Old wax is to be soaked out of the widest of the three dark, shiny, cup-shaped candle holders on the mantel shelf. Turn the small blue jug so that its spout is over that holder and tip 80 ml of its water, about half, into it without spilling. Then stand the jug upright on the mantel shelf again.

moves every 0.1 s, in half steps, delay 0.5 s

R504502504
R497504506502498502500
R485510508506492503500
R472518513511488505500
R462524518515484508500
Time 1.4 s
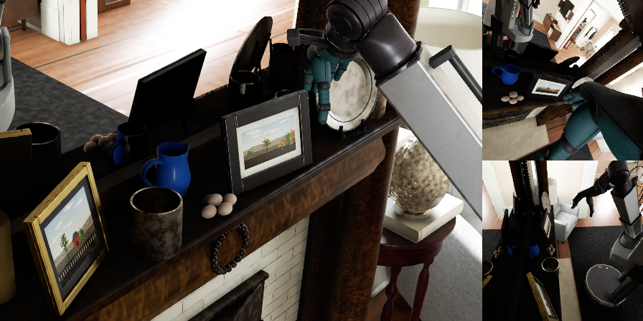C529 R541641556499600501491499600093t515490622i521603619m504605623r487605619l472601598e565611525

R453528521519478510500
R445530522523476511500
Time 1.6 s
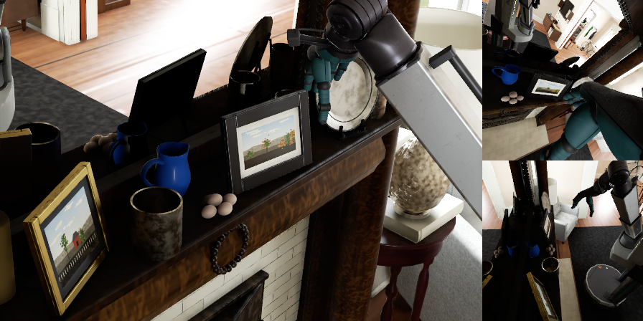C529 R540641556499600501491499600093t515490622i521603619m504605623r487605619l472601598e566611525

R441534522525474511500
R439536523525474513500
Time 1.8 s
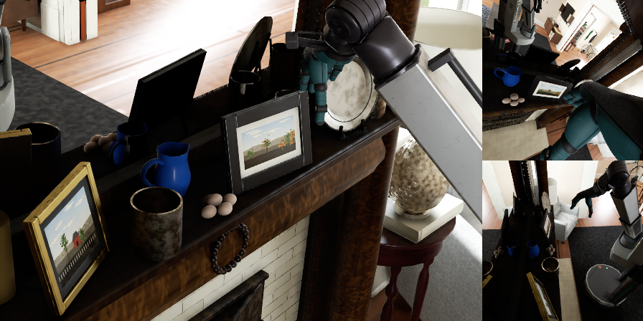C529 R537643557497600505486495599093t515490622i521603619m504605623r487605619l472602598e565614525

R441536524525472513500
R441536526525472513500
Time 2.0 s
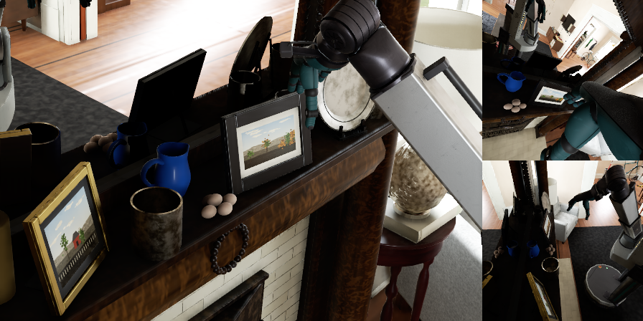C529 R534645558495599509481490598093t515490622i521603619m504605623r487605619l472602598e564616525

R441538526525472513500
R441540528523472513500
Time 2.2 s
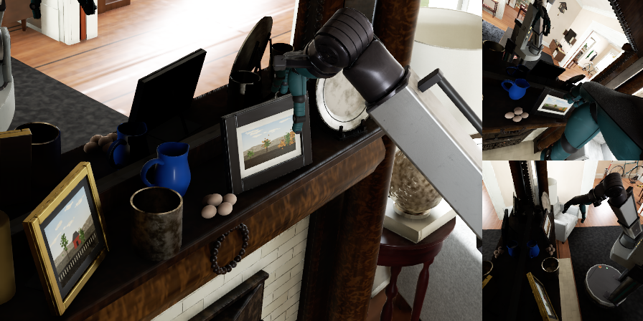C529 R528648561490598517473481595093t515490622i521603619m504605623r487605619l472602598e563621524

R441542528523472511500
R442546530521470508500
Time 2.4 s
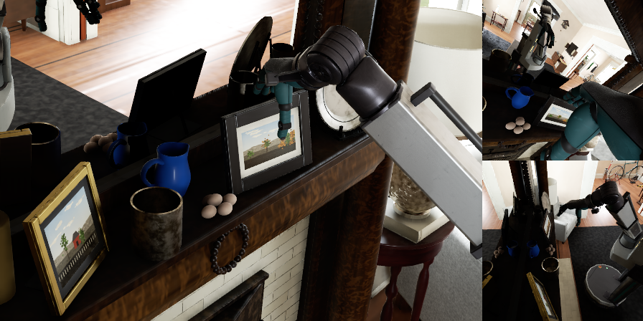C529 R519652564483595526463470588093t515490622i521603619m504605623r487605619l472602598e561631525

R449544529517472506500
R459544528514474504500
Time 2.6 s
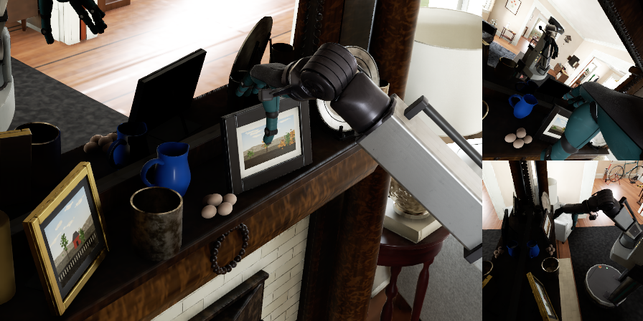C529 R514655566478593531458463583093t515490622i521603619m504605623r487605619l472602598e560634526

R469538523510480501500
R480530518504486498500
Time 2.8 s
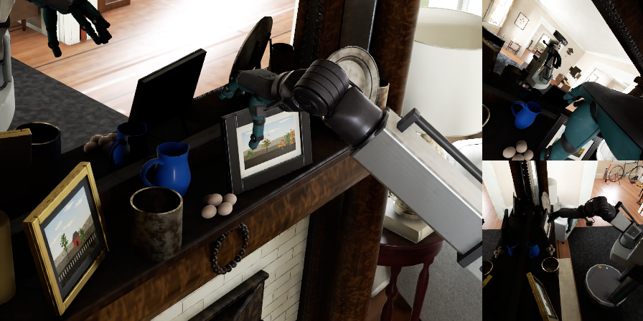C529 R507659569472589535451455575093t515490622i521603619m504605623r487605619l472602598e559641528

R491520513502492498500
R499510508500496500500
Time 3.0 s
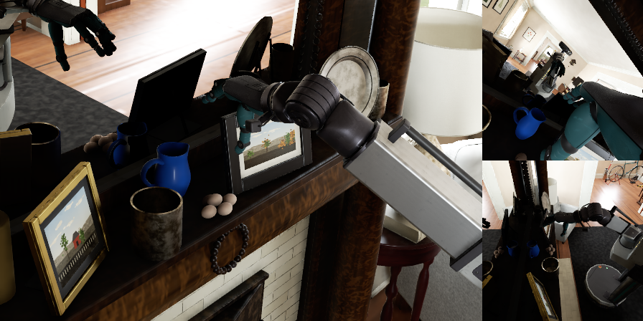C529 R501663571466586539445449566093t515490622i521603619m504605623r487605619l472602598e558648531

hold
R502500502
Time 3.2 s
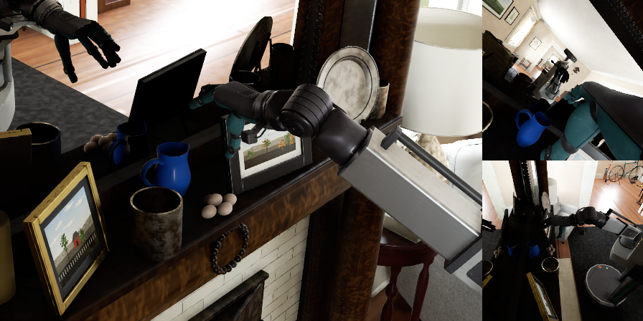C529 R497667574463584539440446558093t515490622i521603619m504605623r487605619l472602598e556653535

hold
hold
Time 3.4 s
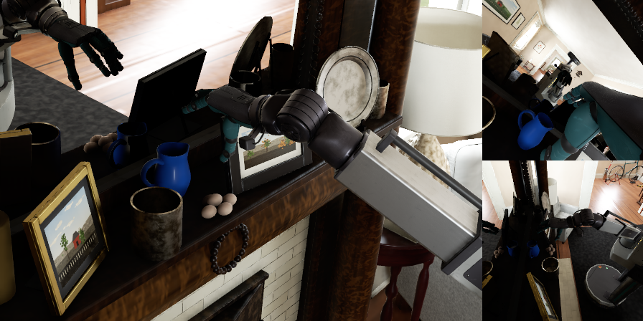C529 R494670575462584539437446555093t515490622i521603619m504605623r487605619l472602598e555656537

hold
R503504506
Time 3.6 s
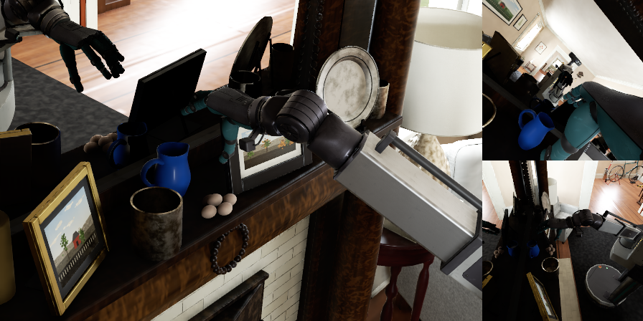C529 R494670575461584539436445554093t515490622i521603619m504605623r487605619l472602598e556657538

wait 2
R502502504
R492508515496500498500t500504500i500497501m500496500r500496500l500498501
R479514528493500493500t500505500i500496501m500495500r500495500l500497502
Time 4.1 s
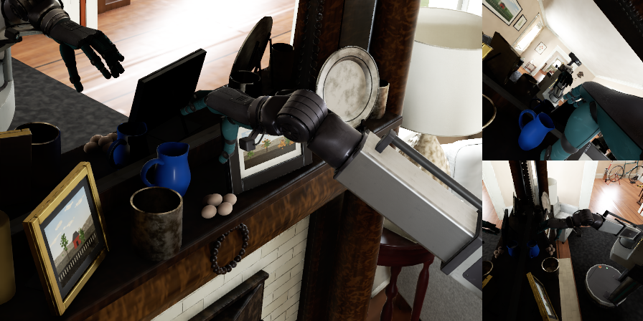C529 R494670575461584539436445555093t515490622i521603619m504605623r487605619l472602598e555657538

R467520543489500489500t500505500i500496501m500495500r500495500
R460524550487500487500t500505500m500495500r500496500
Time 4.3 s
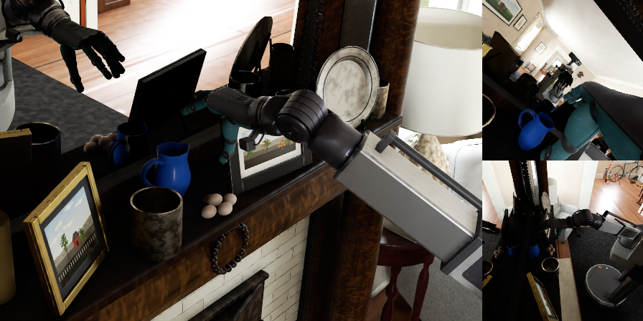C529 R494670576461584539436445554093t515490622i521603619m504605623r487605619l472602598e556658538

R458526554487500487500t500505500m500495500r500496500l500497501
R458528554486502484500m500496500r500496500l500497502
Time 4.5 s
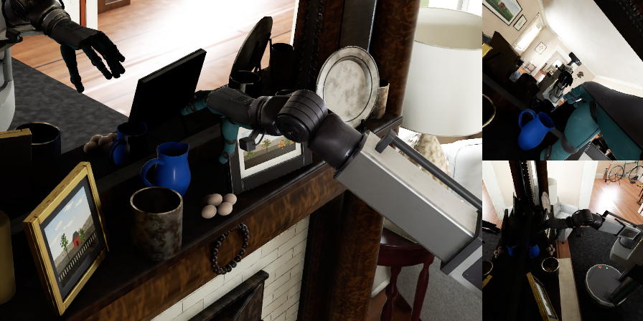C529 R494671576461584539436445554093t515490622i521603619m504605623r487605619l472602598e555658538

R460534550486502484500i500499501l500498501
R465542540486500484500i500496501l500501500
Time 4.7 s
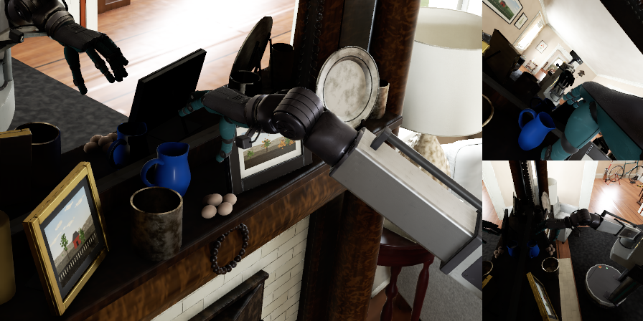C529 R492672578463585537435448556093t515493622i521601620m504602623r488602620l472600599e553657541

R479542528489500489500l500499501
R490538517491500491500i500497501
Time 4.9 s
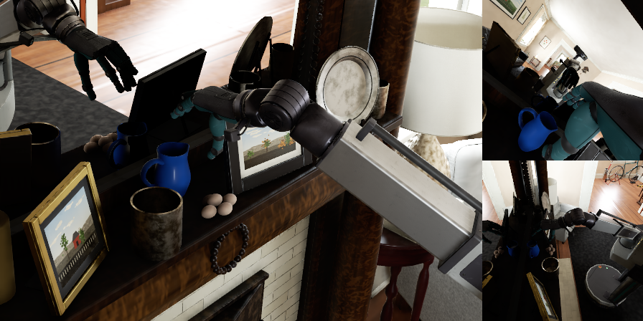C529 R487675584469590532432456558087t515497622i521599620m504598623r488599620l472598600e544655550

R497534508493500493500
R499532506495500493500
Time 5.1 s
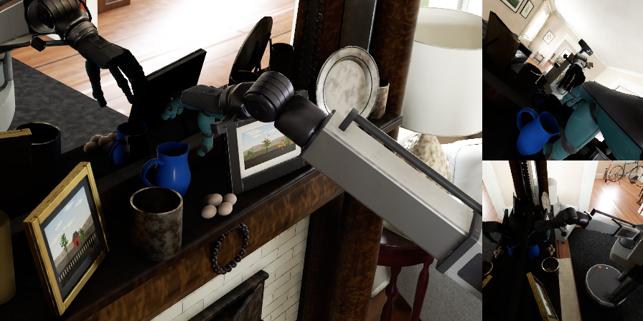C529 R484677588473592528430461560084t515499622i521599620m504596623r488597620l472596601e541655553

R502530504495500493500
R502530504494500495500
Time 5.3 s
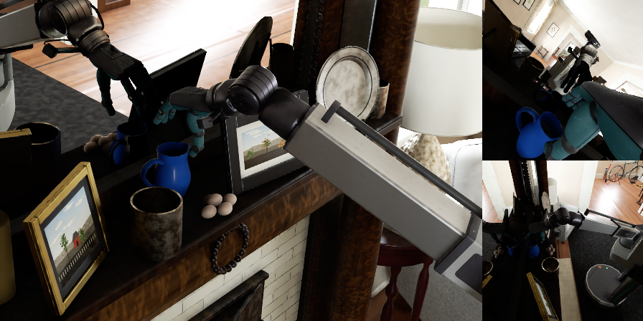C529 R479683592480595522428470563081t515500622i521596621m504595623r488595620l472596601e533656560

R502532502494500495500
R502532502496500496500
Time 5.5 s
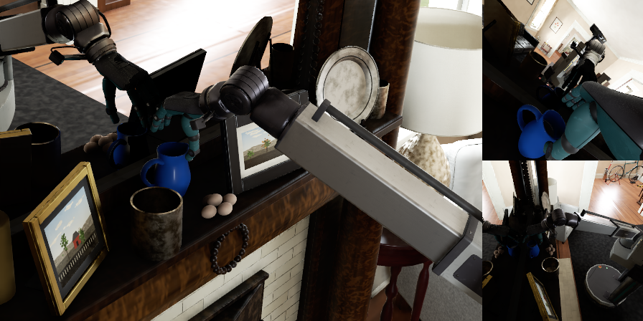C529 R478686593483597519427474564080t515500622i521595621m504595623r488595620l472595602e531658561

R502530502496500496500
R502526504496500496500
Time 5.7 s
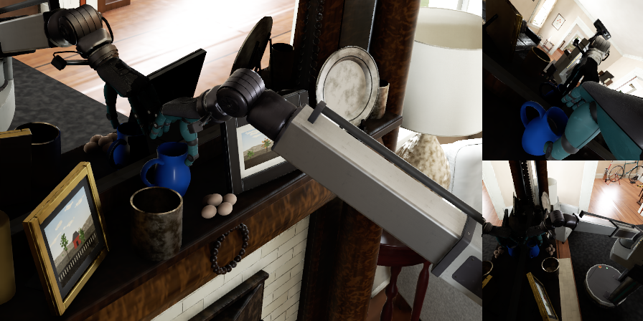C529 R478689593484597518427476564080t515500622i521595622m504595623r488595620l472595602e531659562

R502518504
R502510504498500498500
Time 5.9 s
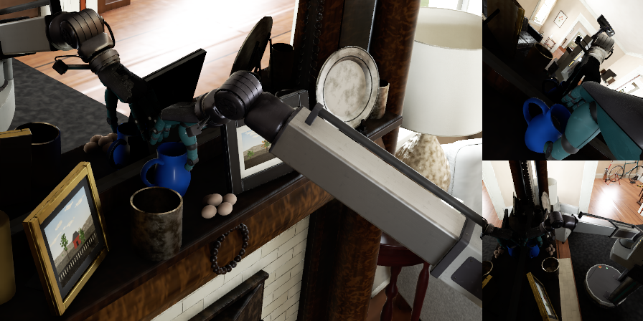C529 R478693593486598516426479564080t515500622i521595622m504595623r488595620l472595602e530661563

hold
Ri499497501
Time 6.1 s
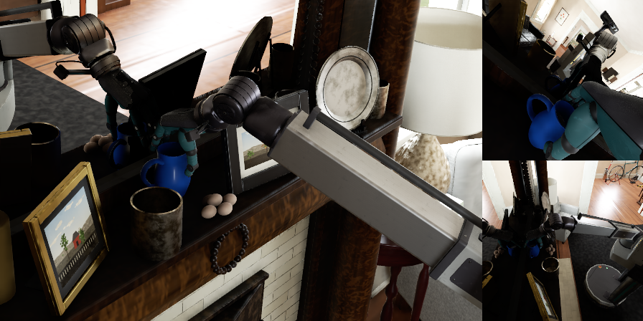C529 R478695593488598515426481565080t515500622i521595622m504595623r488595620l472595602e529662563

Rt500501500i499499500m500499500r500499500l500499501
Rt500505500m500496500r500496500l501496502
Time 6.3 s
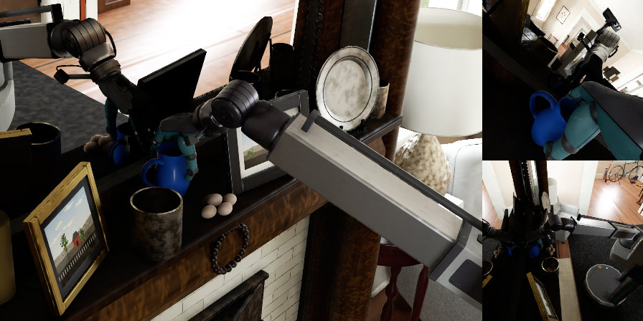C529 R478697593489598514426483565080t515500622i521596621m504595623r488595620l472595602e529664563

Ri500499500m500496500
Rt500504500i500499500m500496500r500496500l500496502
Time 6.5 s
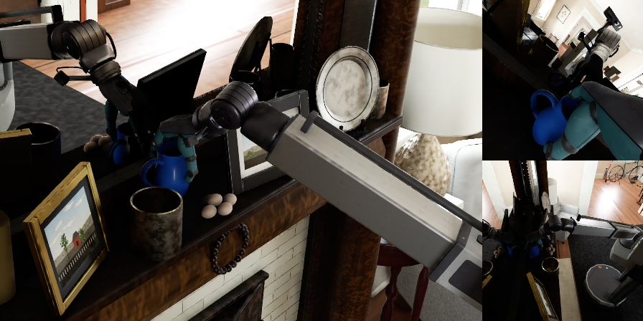C529 R478698593490598514426483565081t515500622i521597621m504594623r488595620l472595602e529664563

Rt500503500m500496500r500496500l500496501
Rt500503500m500495500r500496500l500496501
Rt500498500m500495500r500496500
Rm500495500r500496500l500501500
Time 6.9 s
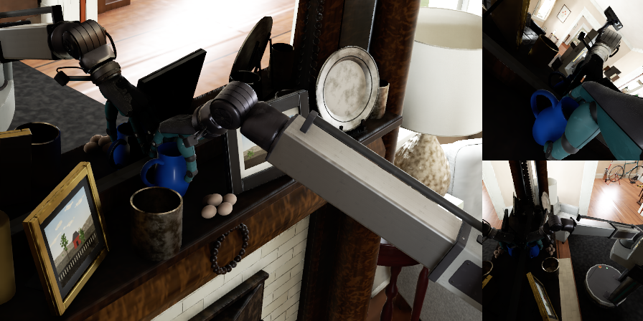C529 R478698593490599514426483565077t515503622i521597621m504591623r488593620l472592603e528664563

Rm500495500r500496500
R504502502i500499500m500495500r500496500l500501500
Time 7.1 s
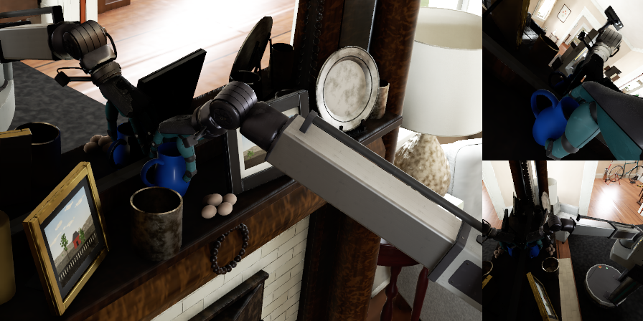C529 R478698593490599514426484565074t515504622i521597621m504589623r488591620l472590604e528664564

Rt500515499i500493501m500496499r499500500l500498501
Rt502531496i499484502m500492498r500501500
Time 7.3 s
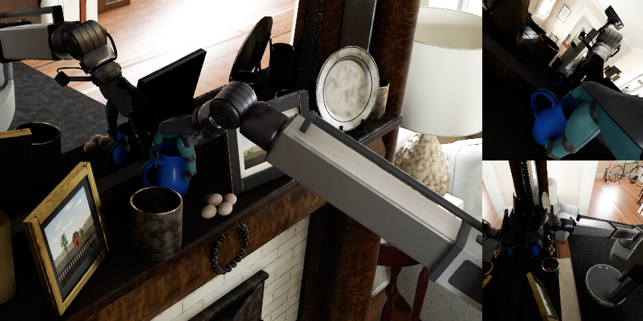C529 R478698593490599513426484565072t515505622i521597621m504587623r488589620l472588604e528664564

Rt503542491i499479502m500488497
Rt503539491i499484502m501486497
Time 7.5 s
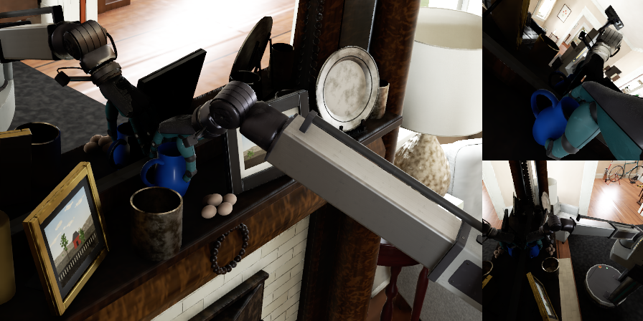C529 R478698593490599513426484565072t515504622i521597621m504584623r488586620l472587605e528664564

Rt504543488i499483501m501481496r500498500l500498501
Rt504544487r500495500l500495501
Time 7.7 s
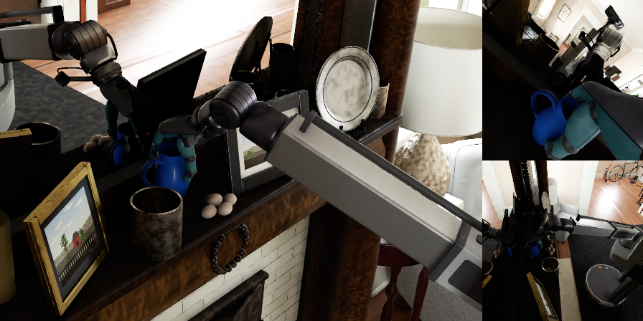C529 R478698593490599513426484565071t515503622i521597621m504582623r488584620l472588605e529664564

Rm501483497
Rt504545486i500486500
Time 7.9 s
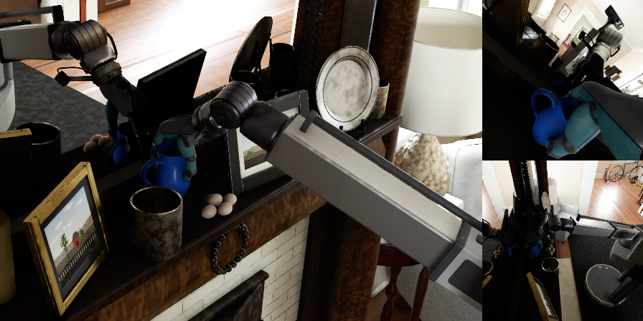C529 R478698593490599513426484565063t515508622i521590622m504583623r487585620l472587605e529664564

hold
hold
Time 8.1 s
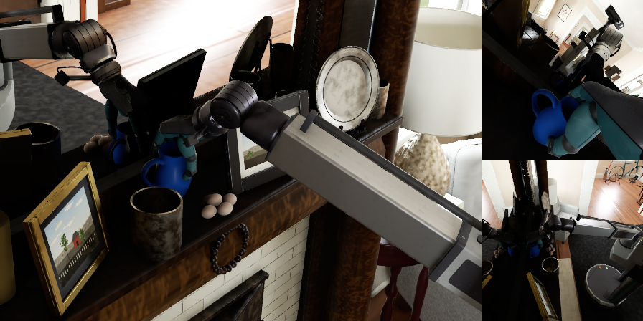C529 R478698593491599513426484565062t515508623i521588623m504581623r488585620l472586605e528664564

hold
R502496502i499489501m501481496
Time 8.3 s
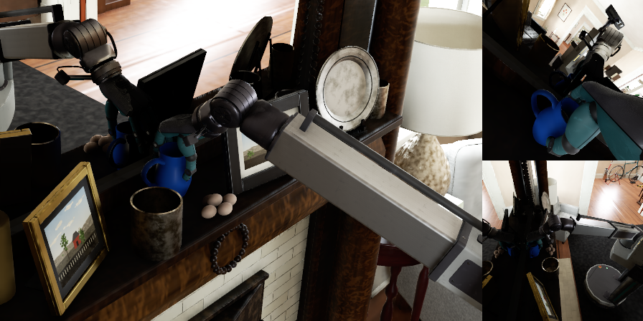C529 R478698593491599513426485565061t515507623i521586623m503581623r488582620l472583606e528664564

R506484499
R511470491502498504500
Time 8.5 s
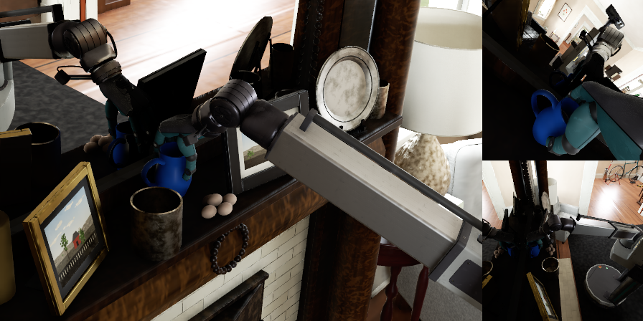C529 R478698593491599513426485565060t515508623i521584623m503581623r488580620l472581606e528664564

R518456486502496502500i499486500
R520444480502494502500
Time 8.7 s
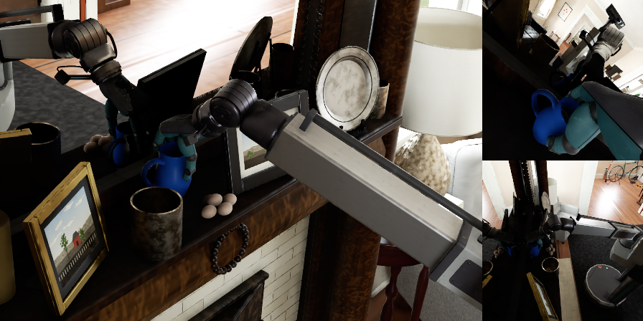C529 R479698593491599513426485565059t515509623i522584623m504582623r488580620l472581606e528664564

R521440478502492502500t502540487m501480495
R519436474502490500500
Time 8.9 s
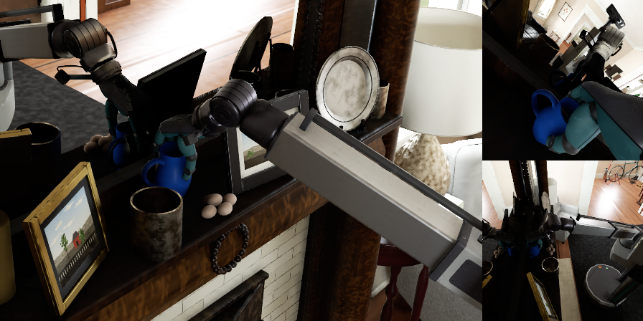C529 R479697593491599513426485565059t515509623i522586623m504582623r488580620l472581606e529662563

R517438472500490500500
R516442468500492500500
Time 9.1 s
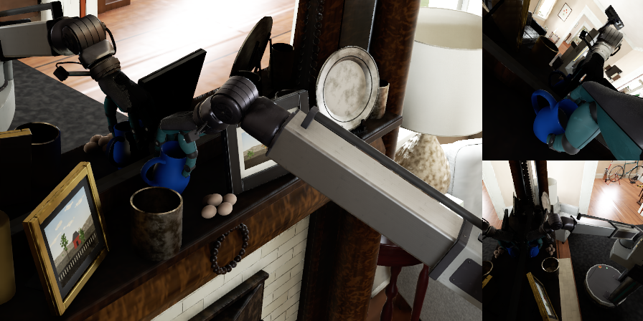C529 R479694592490599513425484564057t516512623i521585623m504582624r488580620l472581606e530659562

R514448463500492500500
R514452463500492500500
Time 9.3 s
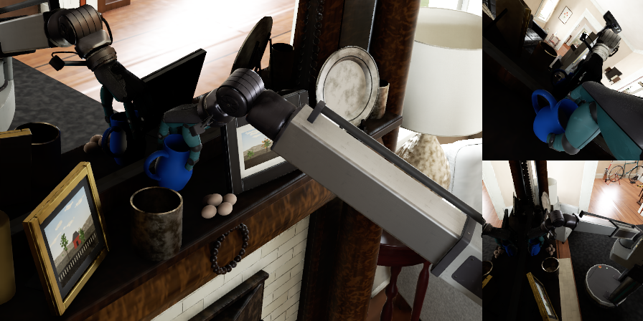C529 R481688589490599514424483562056t516513623i521585623m504583624r488580620l472581606e533654560

R512460467500492500500
R509468475502494500500
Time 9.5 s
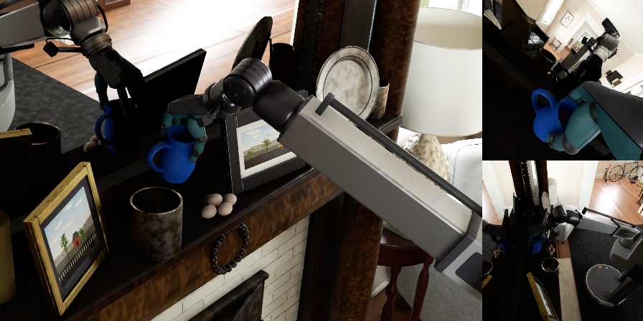C529 R483683587489598514422483560056t516513623i521585623m504583624r488580620l472581606e534651559

R506478483500496500500
R505488492
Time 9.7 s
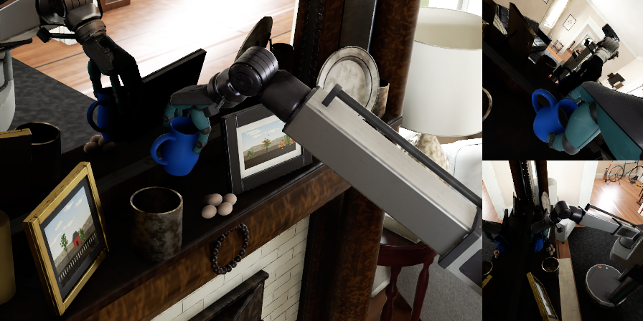C529 R484676582489598514420483557056t516513623i521585623m504583624r488580620l472581606e536643555

hold
hold
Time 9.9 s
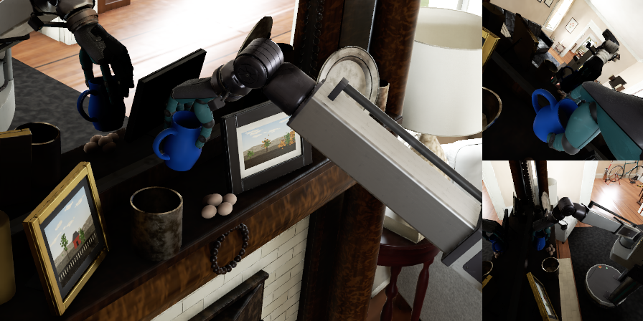C529 R485671578488598513418483555056t516513623i521585623m504583624r488580620l472581606e538640552

R501498494500496500500
R496498483500494500500t501538487
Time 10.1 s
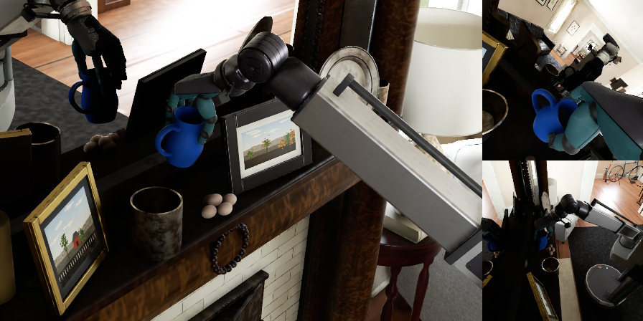C529 R486668575488598514417483553056t516513623i521585623m504583624r488580620l472581606e538638551

R489496469498490502500
R485494458498488504500
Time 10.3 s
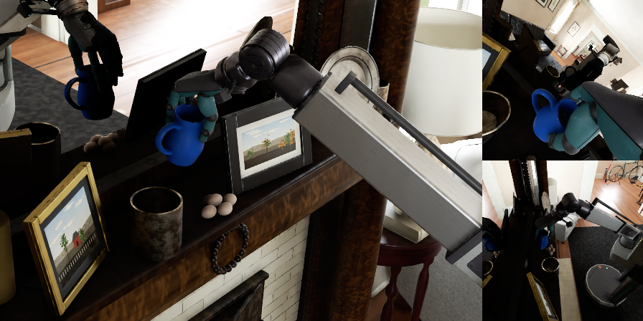C529 R486667575488598513417483553056t516513623i521585623m504583624r488580620l472581606e538637550

R480492445498486504500
R475492435497484506500
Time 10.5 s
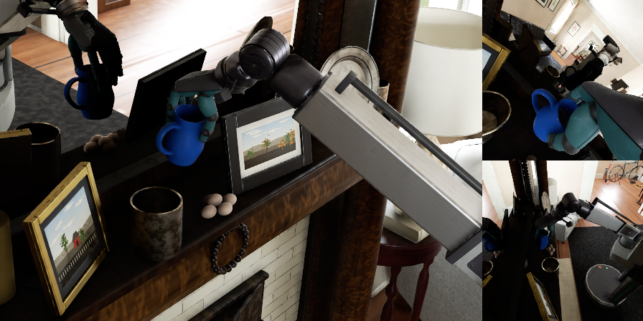C529 R486667575488598513417483553056t516513623i521585623m504583624r488580620l472581606e538637550

R472492426495480508500
R470492424493478507500
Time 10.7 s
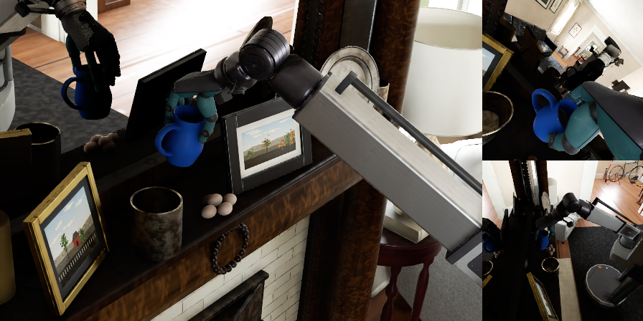C529 R486667573488598513416483551056t516513623i521585623m504583624r488580620l472581606e538637549

R470490422491478509500
R472492422489478511500
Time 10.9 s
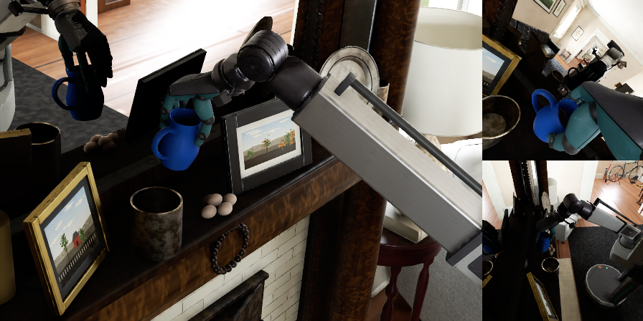C529 R483666567486598512413482546056t516513623i521585623m504583624r488580620l472581606e537636545

R476496429485478510500
R477502435479478510500
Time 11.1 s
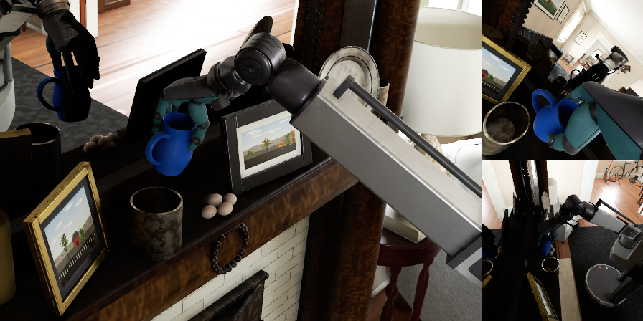C529 R481666561485598510411482542056t516513623i521585623m504583624r488580620l472581606e536636542

R480508445475480509500
R485512456471482507500
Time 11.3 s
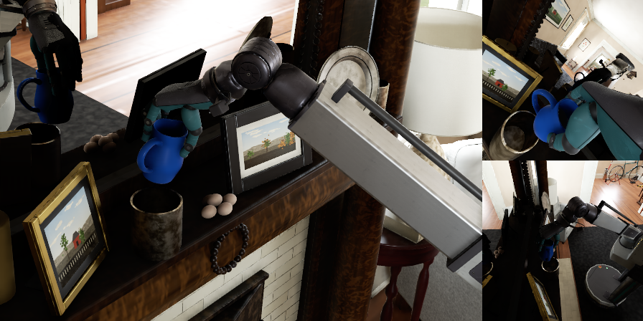C529 R476665550481598506408480534056t516513623i521585623m504583624r488580620l472581606e534636536

R492514477465486504500
R498518496462490502500
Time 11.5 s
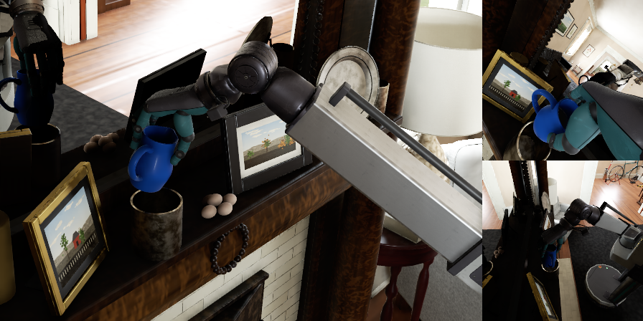C529 R474664544478597502407478529056t516513623i521585623m504583624r488580620l472581606e534636535

R505522513459494504500
R510524519461494504500
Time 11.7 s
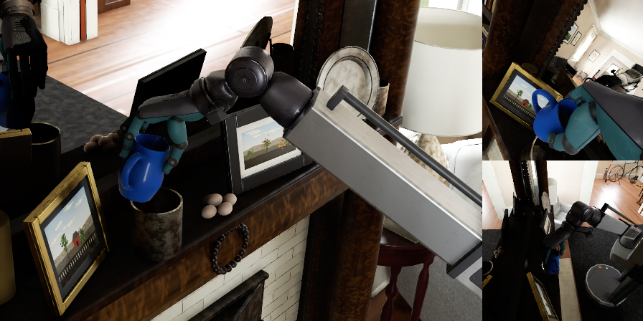C529 R470664534474596491405477522056t515513623i521585623m504583624r488580620l472581606e532638533

R513520526467496506500
R511518523471496507500
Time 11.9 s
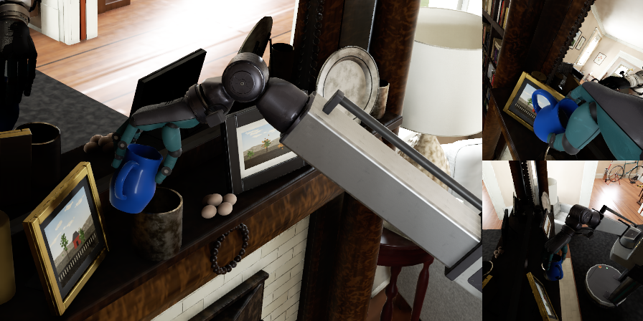C529 R468666529473594480404477518056t515513623i521585623m504583624r488580620l472581606e531641535

R508512517475498505500
R505510513479498504500
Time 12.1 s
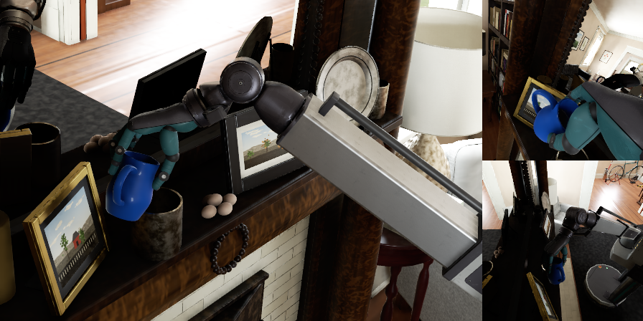C529 R468668528474590466404479518056t515513623i521585623m504583624r488580620l472581606e531645541

R505504511483498504500
R505502509485500504500
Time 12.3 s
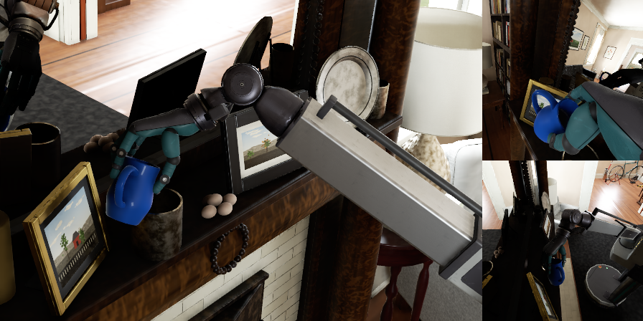C529 R469669529473586457404480519056t515513623i521585623m503583624r488580620l472581606e531647544

R505502509486500502500
R505504509488498503500
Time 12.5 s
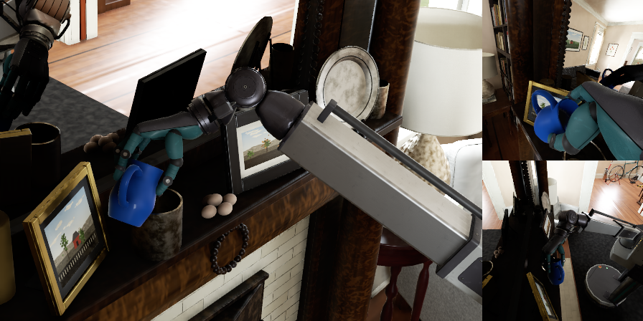C529 R470671531472581448404480520056t514513623i521585623m503583624r488580620l472581606e533651549

R505504509490498503500
R505502507489500505500
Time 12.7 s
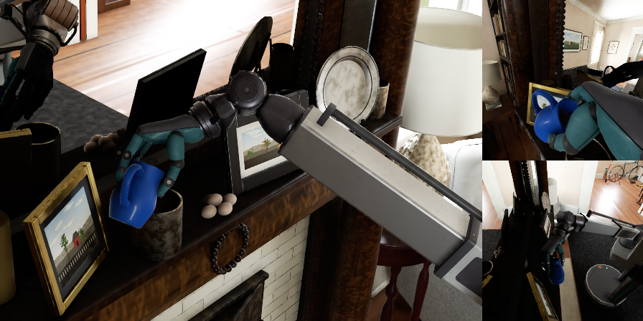C529 R470672532471576442404480521056t514513623i521585623m503583624r488580620l472581606e533654552

R503502506489500505500
R503502506489500505500
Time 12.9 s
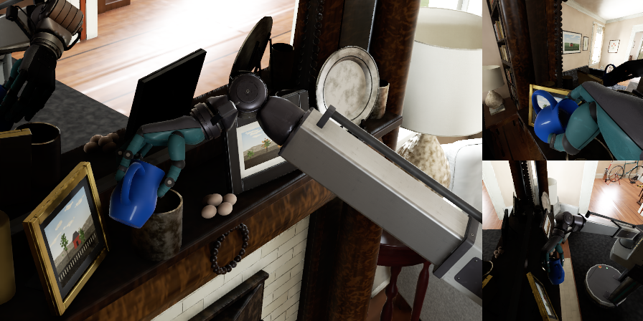C529 R470672532470573438405479521056t514513623i521585623m503583624r488580620l472581606e534656553

R503502506490498503500
R505502507490498503500
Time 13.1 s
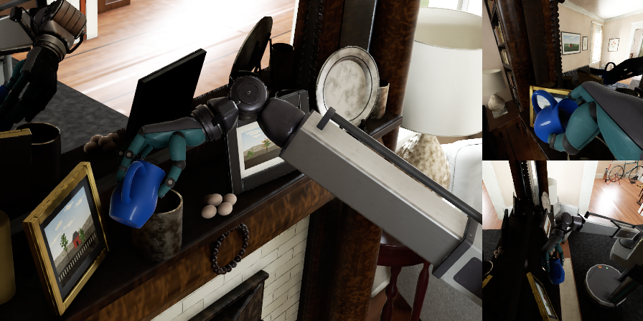C529 R470673533470569434405480522056t514513623i521585623m503583624r488580620l472581606e534659556

R505502509489500505500i499488500m502478495
R505500509489500505500
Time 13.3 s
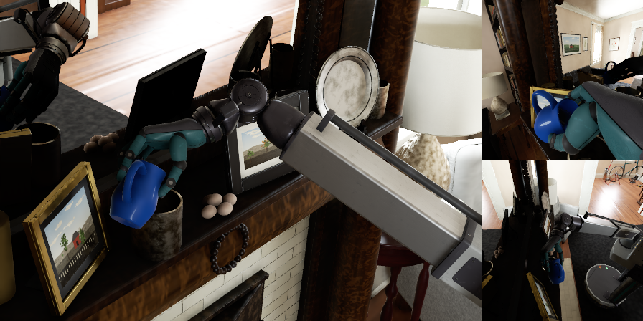C529 R471673533469566432405479523056t514513623i521585623m503583624r488580620l472581606e535660556

R505500507489498505500
R504500504490498503500
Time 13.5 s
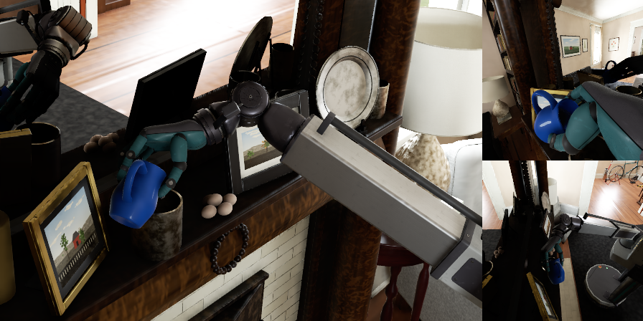C529 R470673533469564430405479523056t514513623i521585623m503583624r488580620l472581606e535661557

R504500504
hold
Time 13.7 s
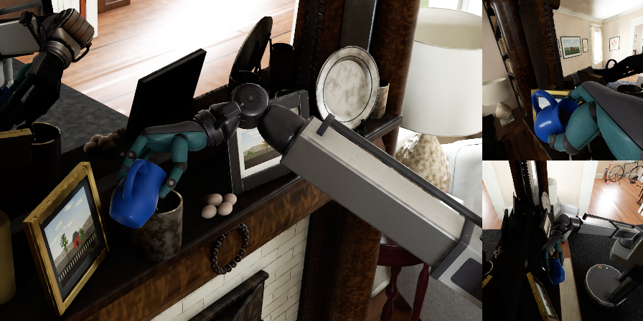C529 R471673533469562428405479523056t514513623i521585623m503583624r488580620l472581606e535662558

hold
hold
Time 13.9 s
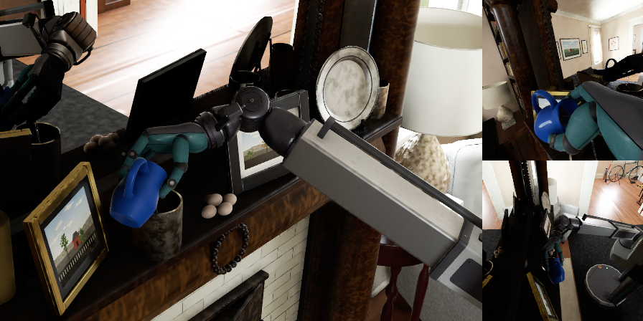C529 R471673534467558425405478524056t514513623i521585623m504583624r488580620l472581606e536665559

hold
Rt504538488i498488500
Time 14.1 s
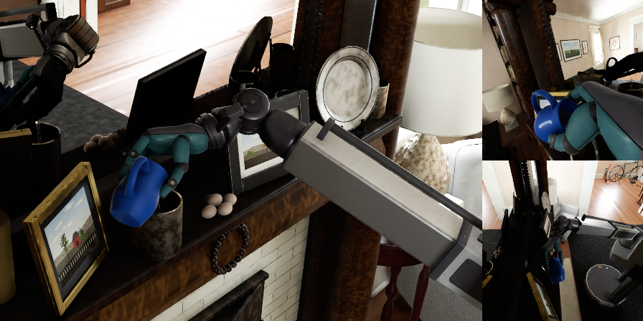C529 R471673534467555423406478524056t514513623i521585623m504583624r488580620l472581606e536666560

hold
hold
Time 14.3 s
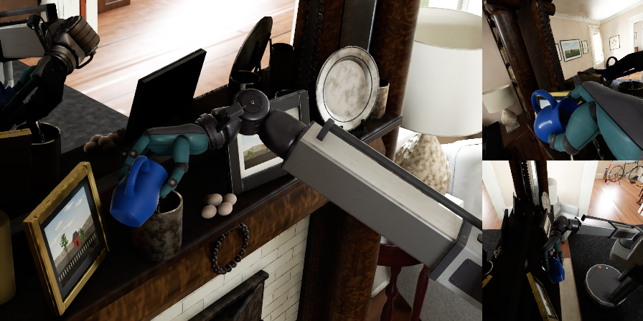C529 R471673534468555423405478524056t514513623i521585623m504583624r488580620l472581606e536666560

hold
hold
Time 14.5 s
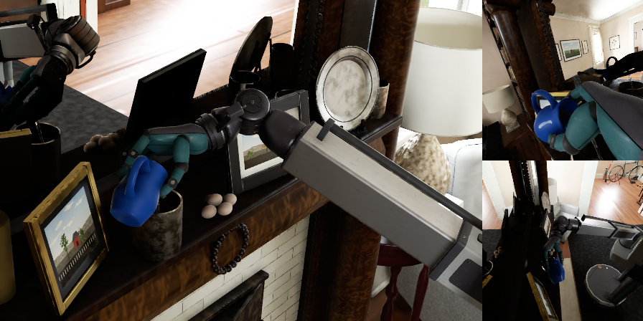C529 R471673534468555423405478524056t514513623i521585623m504583624r488580620l472581606e536666560

hold
hold
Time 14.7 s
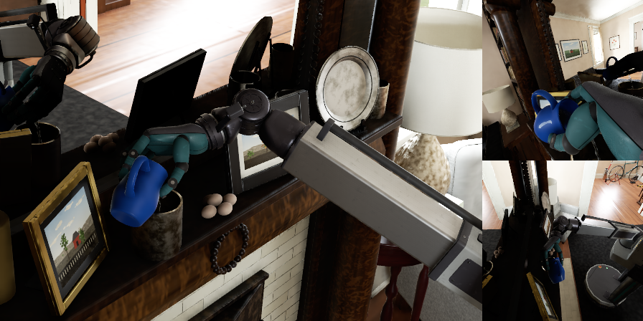C529 R471673534468555423405478524056t514513623i521585623m504583624r488580620l472581606e536666560

hold
hold
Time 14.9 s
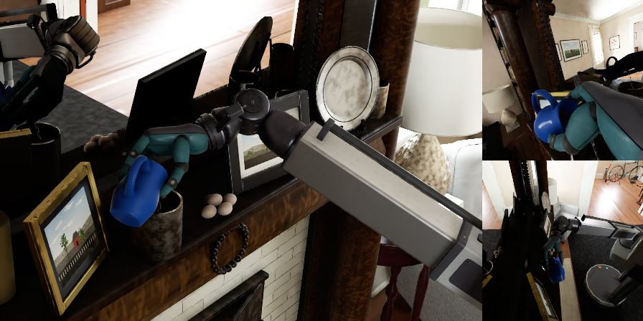C529 R471673534468555423405478524056t514513623i521585623m504583624r488580620l472581606e536666560

hold
Rt505538487m501478495
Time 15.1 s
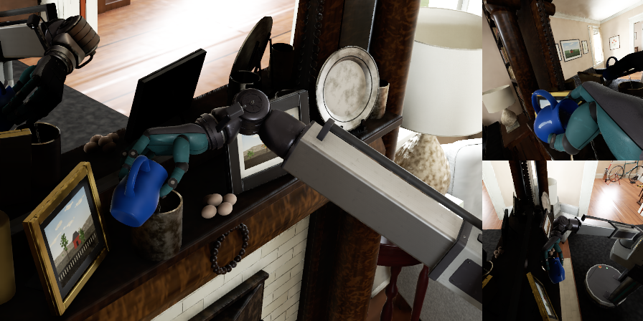C529 R471673534468555423405478524056t514513623i521585623m504583624r488580620l472581606e536666560

hold
hold
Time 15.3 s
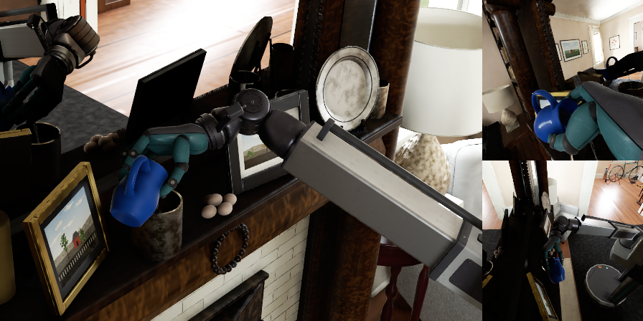C529 R471673534468555423405478524056t514513623i521585623m504583624r488580620l472581606e536666560

hold
hold
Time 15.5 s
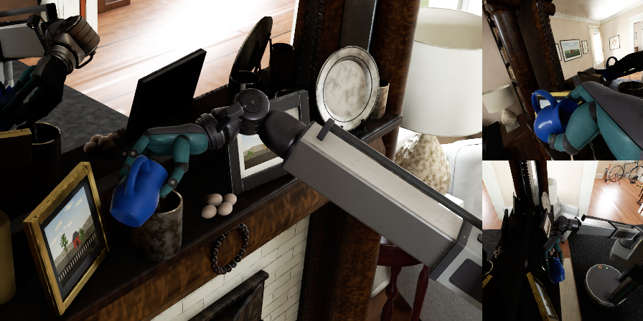C529 R471673534468555423405478524056t514513623i521585623m504583624r488580620l472581606e536666560

hold
hold
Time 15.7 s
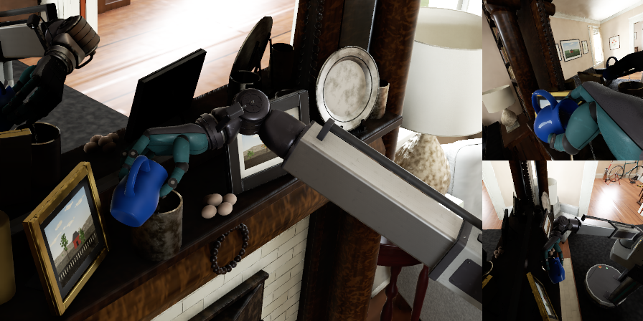C529 R471673534468555423405478524056t514513623i520585623m504583624r488580620l472581606e536666560

hold
hold
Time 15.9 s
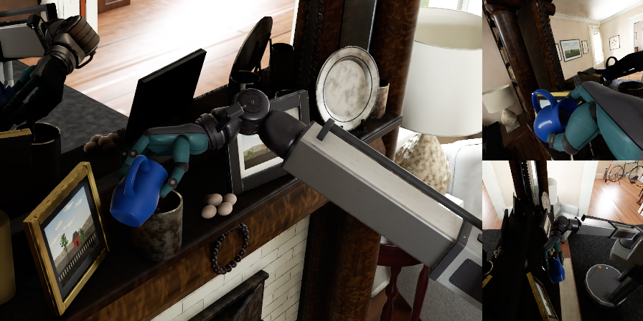C529 R471673534468555423405478524056t516513623i520585623m504583624r488580620l472581606e536666560

hold
Rt502538488
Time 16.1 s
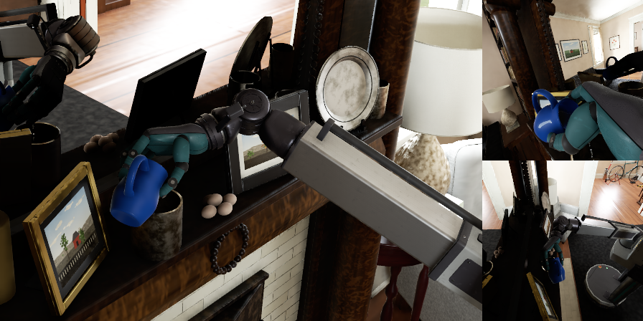C529 R471673534468555423405478524056t516513623i520585623m504583624r488580620l472581606e536666560

hold
hold
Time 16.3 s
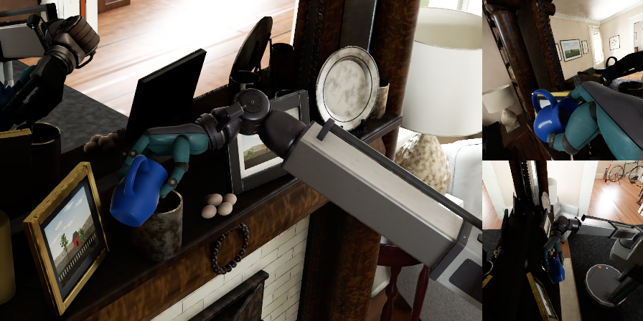C529 R471673534468555423405478524056t516513623i520585623m504583624r488580620l472581606e536666560

hold
hold
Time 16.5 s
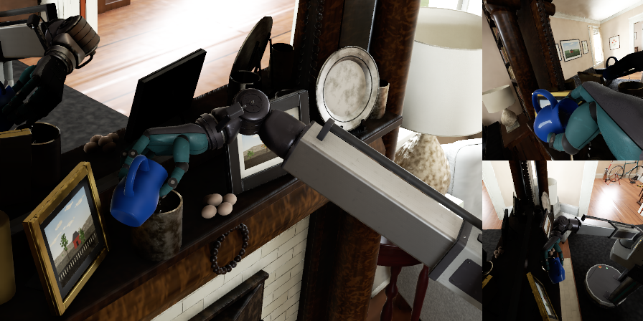C529 R471673534468555423405478524056t516513623i520585623m504583624r488580620l472581606e536666560

hold
hold
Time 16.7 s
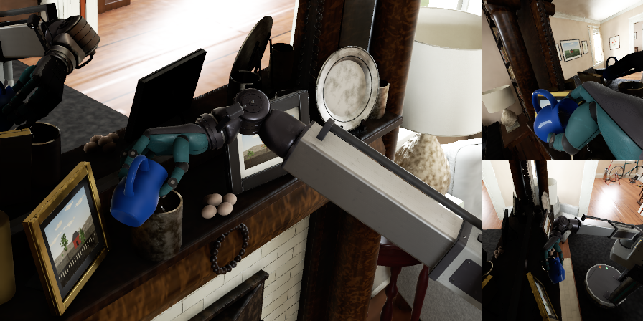C529 R471673534468555423405478524056t515513623i520585623m504583624r488580620l472581606e536666560

hold
hold
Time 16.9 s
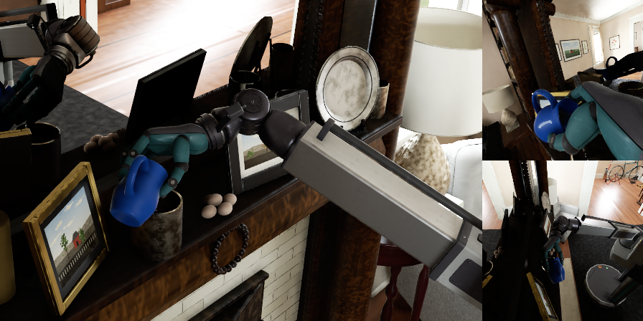C529 R471673534468555423405478524056t515513623i520585623m504583624r488580620l472581606e536666560

hold
hold
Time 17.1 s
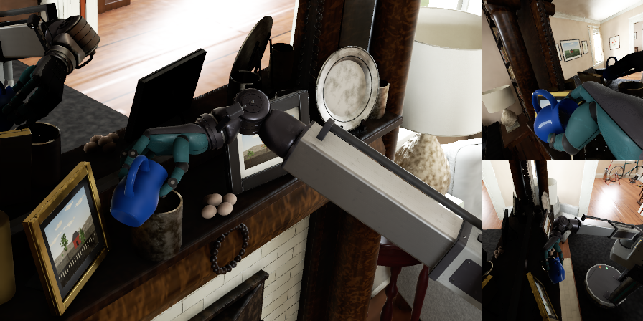C529 R471673534468555423405478524056t515513623i520585623m504583624r488580620l472581606e536666560

hold
hold
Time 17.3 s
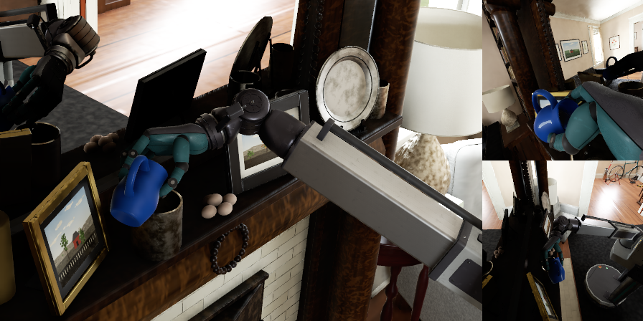C529 R471673534468555423405478524056t515513623i520585623m504583624r488580620l472581606e536666560

hold
hold
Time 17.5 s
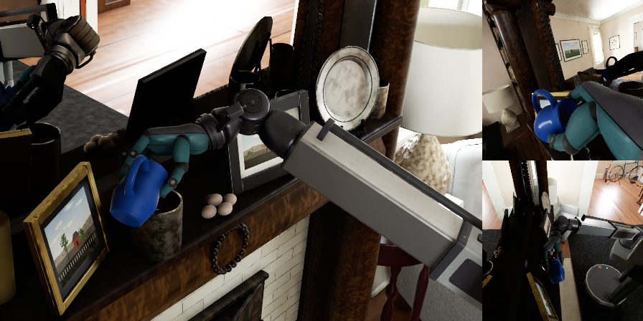C529 R471673534468555423405478524056t515513623i520585623m504583624r488580620l472581606e536666560

hold
hold
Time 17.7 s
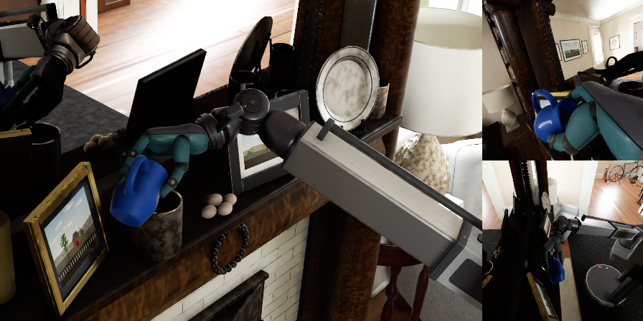C529 R471673534468555423405478524056t515513623i520585623m504583624r488580620l472581606e536666560

Ri500488500
hold
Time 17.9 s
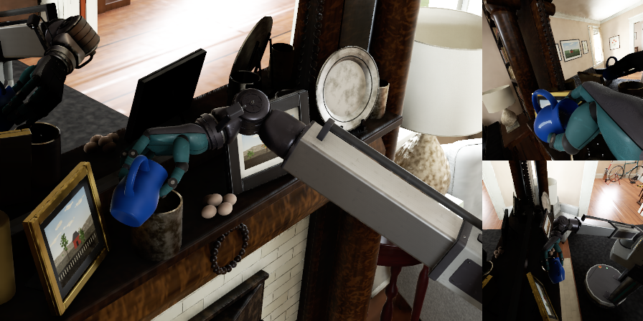C529 R471673534468555423405478524056t515513623i520585623m504583624r488580620l472581606e536666560

hold
hold
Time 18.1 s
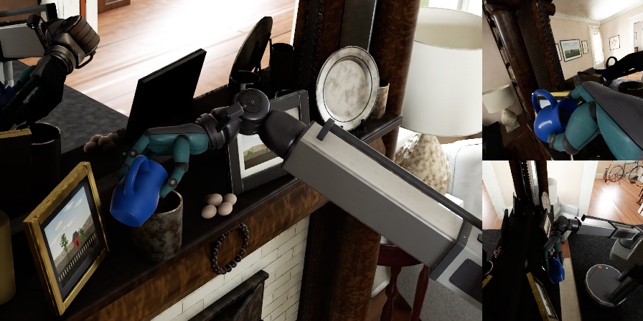C529 R471673534468555423405478524056t515513623i520585623m504583624r488580620l472581606e536666560

hold
hold
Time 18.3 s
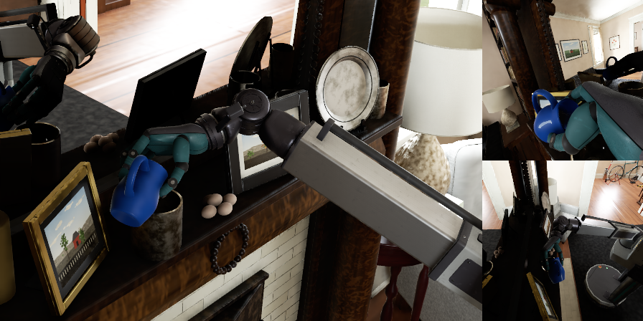C529 R471673534468555423405478524056t515513623i520585623m504583624r488580620l472581606e536666560

hold
hold
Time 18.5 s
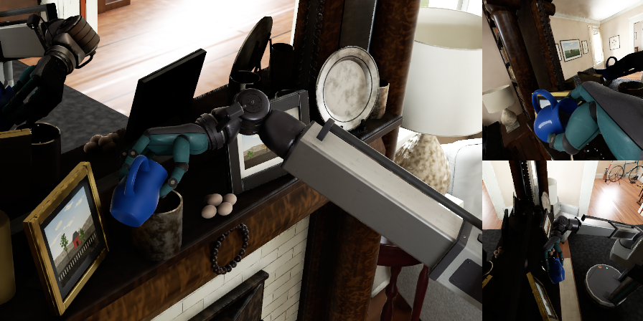C529 R471673534468555423405478524056t515513623i521585623m504583624r488580620l472581606e536666560

hold
hold
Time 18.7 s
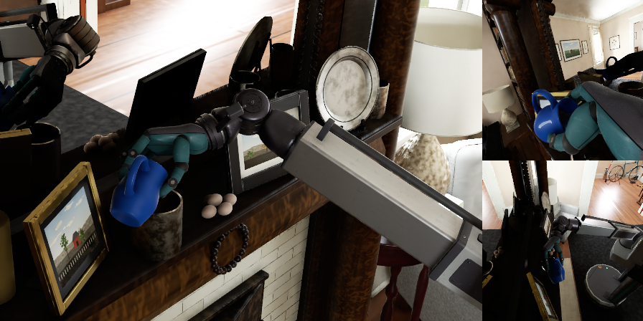C529 R471673534468555423405478524056t515513623i521585623m504583624r488580620l472581606e536666560

hold
hold
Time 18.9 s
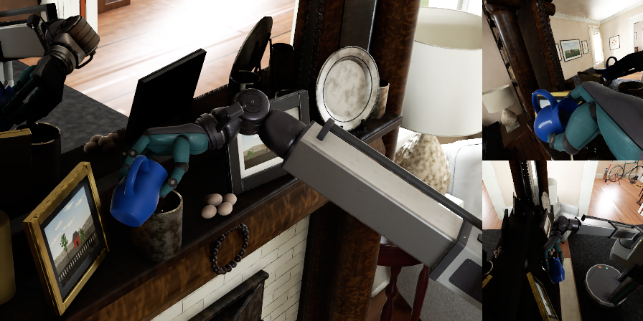C529 R471673534468555423405478524056t515513623i521585623m504583624r488580620l472581606e536666560

hold
hold
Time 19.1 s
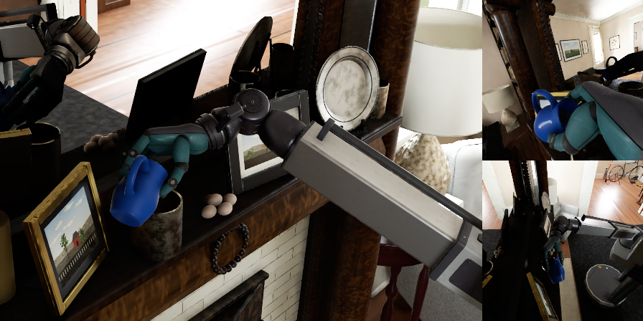C529 R471673534468555423405478524056t515513623i521585623m504583624r488580620l472581606e536666560

hold
hold
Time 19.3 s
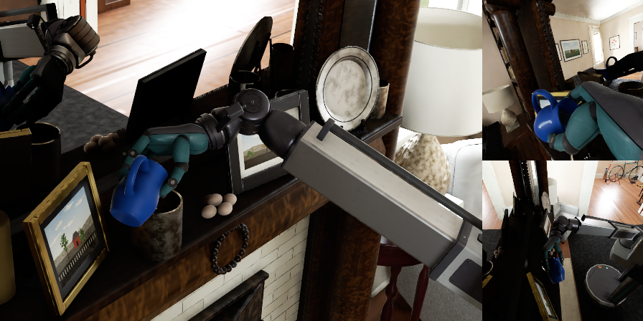C529 R471673534468555423405478524056t515513623i521585623m504583624r488580620l472581606e536666560

hold
hold
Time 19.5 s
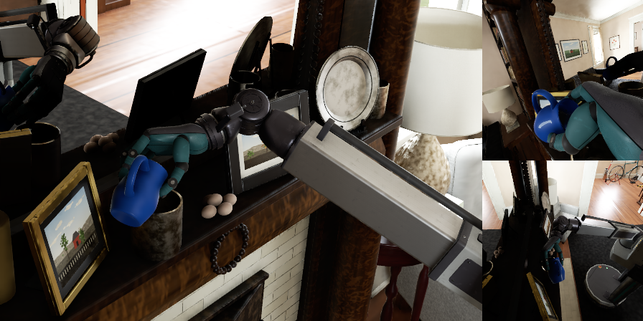C529 R471673534468555423405478524056t515513623i521585623m504583624r488580620l472581606e536666560

hold
hold
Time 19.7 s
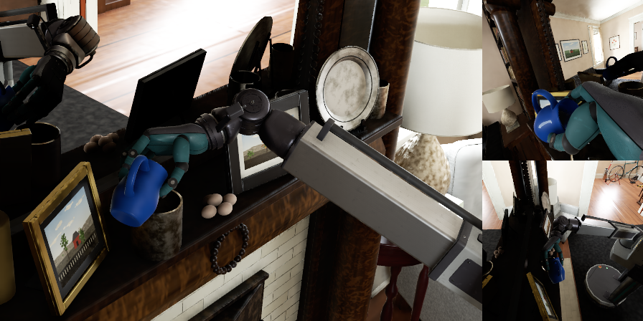C529 R471673534468555423405478524056t515513623i521585623m504583624r488580620l472581606e536666560

hold
hold
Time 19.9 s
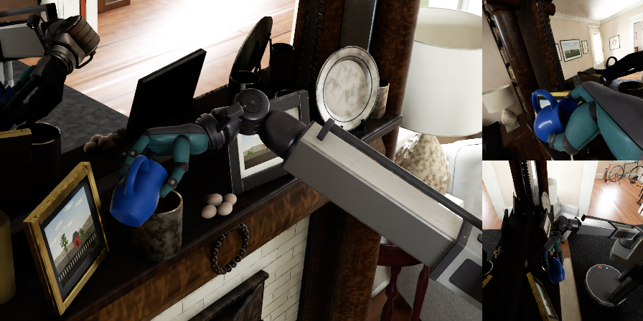C529 R471673534468555423405478524056t515513623i521585623m504583624r488580620l472581606e536666560

hold
hold
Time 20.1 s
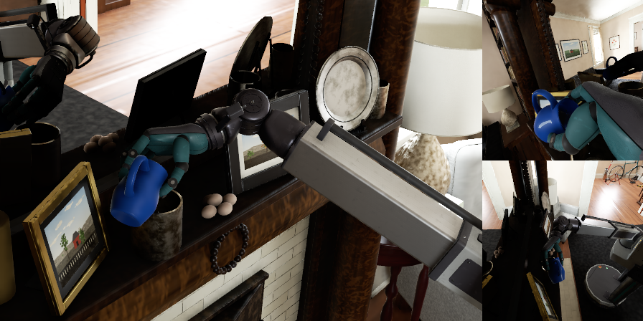C529 R471673534468555423405478524056t515513623i521585623m504583624r488580620l472581606e536666560

hold
hold
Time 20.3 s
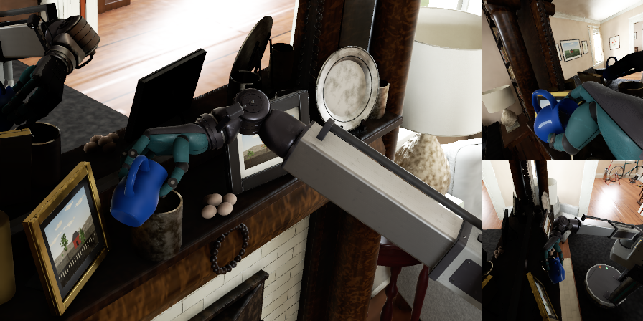C529 R471673534468555423405478524056t515513623i521585623m504583624r488580620l472581606e536666560

hold
hold
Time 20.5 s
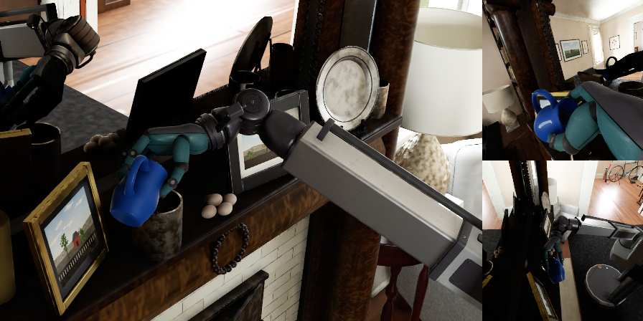C529 R471673534468555423405478524056t515513623i521585623m504583624r488580620l472581606e536666560

hold
hold
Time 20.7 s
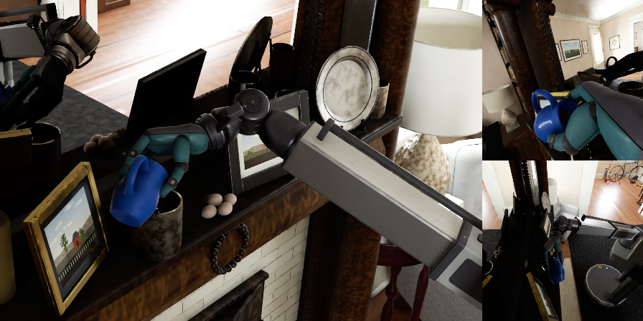C529 R471673534468555423405478524056t515513623i521585623m504583624r488580620l472581606e536666560

hold
hold
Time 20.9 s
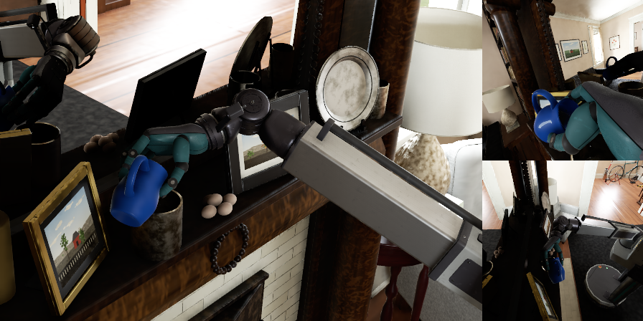C529 R471673534468555423405478524056t515513623i521585623m504583624r488580620l472581606e536666560

hold
R504500504496500504500
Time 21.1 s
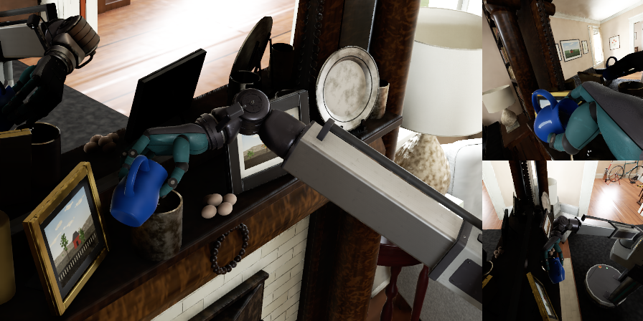C529 R471673534468555423405478524056t515513623i521585623m504583624r488580620l472581606e536666560

R503498506491500505500
R503498506489500505500
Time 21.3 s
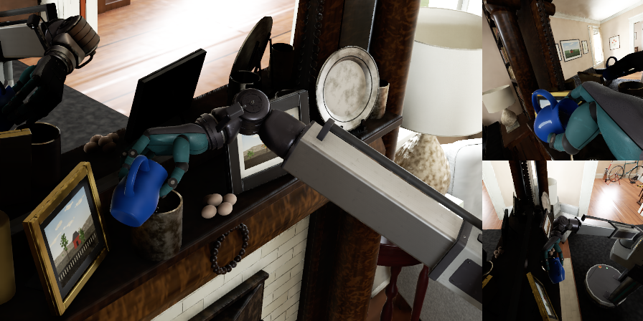C529 R471673534468555423405478524056t515513623i521585623m504583624r488580620l472581606e536666560

R503498506490498503500
R505498507490498503500
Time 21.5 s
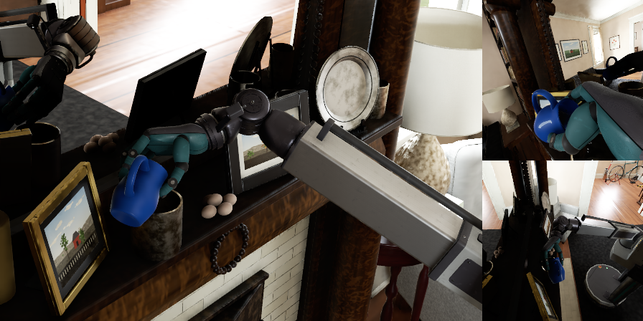C529 R471673534468555423405478524056t515513623i521585623m504583624r488580620l472581606e536666560

R505498509490500503500
R505498507489500505500
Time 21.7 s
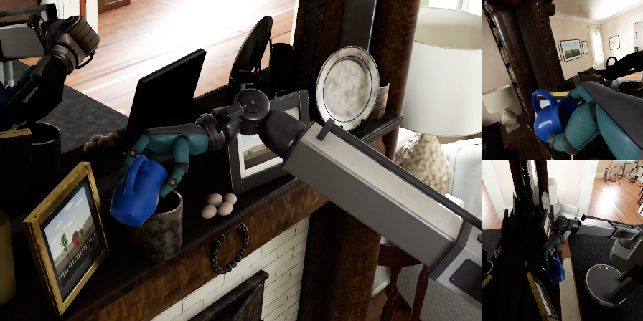C529 R471673534467553422406477524056t515513623i521585623m504583624r488580620l472581606e536667561

R503498506489498505500
R503498506491498505500
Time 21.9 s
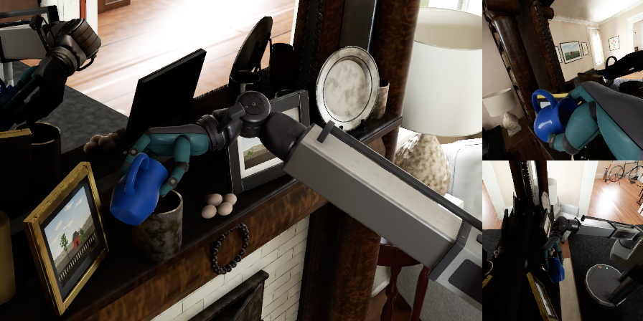C529 R471672534466550420406477525056t515513623i521585623m504583624r488580620l472581606e536668561

R503498506492500503500
hold
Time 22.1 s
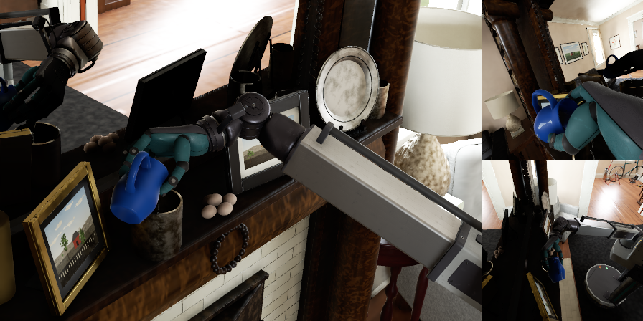C529 R471672534466547418406477525056t515513623i521585623m504583624r488580620l472581606e537669562

R504500504496500502500
R504500504
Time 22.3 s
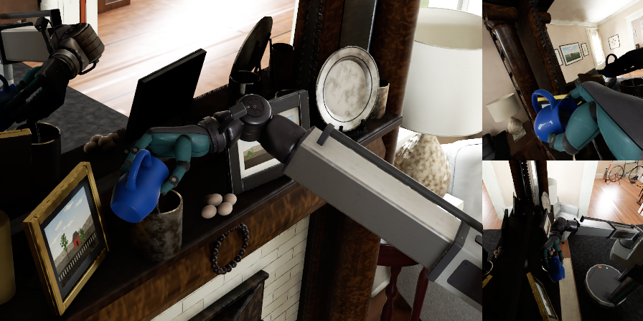C529 R472672534466544417406476526056t515513623i521585623m504583624r488580620l472581606e537670562

hold
hold
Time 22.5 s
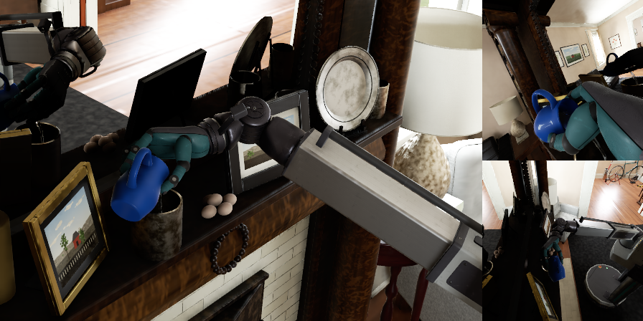C529 R472671535466541416407476526056t515513623i521585623m504583624r488580620l472581606e537671563

hold
hold
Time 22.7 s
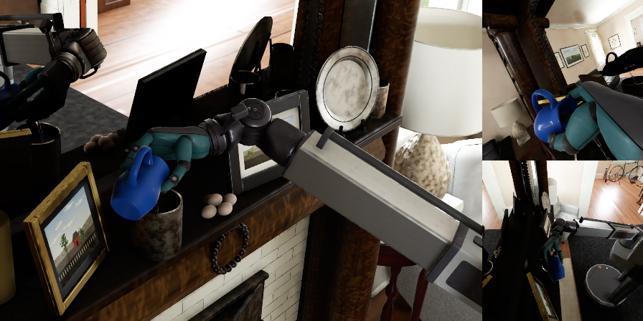C529 R472671535465539415407476527056t515513623i521585623m504583624r488580620l472581606e537672563

hold
Rm501479496
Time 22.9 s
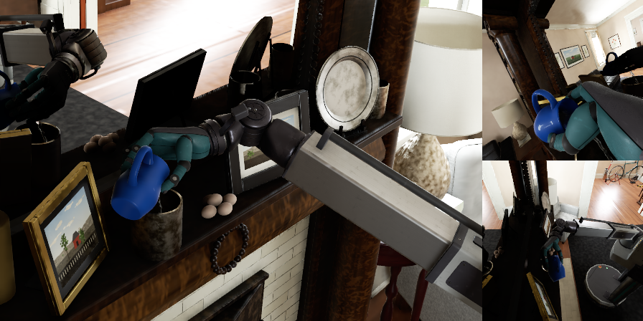C529 R472671535465539415407476527056t515513623i521585623m504583624r488580620l472581606e537672564

R502500504500500500500
R502500502504500498500
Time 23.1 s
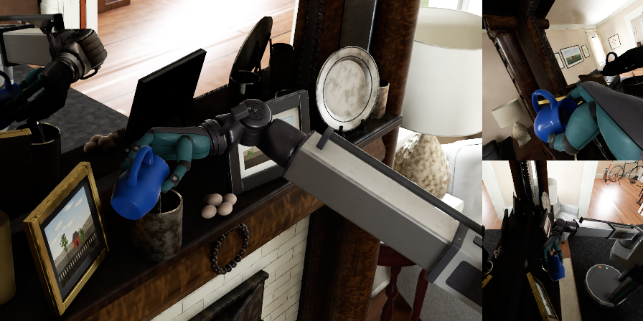C529 R472671535465539415407476527056t515513623i521585623m504583624r488580620l472581606e537672564

R502502500508500497500
R502502498513502495500
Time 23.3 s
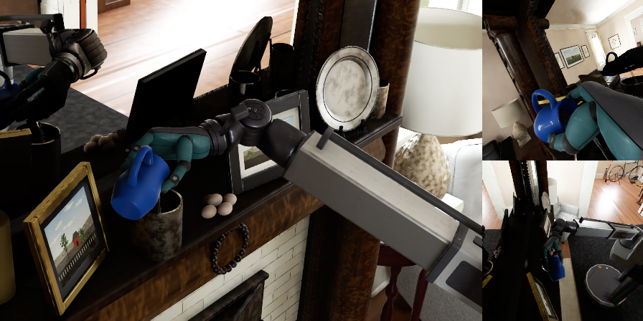C529 R472671535465539414407476527056t515513623i521585623m504583624r488580620l472581606e537672564

R500504498517502494500
R500502498521502492500
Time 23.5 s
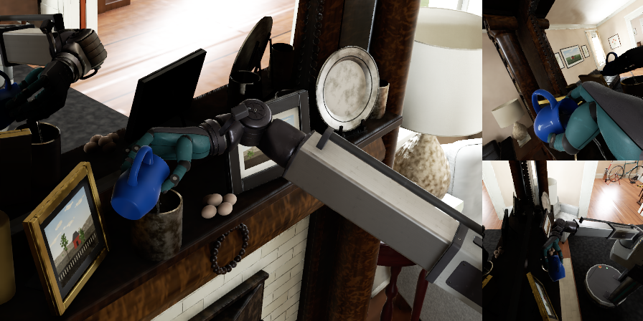C529 R472671535465539415407476527056t515513623i521585623m503584624r488580620l472581606e537672564

R498502496521502492500
R500500496519502494500
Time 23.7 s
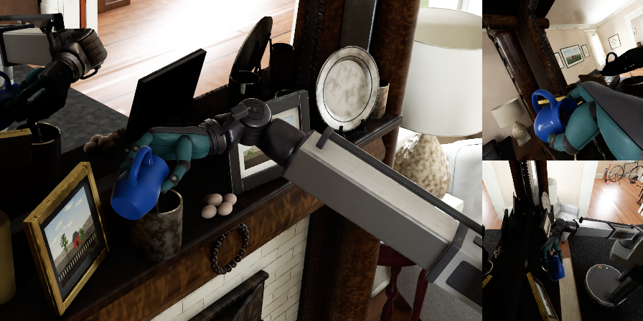C529 R472671535466540415407476526056t514513623i521585623m503584624r488580620l472581606e537672563

R500498498515502496500
R502498502508502497500
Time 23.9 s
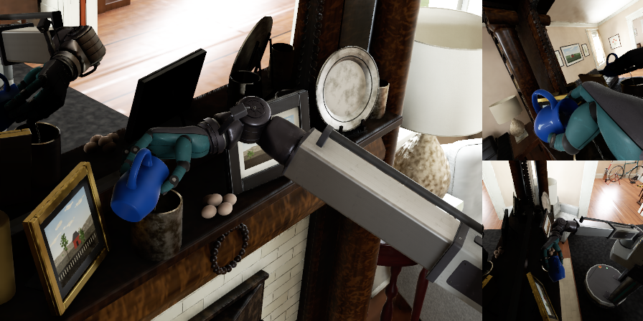C529 R471672534466546418406476526056t514513623i521585623m503584624r488580620l472581606e536669562

hold
hold
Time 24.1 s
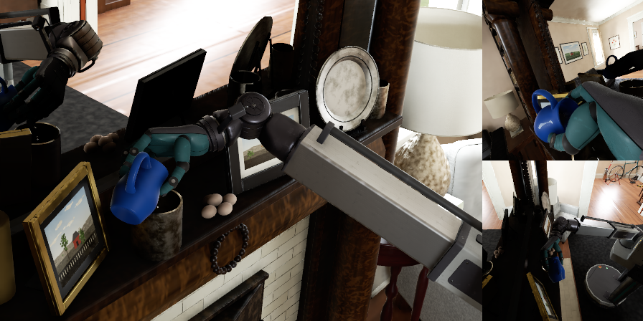C529 R471672534467551421406477525056t514513623i521585623m503584624r488580620l472581606e536667561

hold
hold
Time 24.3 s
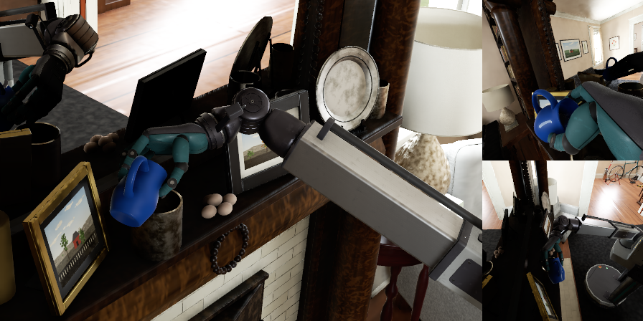C529 R471673533468559426405478524056t514513623i521585623m503584624r488580620l472581606e536663558

hold
hold
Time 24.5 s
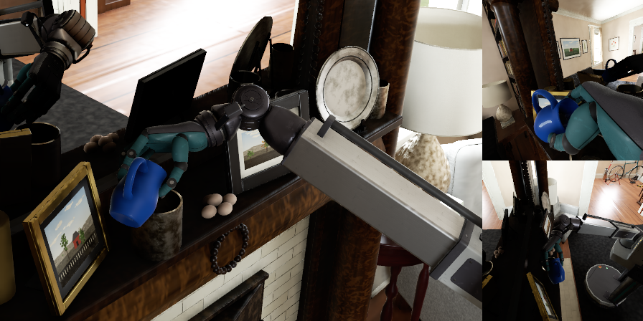C529 R471673533468561428405478524056t514513623i521585623m503584624r488580620l472581606e535663558

hold
hold
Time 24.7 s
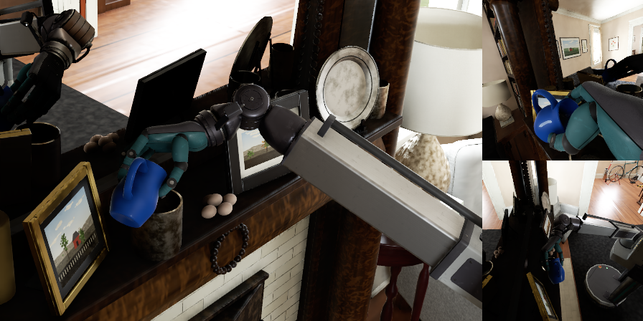C529 R471673533468561428405478524056t514513623i521585623m503584624r488580620l472581606e535663558

R502498500504500498500
R500496498511500495500
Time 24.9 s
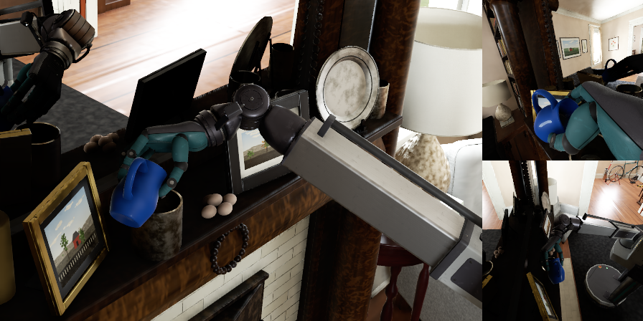C529 R471673533468561428405478524056t514513623i521585623m503584624r488580620l472581606e535663558

R500494496519502494500
R500490496523504494500
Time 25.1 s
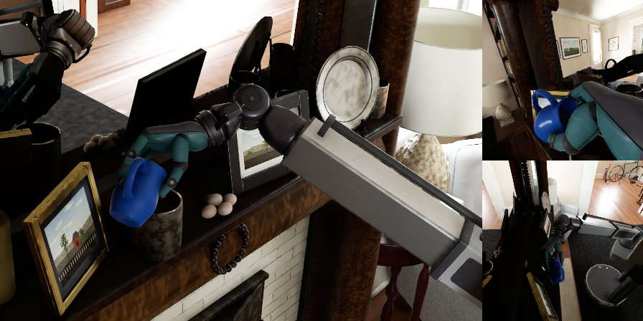C529 R471673533468561428405478524056t514513623i521585623m503584624r488580620l472581606e535663558

R499486492529504493500
R497484488531504491500
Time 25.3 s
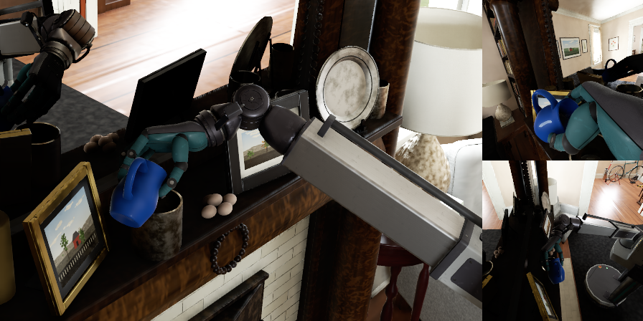C529 R471673533468561428405478524056t514513623i521585623m503584624r488580620l472581606e535662558

R496480483533504492500
R496476483533504494500
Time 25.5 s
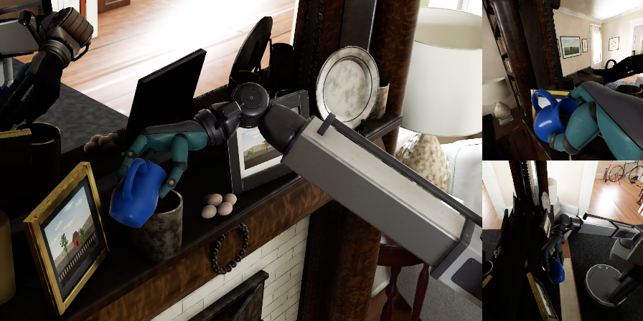C529 R471673533469564430405479523056t514513623i521585623m503584624r488580620l472581606e535661557

R497476490535506494500
R500476496535506494500
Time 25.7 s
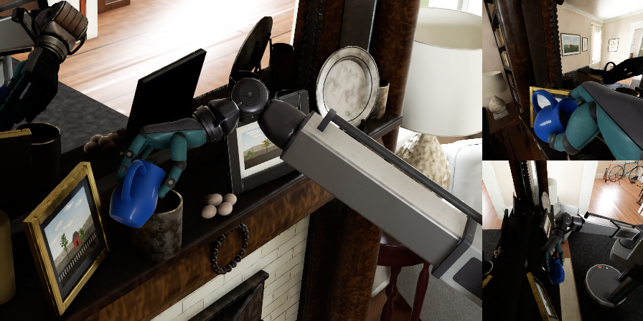C529 R470672532470572438405479522056t515513623i521585623m503584624r488580620l472581606e534655552

R505478507533508496500
R510478519532510500500
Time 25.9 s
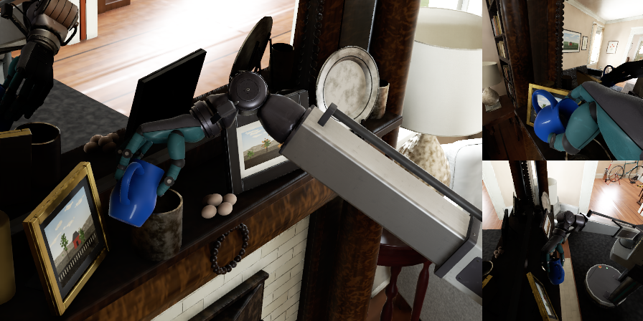C529 R470671531471578445404480521056t515513623i521585623m503584624r488580620l472581606e533652550

R516482538530512497500
R520486555529516495500
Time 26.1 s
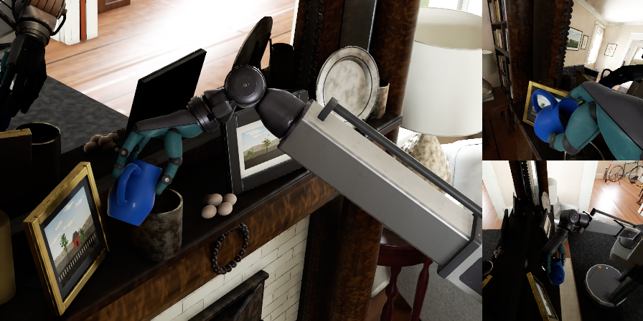C529 R469669530473585455404480520056t515513623i521585623m503584624r488580620l472581606e532647544

R527490569525520493500
R530496578521520492500
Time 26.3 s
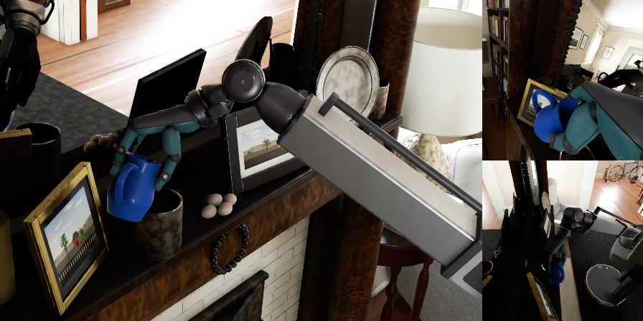C529 R469667529474591467404480520056t515513623i521585623m503584624r488580620l472581606e531642539

R531502582515520492500
R531504584513520491500
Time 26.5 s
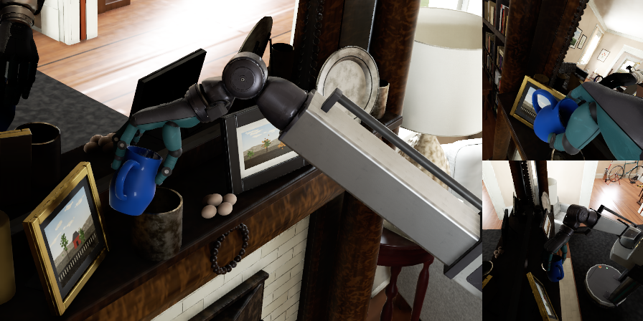C529 R470664532474595482405477521056t515513623i521585623m503584624r488580620l472581606e532638535

R533506584511520493500
R533506582509518493500
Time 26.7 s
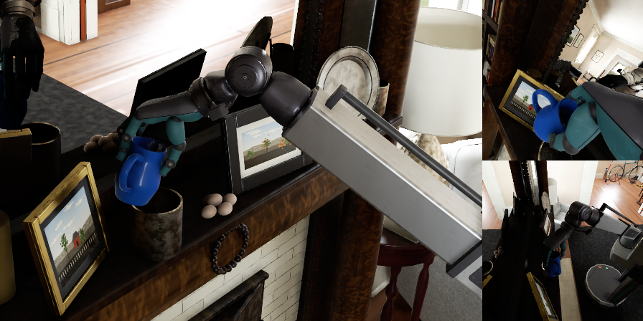C529 R472663539475597493406477525056t515513623i521585623m504584624r488580620l472581606e534636535

R531510582507518493500
R529516582505518494500
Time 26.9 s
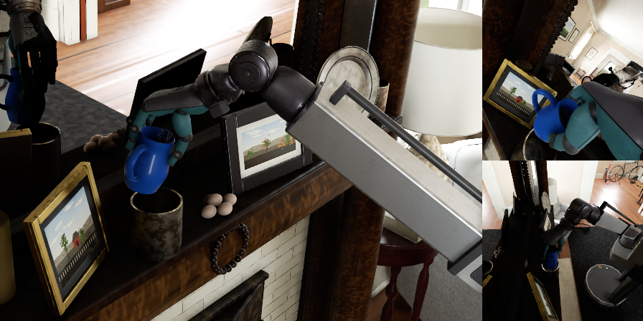C529 R474663545477597500407478529056t515513623i521585623m504584624r488580620l472581606e534635536

R520534573503516494500
R511552562499514492500
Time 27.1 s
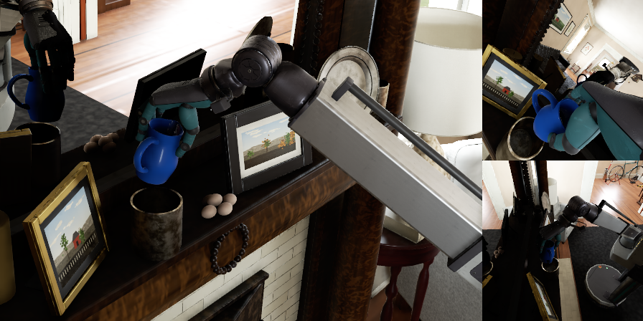C529 R478663556481598507409480536056t515513623i521585623m504584624r488580620l472581606e536635542

R499568546497512492500
R492576535495510491500
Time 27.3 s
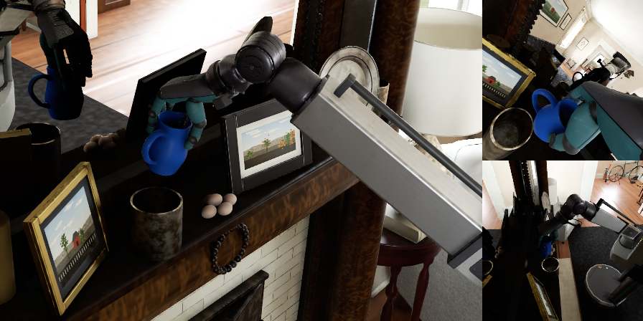C529 R481664562483598510411480540056t515513623i521585623m504584624r488580620l472581606e537635544

R489578525495508491500
R490574519495506491500
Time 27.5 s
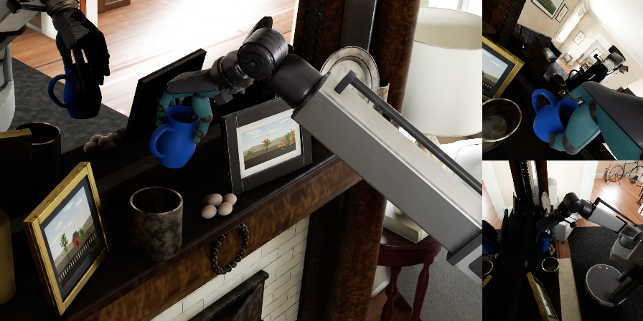C529 R484666572487598513414482547056t515513623i521585623m504584624r488580620l472581606e538638551

R494562513495504493500
R497546510495500493500
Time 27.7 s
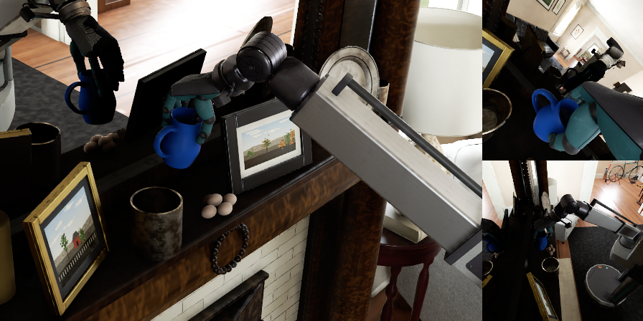C529 R485672578490599513415485551056t515513623i521585623m504584624r488580620l472581606e536643554

R499532506494500495500
R502524504496500498500
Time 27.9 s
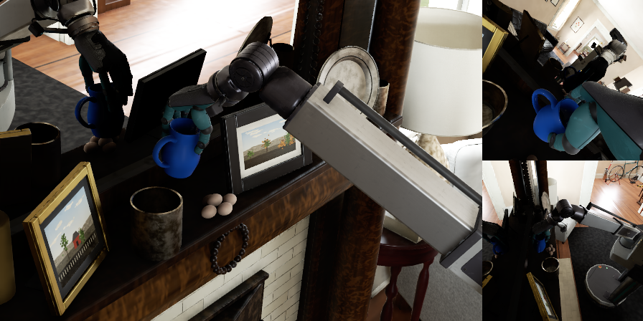C529 R484681581494599511417489554056t515513623i521585623m504584624r488580620l472581606e533649557

R502518504498500498500
R502514504498500498500
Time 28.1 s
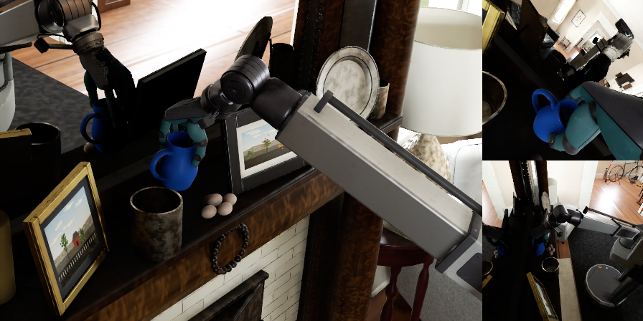C529 R482689582497599510417492556056t515513623i521586623m504584624r488580620l472581606e531654558

R502508502498500498500
hold
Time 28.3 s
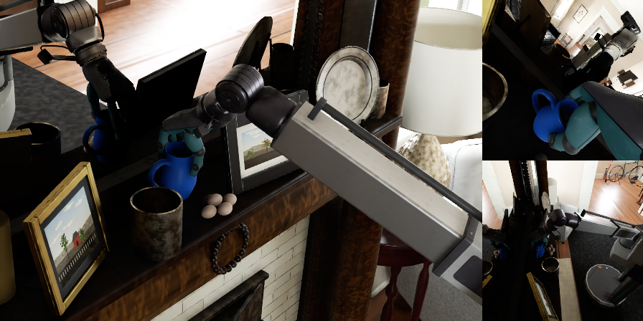C529 R482692583499600508417494556056t515513623i521586623m504584624r488580620l472581606e530655559

hold
hold
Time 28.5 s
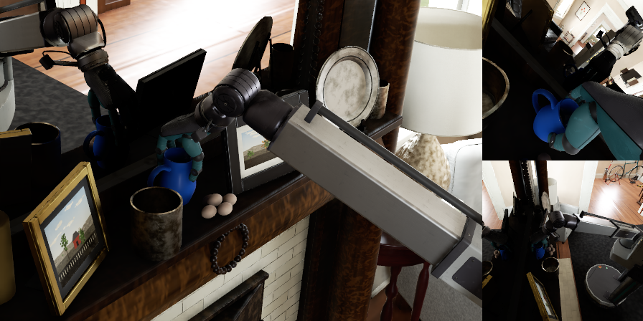C529 R482695583500600507417496556056t515513623i521586623m504584624r488580620l472581606e529657560

R502502504t501520497i500494501m501489499
Rt499500500i500499500m500499500
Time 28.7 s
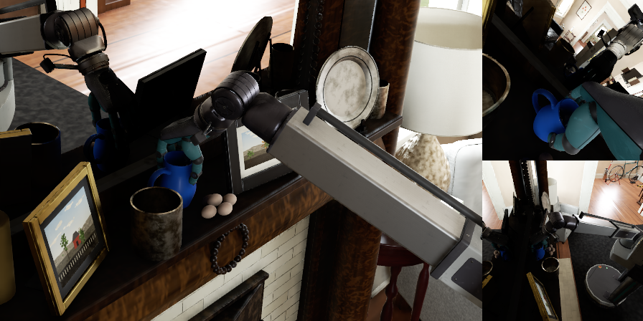C529 R482697583501600506417498556056t515513623i521586623m504584624r488580620l472581606e529659560

Rt500499500i500501500m500501500r500501500l500501500
hold
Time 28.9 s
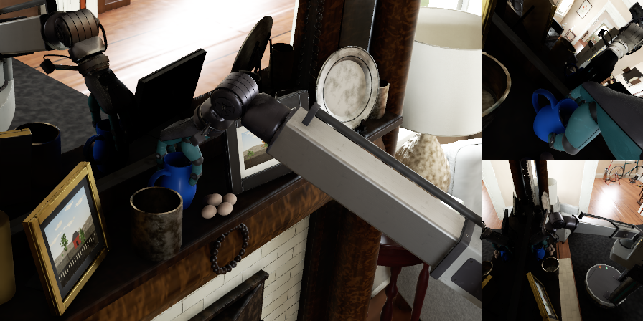C529 R482697583502600506417498556056t515514623i521586623m504584624r488580620l472581606e529659560

R504504502t500501500i500501500m500502500r500502500l500502500
Rm500502500r500502500
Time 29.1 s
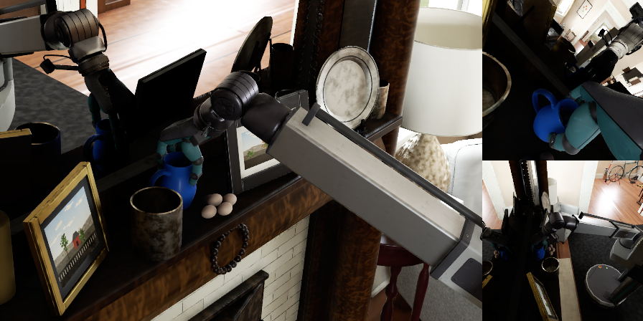C529 R482697583502600506417498556056t515513623i521586623m504584624r488580620l472581606e529659560

Rt500497499i500504499m500505499r500506500l501505499
Rt500491499i499507498m500507499r500510500l501506498
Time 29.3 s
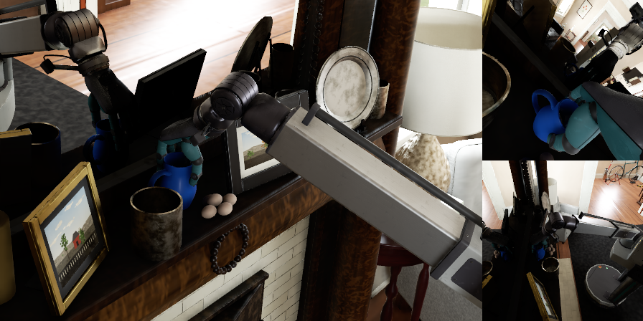C529 R482697583502600506417498556060t515510623i521587623m504584624r488580620l472581606e528659560

Rt500489499i499511497m500508499r500512500l500508497
Rt500490499i499513496m500509499r500510500l500508497
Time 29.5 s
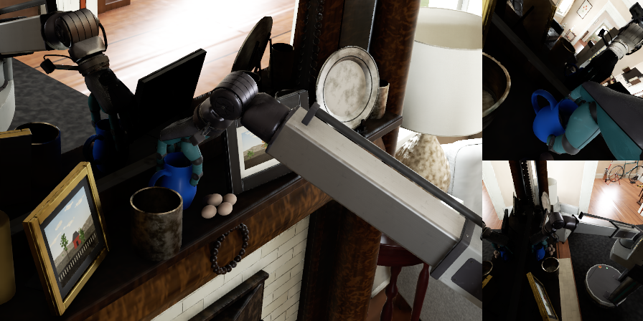C529 R482697583502600506417498556062t515510623i521588623m504585624r488580620l472582606e528659560

Rt500491500i500512496m500510500r500510500l500508497
Rt500492500i501504498m501508500r500509500l500508496
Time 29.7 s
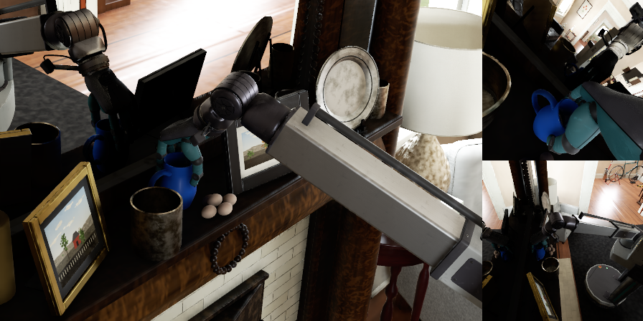C529 R482697583502600506417498556063t515510623i521589623m504586624r488582620l472583606e529659560

Ri501499500l499506497
Rm500502500
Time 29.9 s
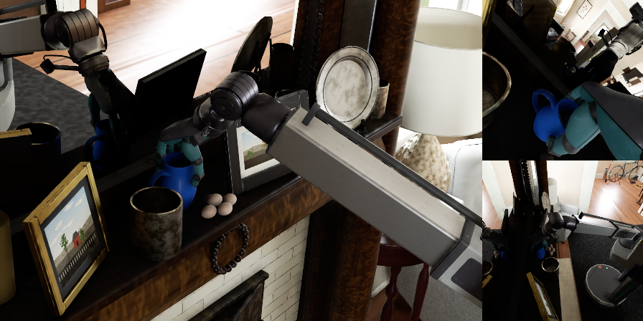C529 R482697583502600506417498556073t515505622i521595622m504591623r488589620l473588605e529659560

R502494504502500502500i500498501
R502480504504500504500i500498501
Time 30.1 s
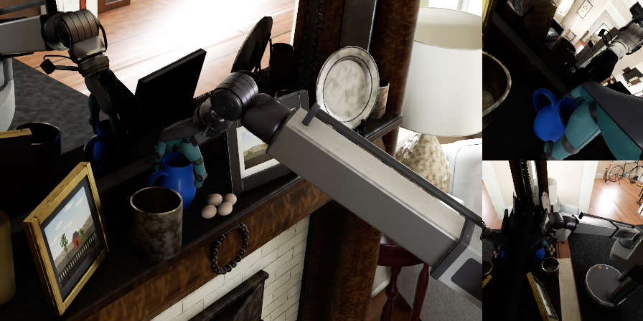C529 R482697583502600506417498556087t515498622i520603619m503597623r488595620l473593603e529659560

R504464502505500507500
R504448500509500511500
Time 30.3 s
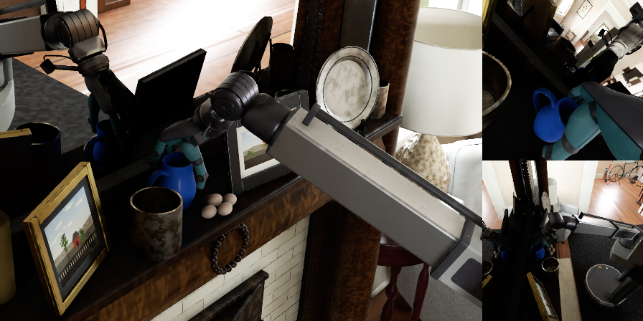C529 R482697583502600506417498556093t515494622i521606618m504601623r488600620l473597601e529659560

R508438497512500515500
R517438488518500520500
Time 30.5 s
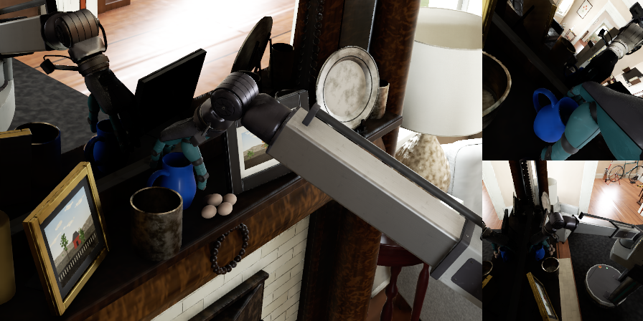C529 R482697583502600506417498556093t515492622i521604618m504603623r488603620l472600599e529659560

R530444479517500526500
R542456470515498530500
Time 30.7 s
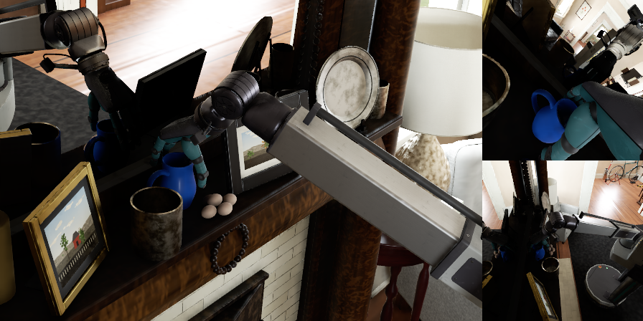C529 R482695583500600507417496556093t515492622i521603619m504603623r488603620l472600599e529658560

R550466467511496531500
R552476464506496533500
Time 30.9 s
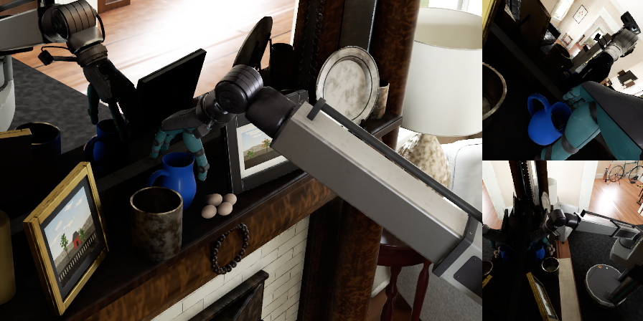C529 R482688583496599511418490556093t515492622i521602619m504603623r488603620l472600599e532652557

R554482464502494532500
R554484464500494532500
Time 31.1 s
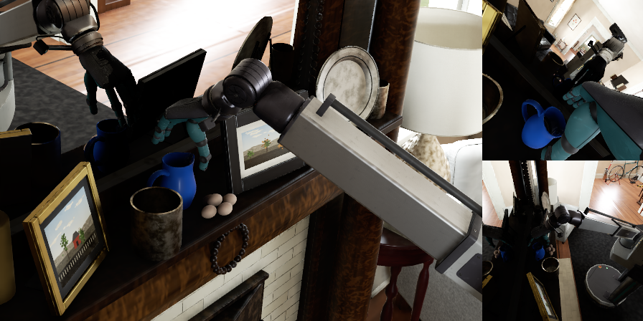C529 R484681581488598518419480555093t515492622i521602619m504603623r488603620l472600599e538651552

R550486467501494530500
R542492470501496526500
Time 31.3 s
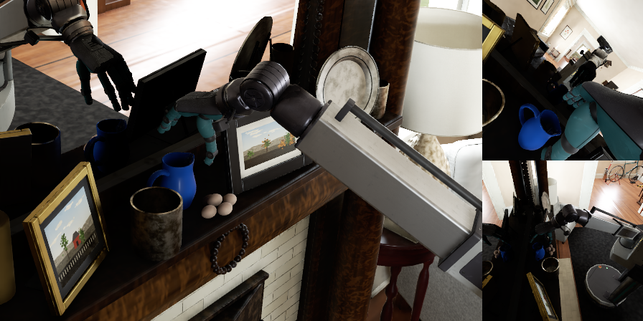C529 R488676578477595523421468553093t515492622i521602619m504603623r488603620l472600599e547652548

R532494479500496520500
R526496485498496514500
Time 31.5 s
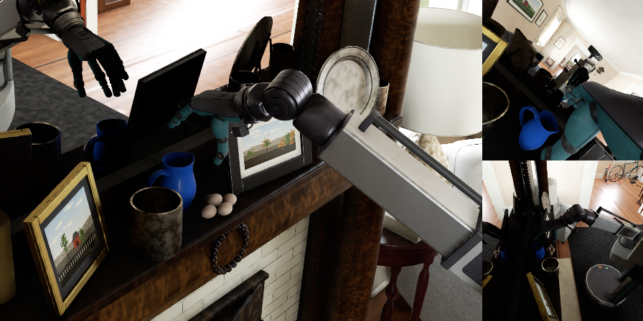C529 R492674574466591524425458551093t515492622i521602619m504603623r488603620l472600599e556655544

R517498494499498508500
R508500499
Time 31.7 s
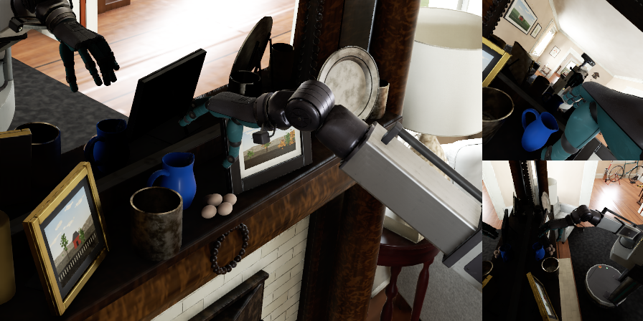C529 R498671570455586524429449549093t515492622i521602619m504603623r488603620l472600599e565658541

hold
hold
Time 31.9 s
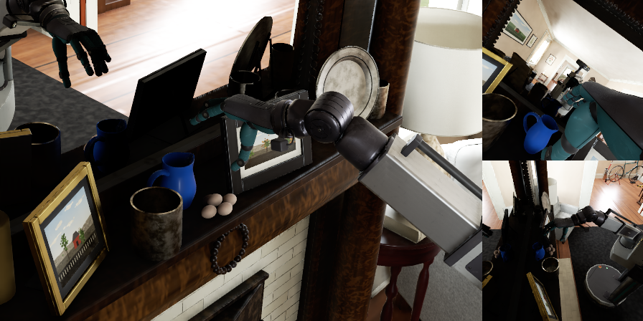C529 R500671567449583523432444548093t515492622i521602619m504603623r488603620l472600599e568660539

hold
hold
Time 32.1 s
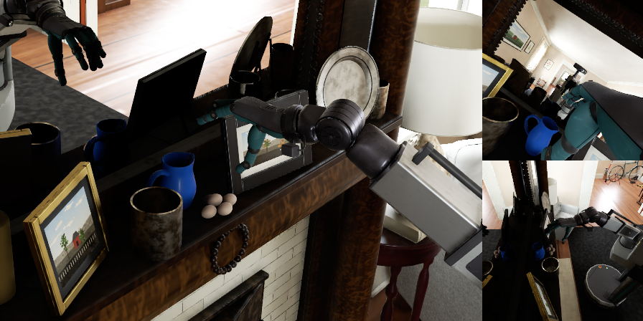C529 R503670565443579522435440547093t515492622i521602619m504603623r488603620l472600599e573662537

hold
hold
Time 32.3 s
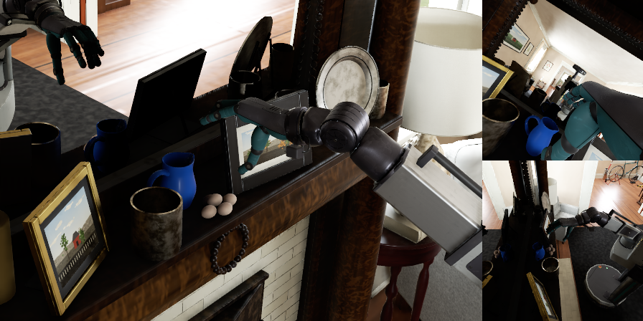C529 R503670565443579523435440547093t515492622i521602619m504603623r488603620l472600599e573662537

hold
hold
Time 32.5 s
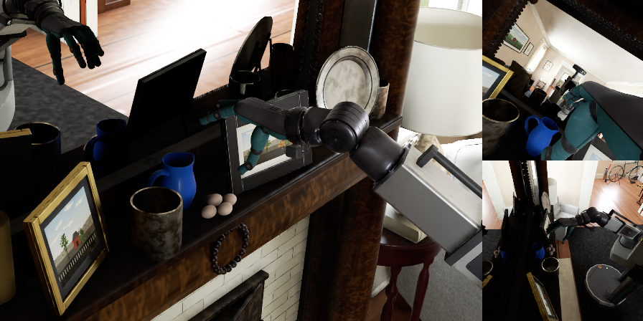C529 R503670565443579522435440547093t515492622i521602619m504603623r488603620l472600599e573662537

hold
hold
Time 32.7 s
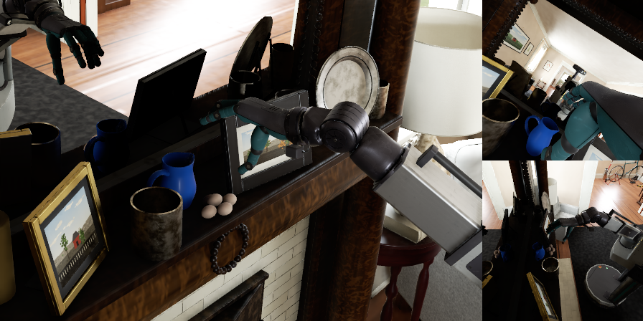C529 R503670565443579522435440547093t515492622i521602619m504603623r488603620l472600599e573662537

hold
hold
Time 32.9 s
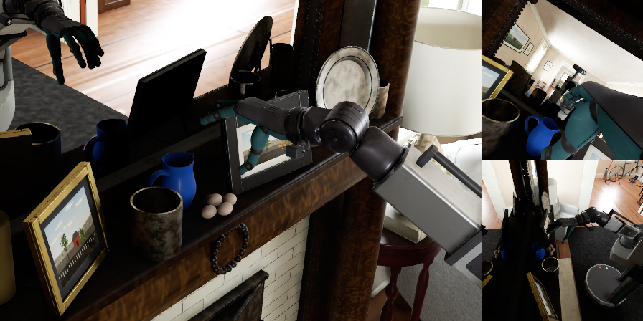C529 R503670565443579522435440547093t515492622i521602619m504603623r488603620l472600599e573662537

hold
hold
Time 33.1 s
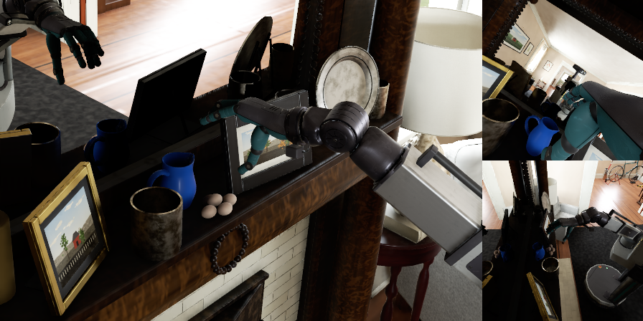C529 R503670565443579522435440547093t515492622i521602619m504603623r488603620l472600599e573662537

hold
hold
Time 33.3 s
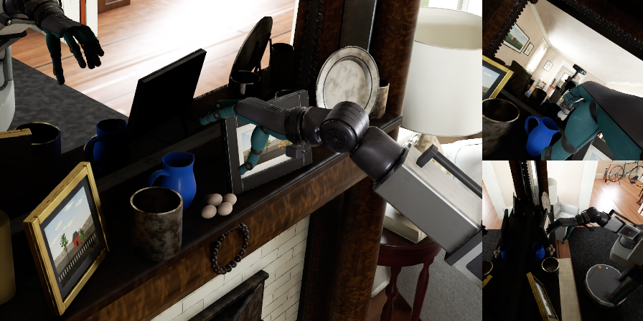C529 R503670565443579522435440547093t515492622i521602619m504603623r488603620l472600599e573662537

hold
hold
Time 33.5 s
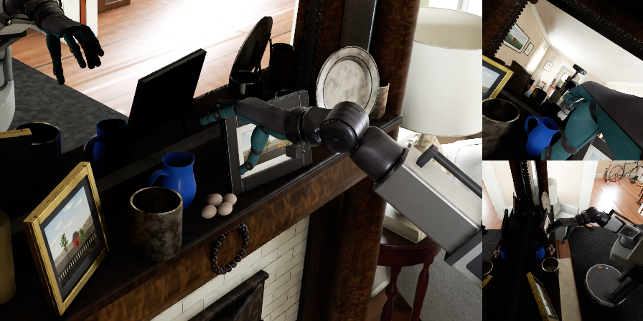C529 R503670565443579522435440547093t515492622i521602619m504603623r488603620l472600599e573662537

hold
hold
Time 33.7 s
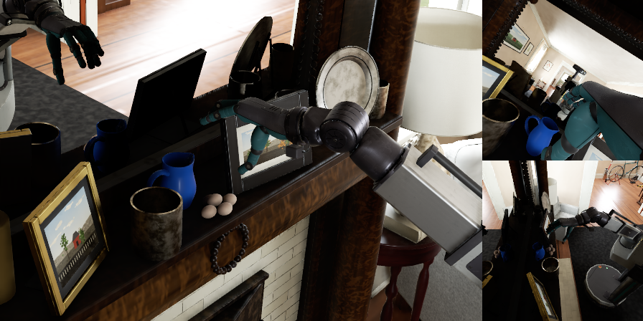C529 R503670565443579522435440547093t515492622i521602619m504603623r488603620l472600599e573662537

done
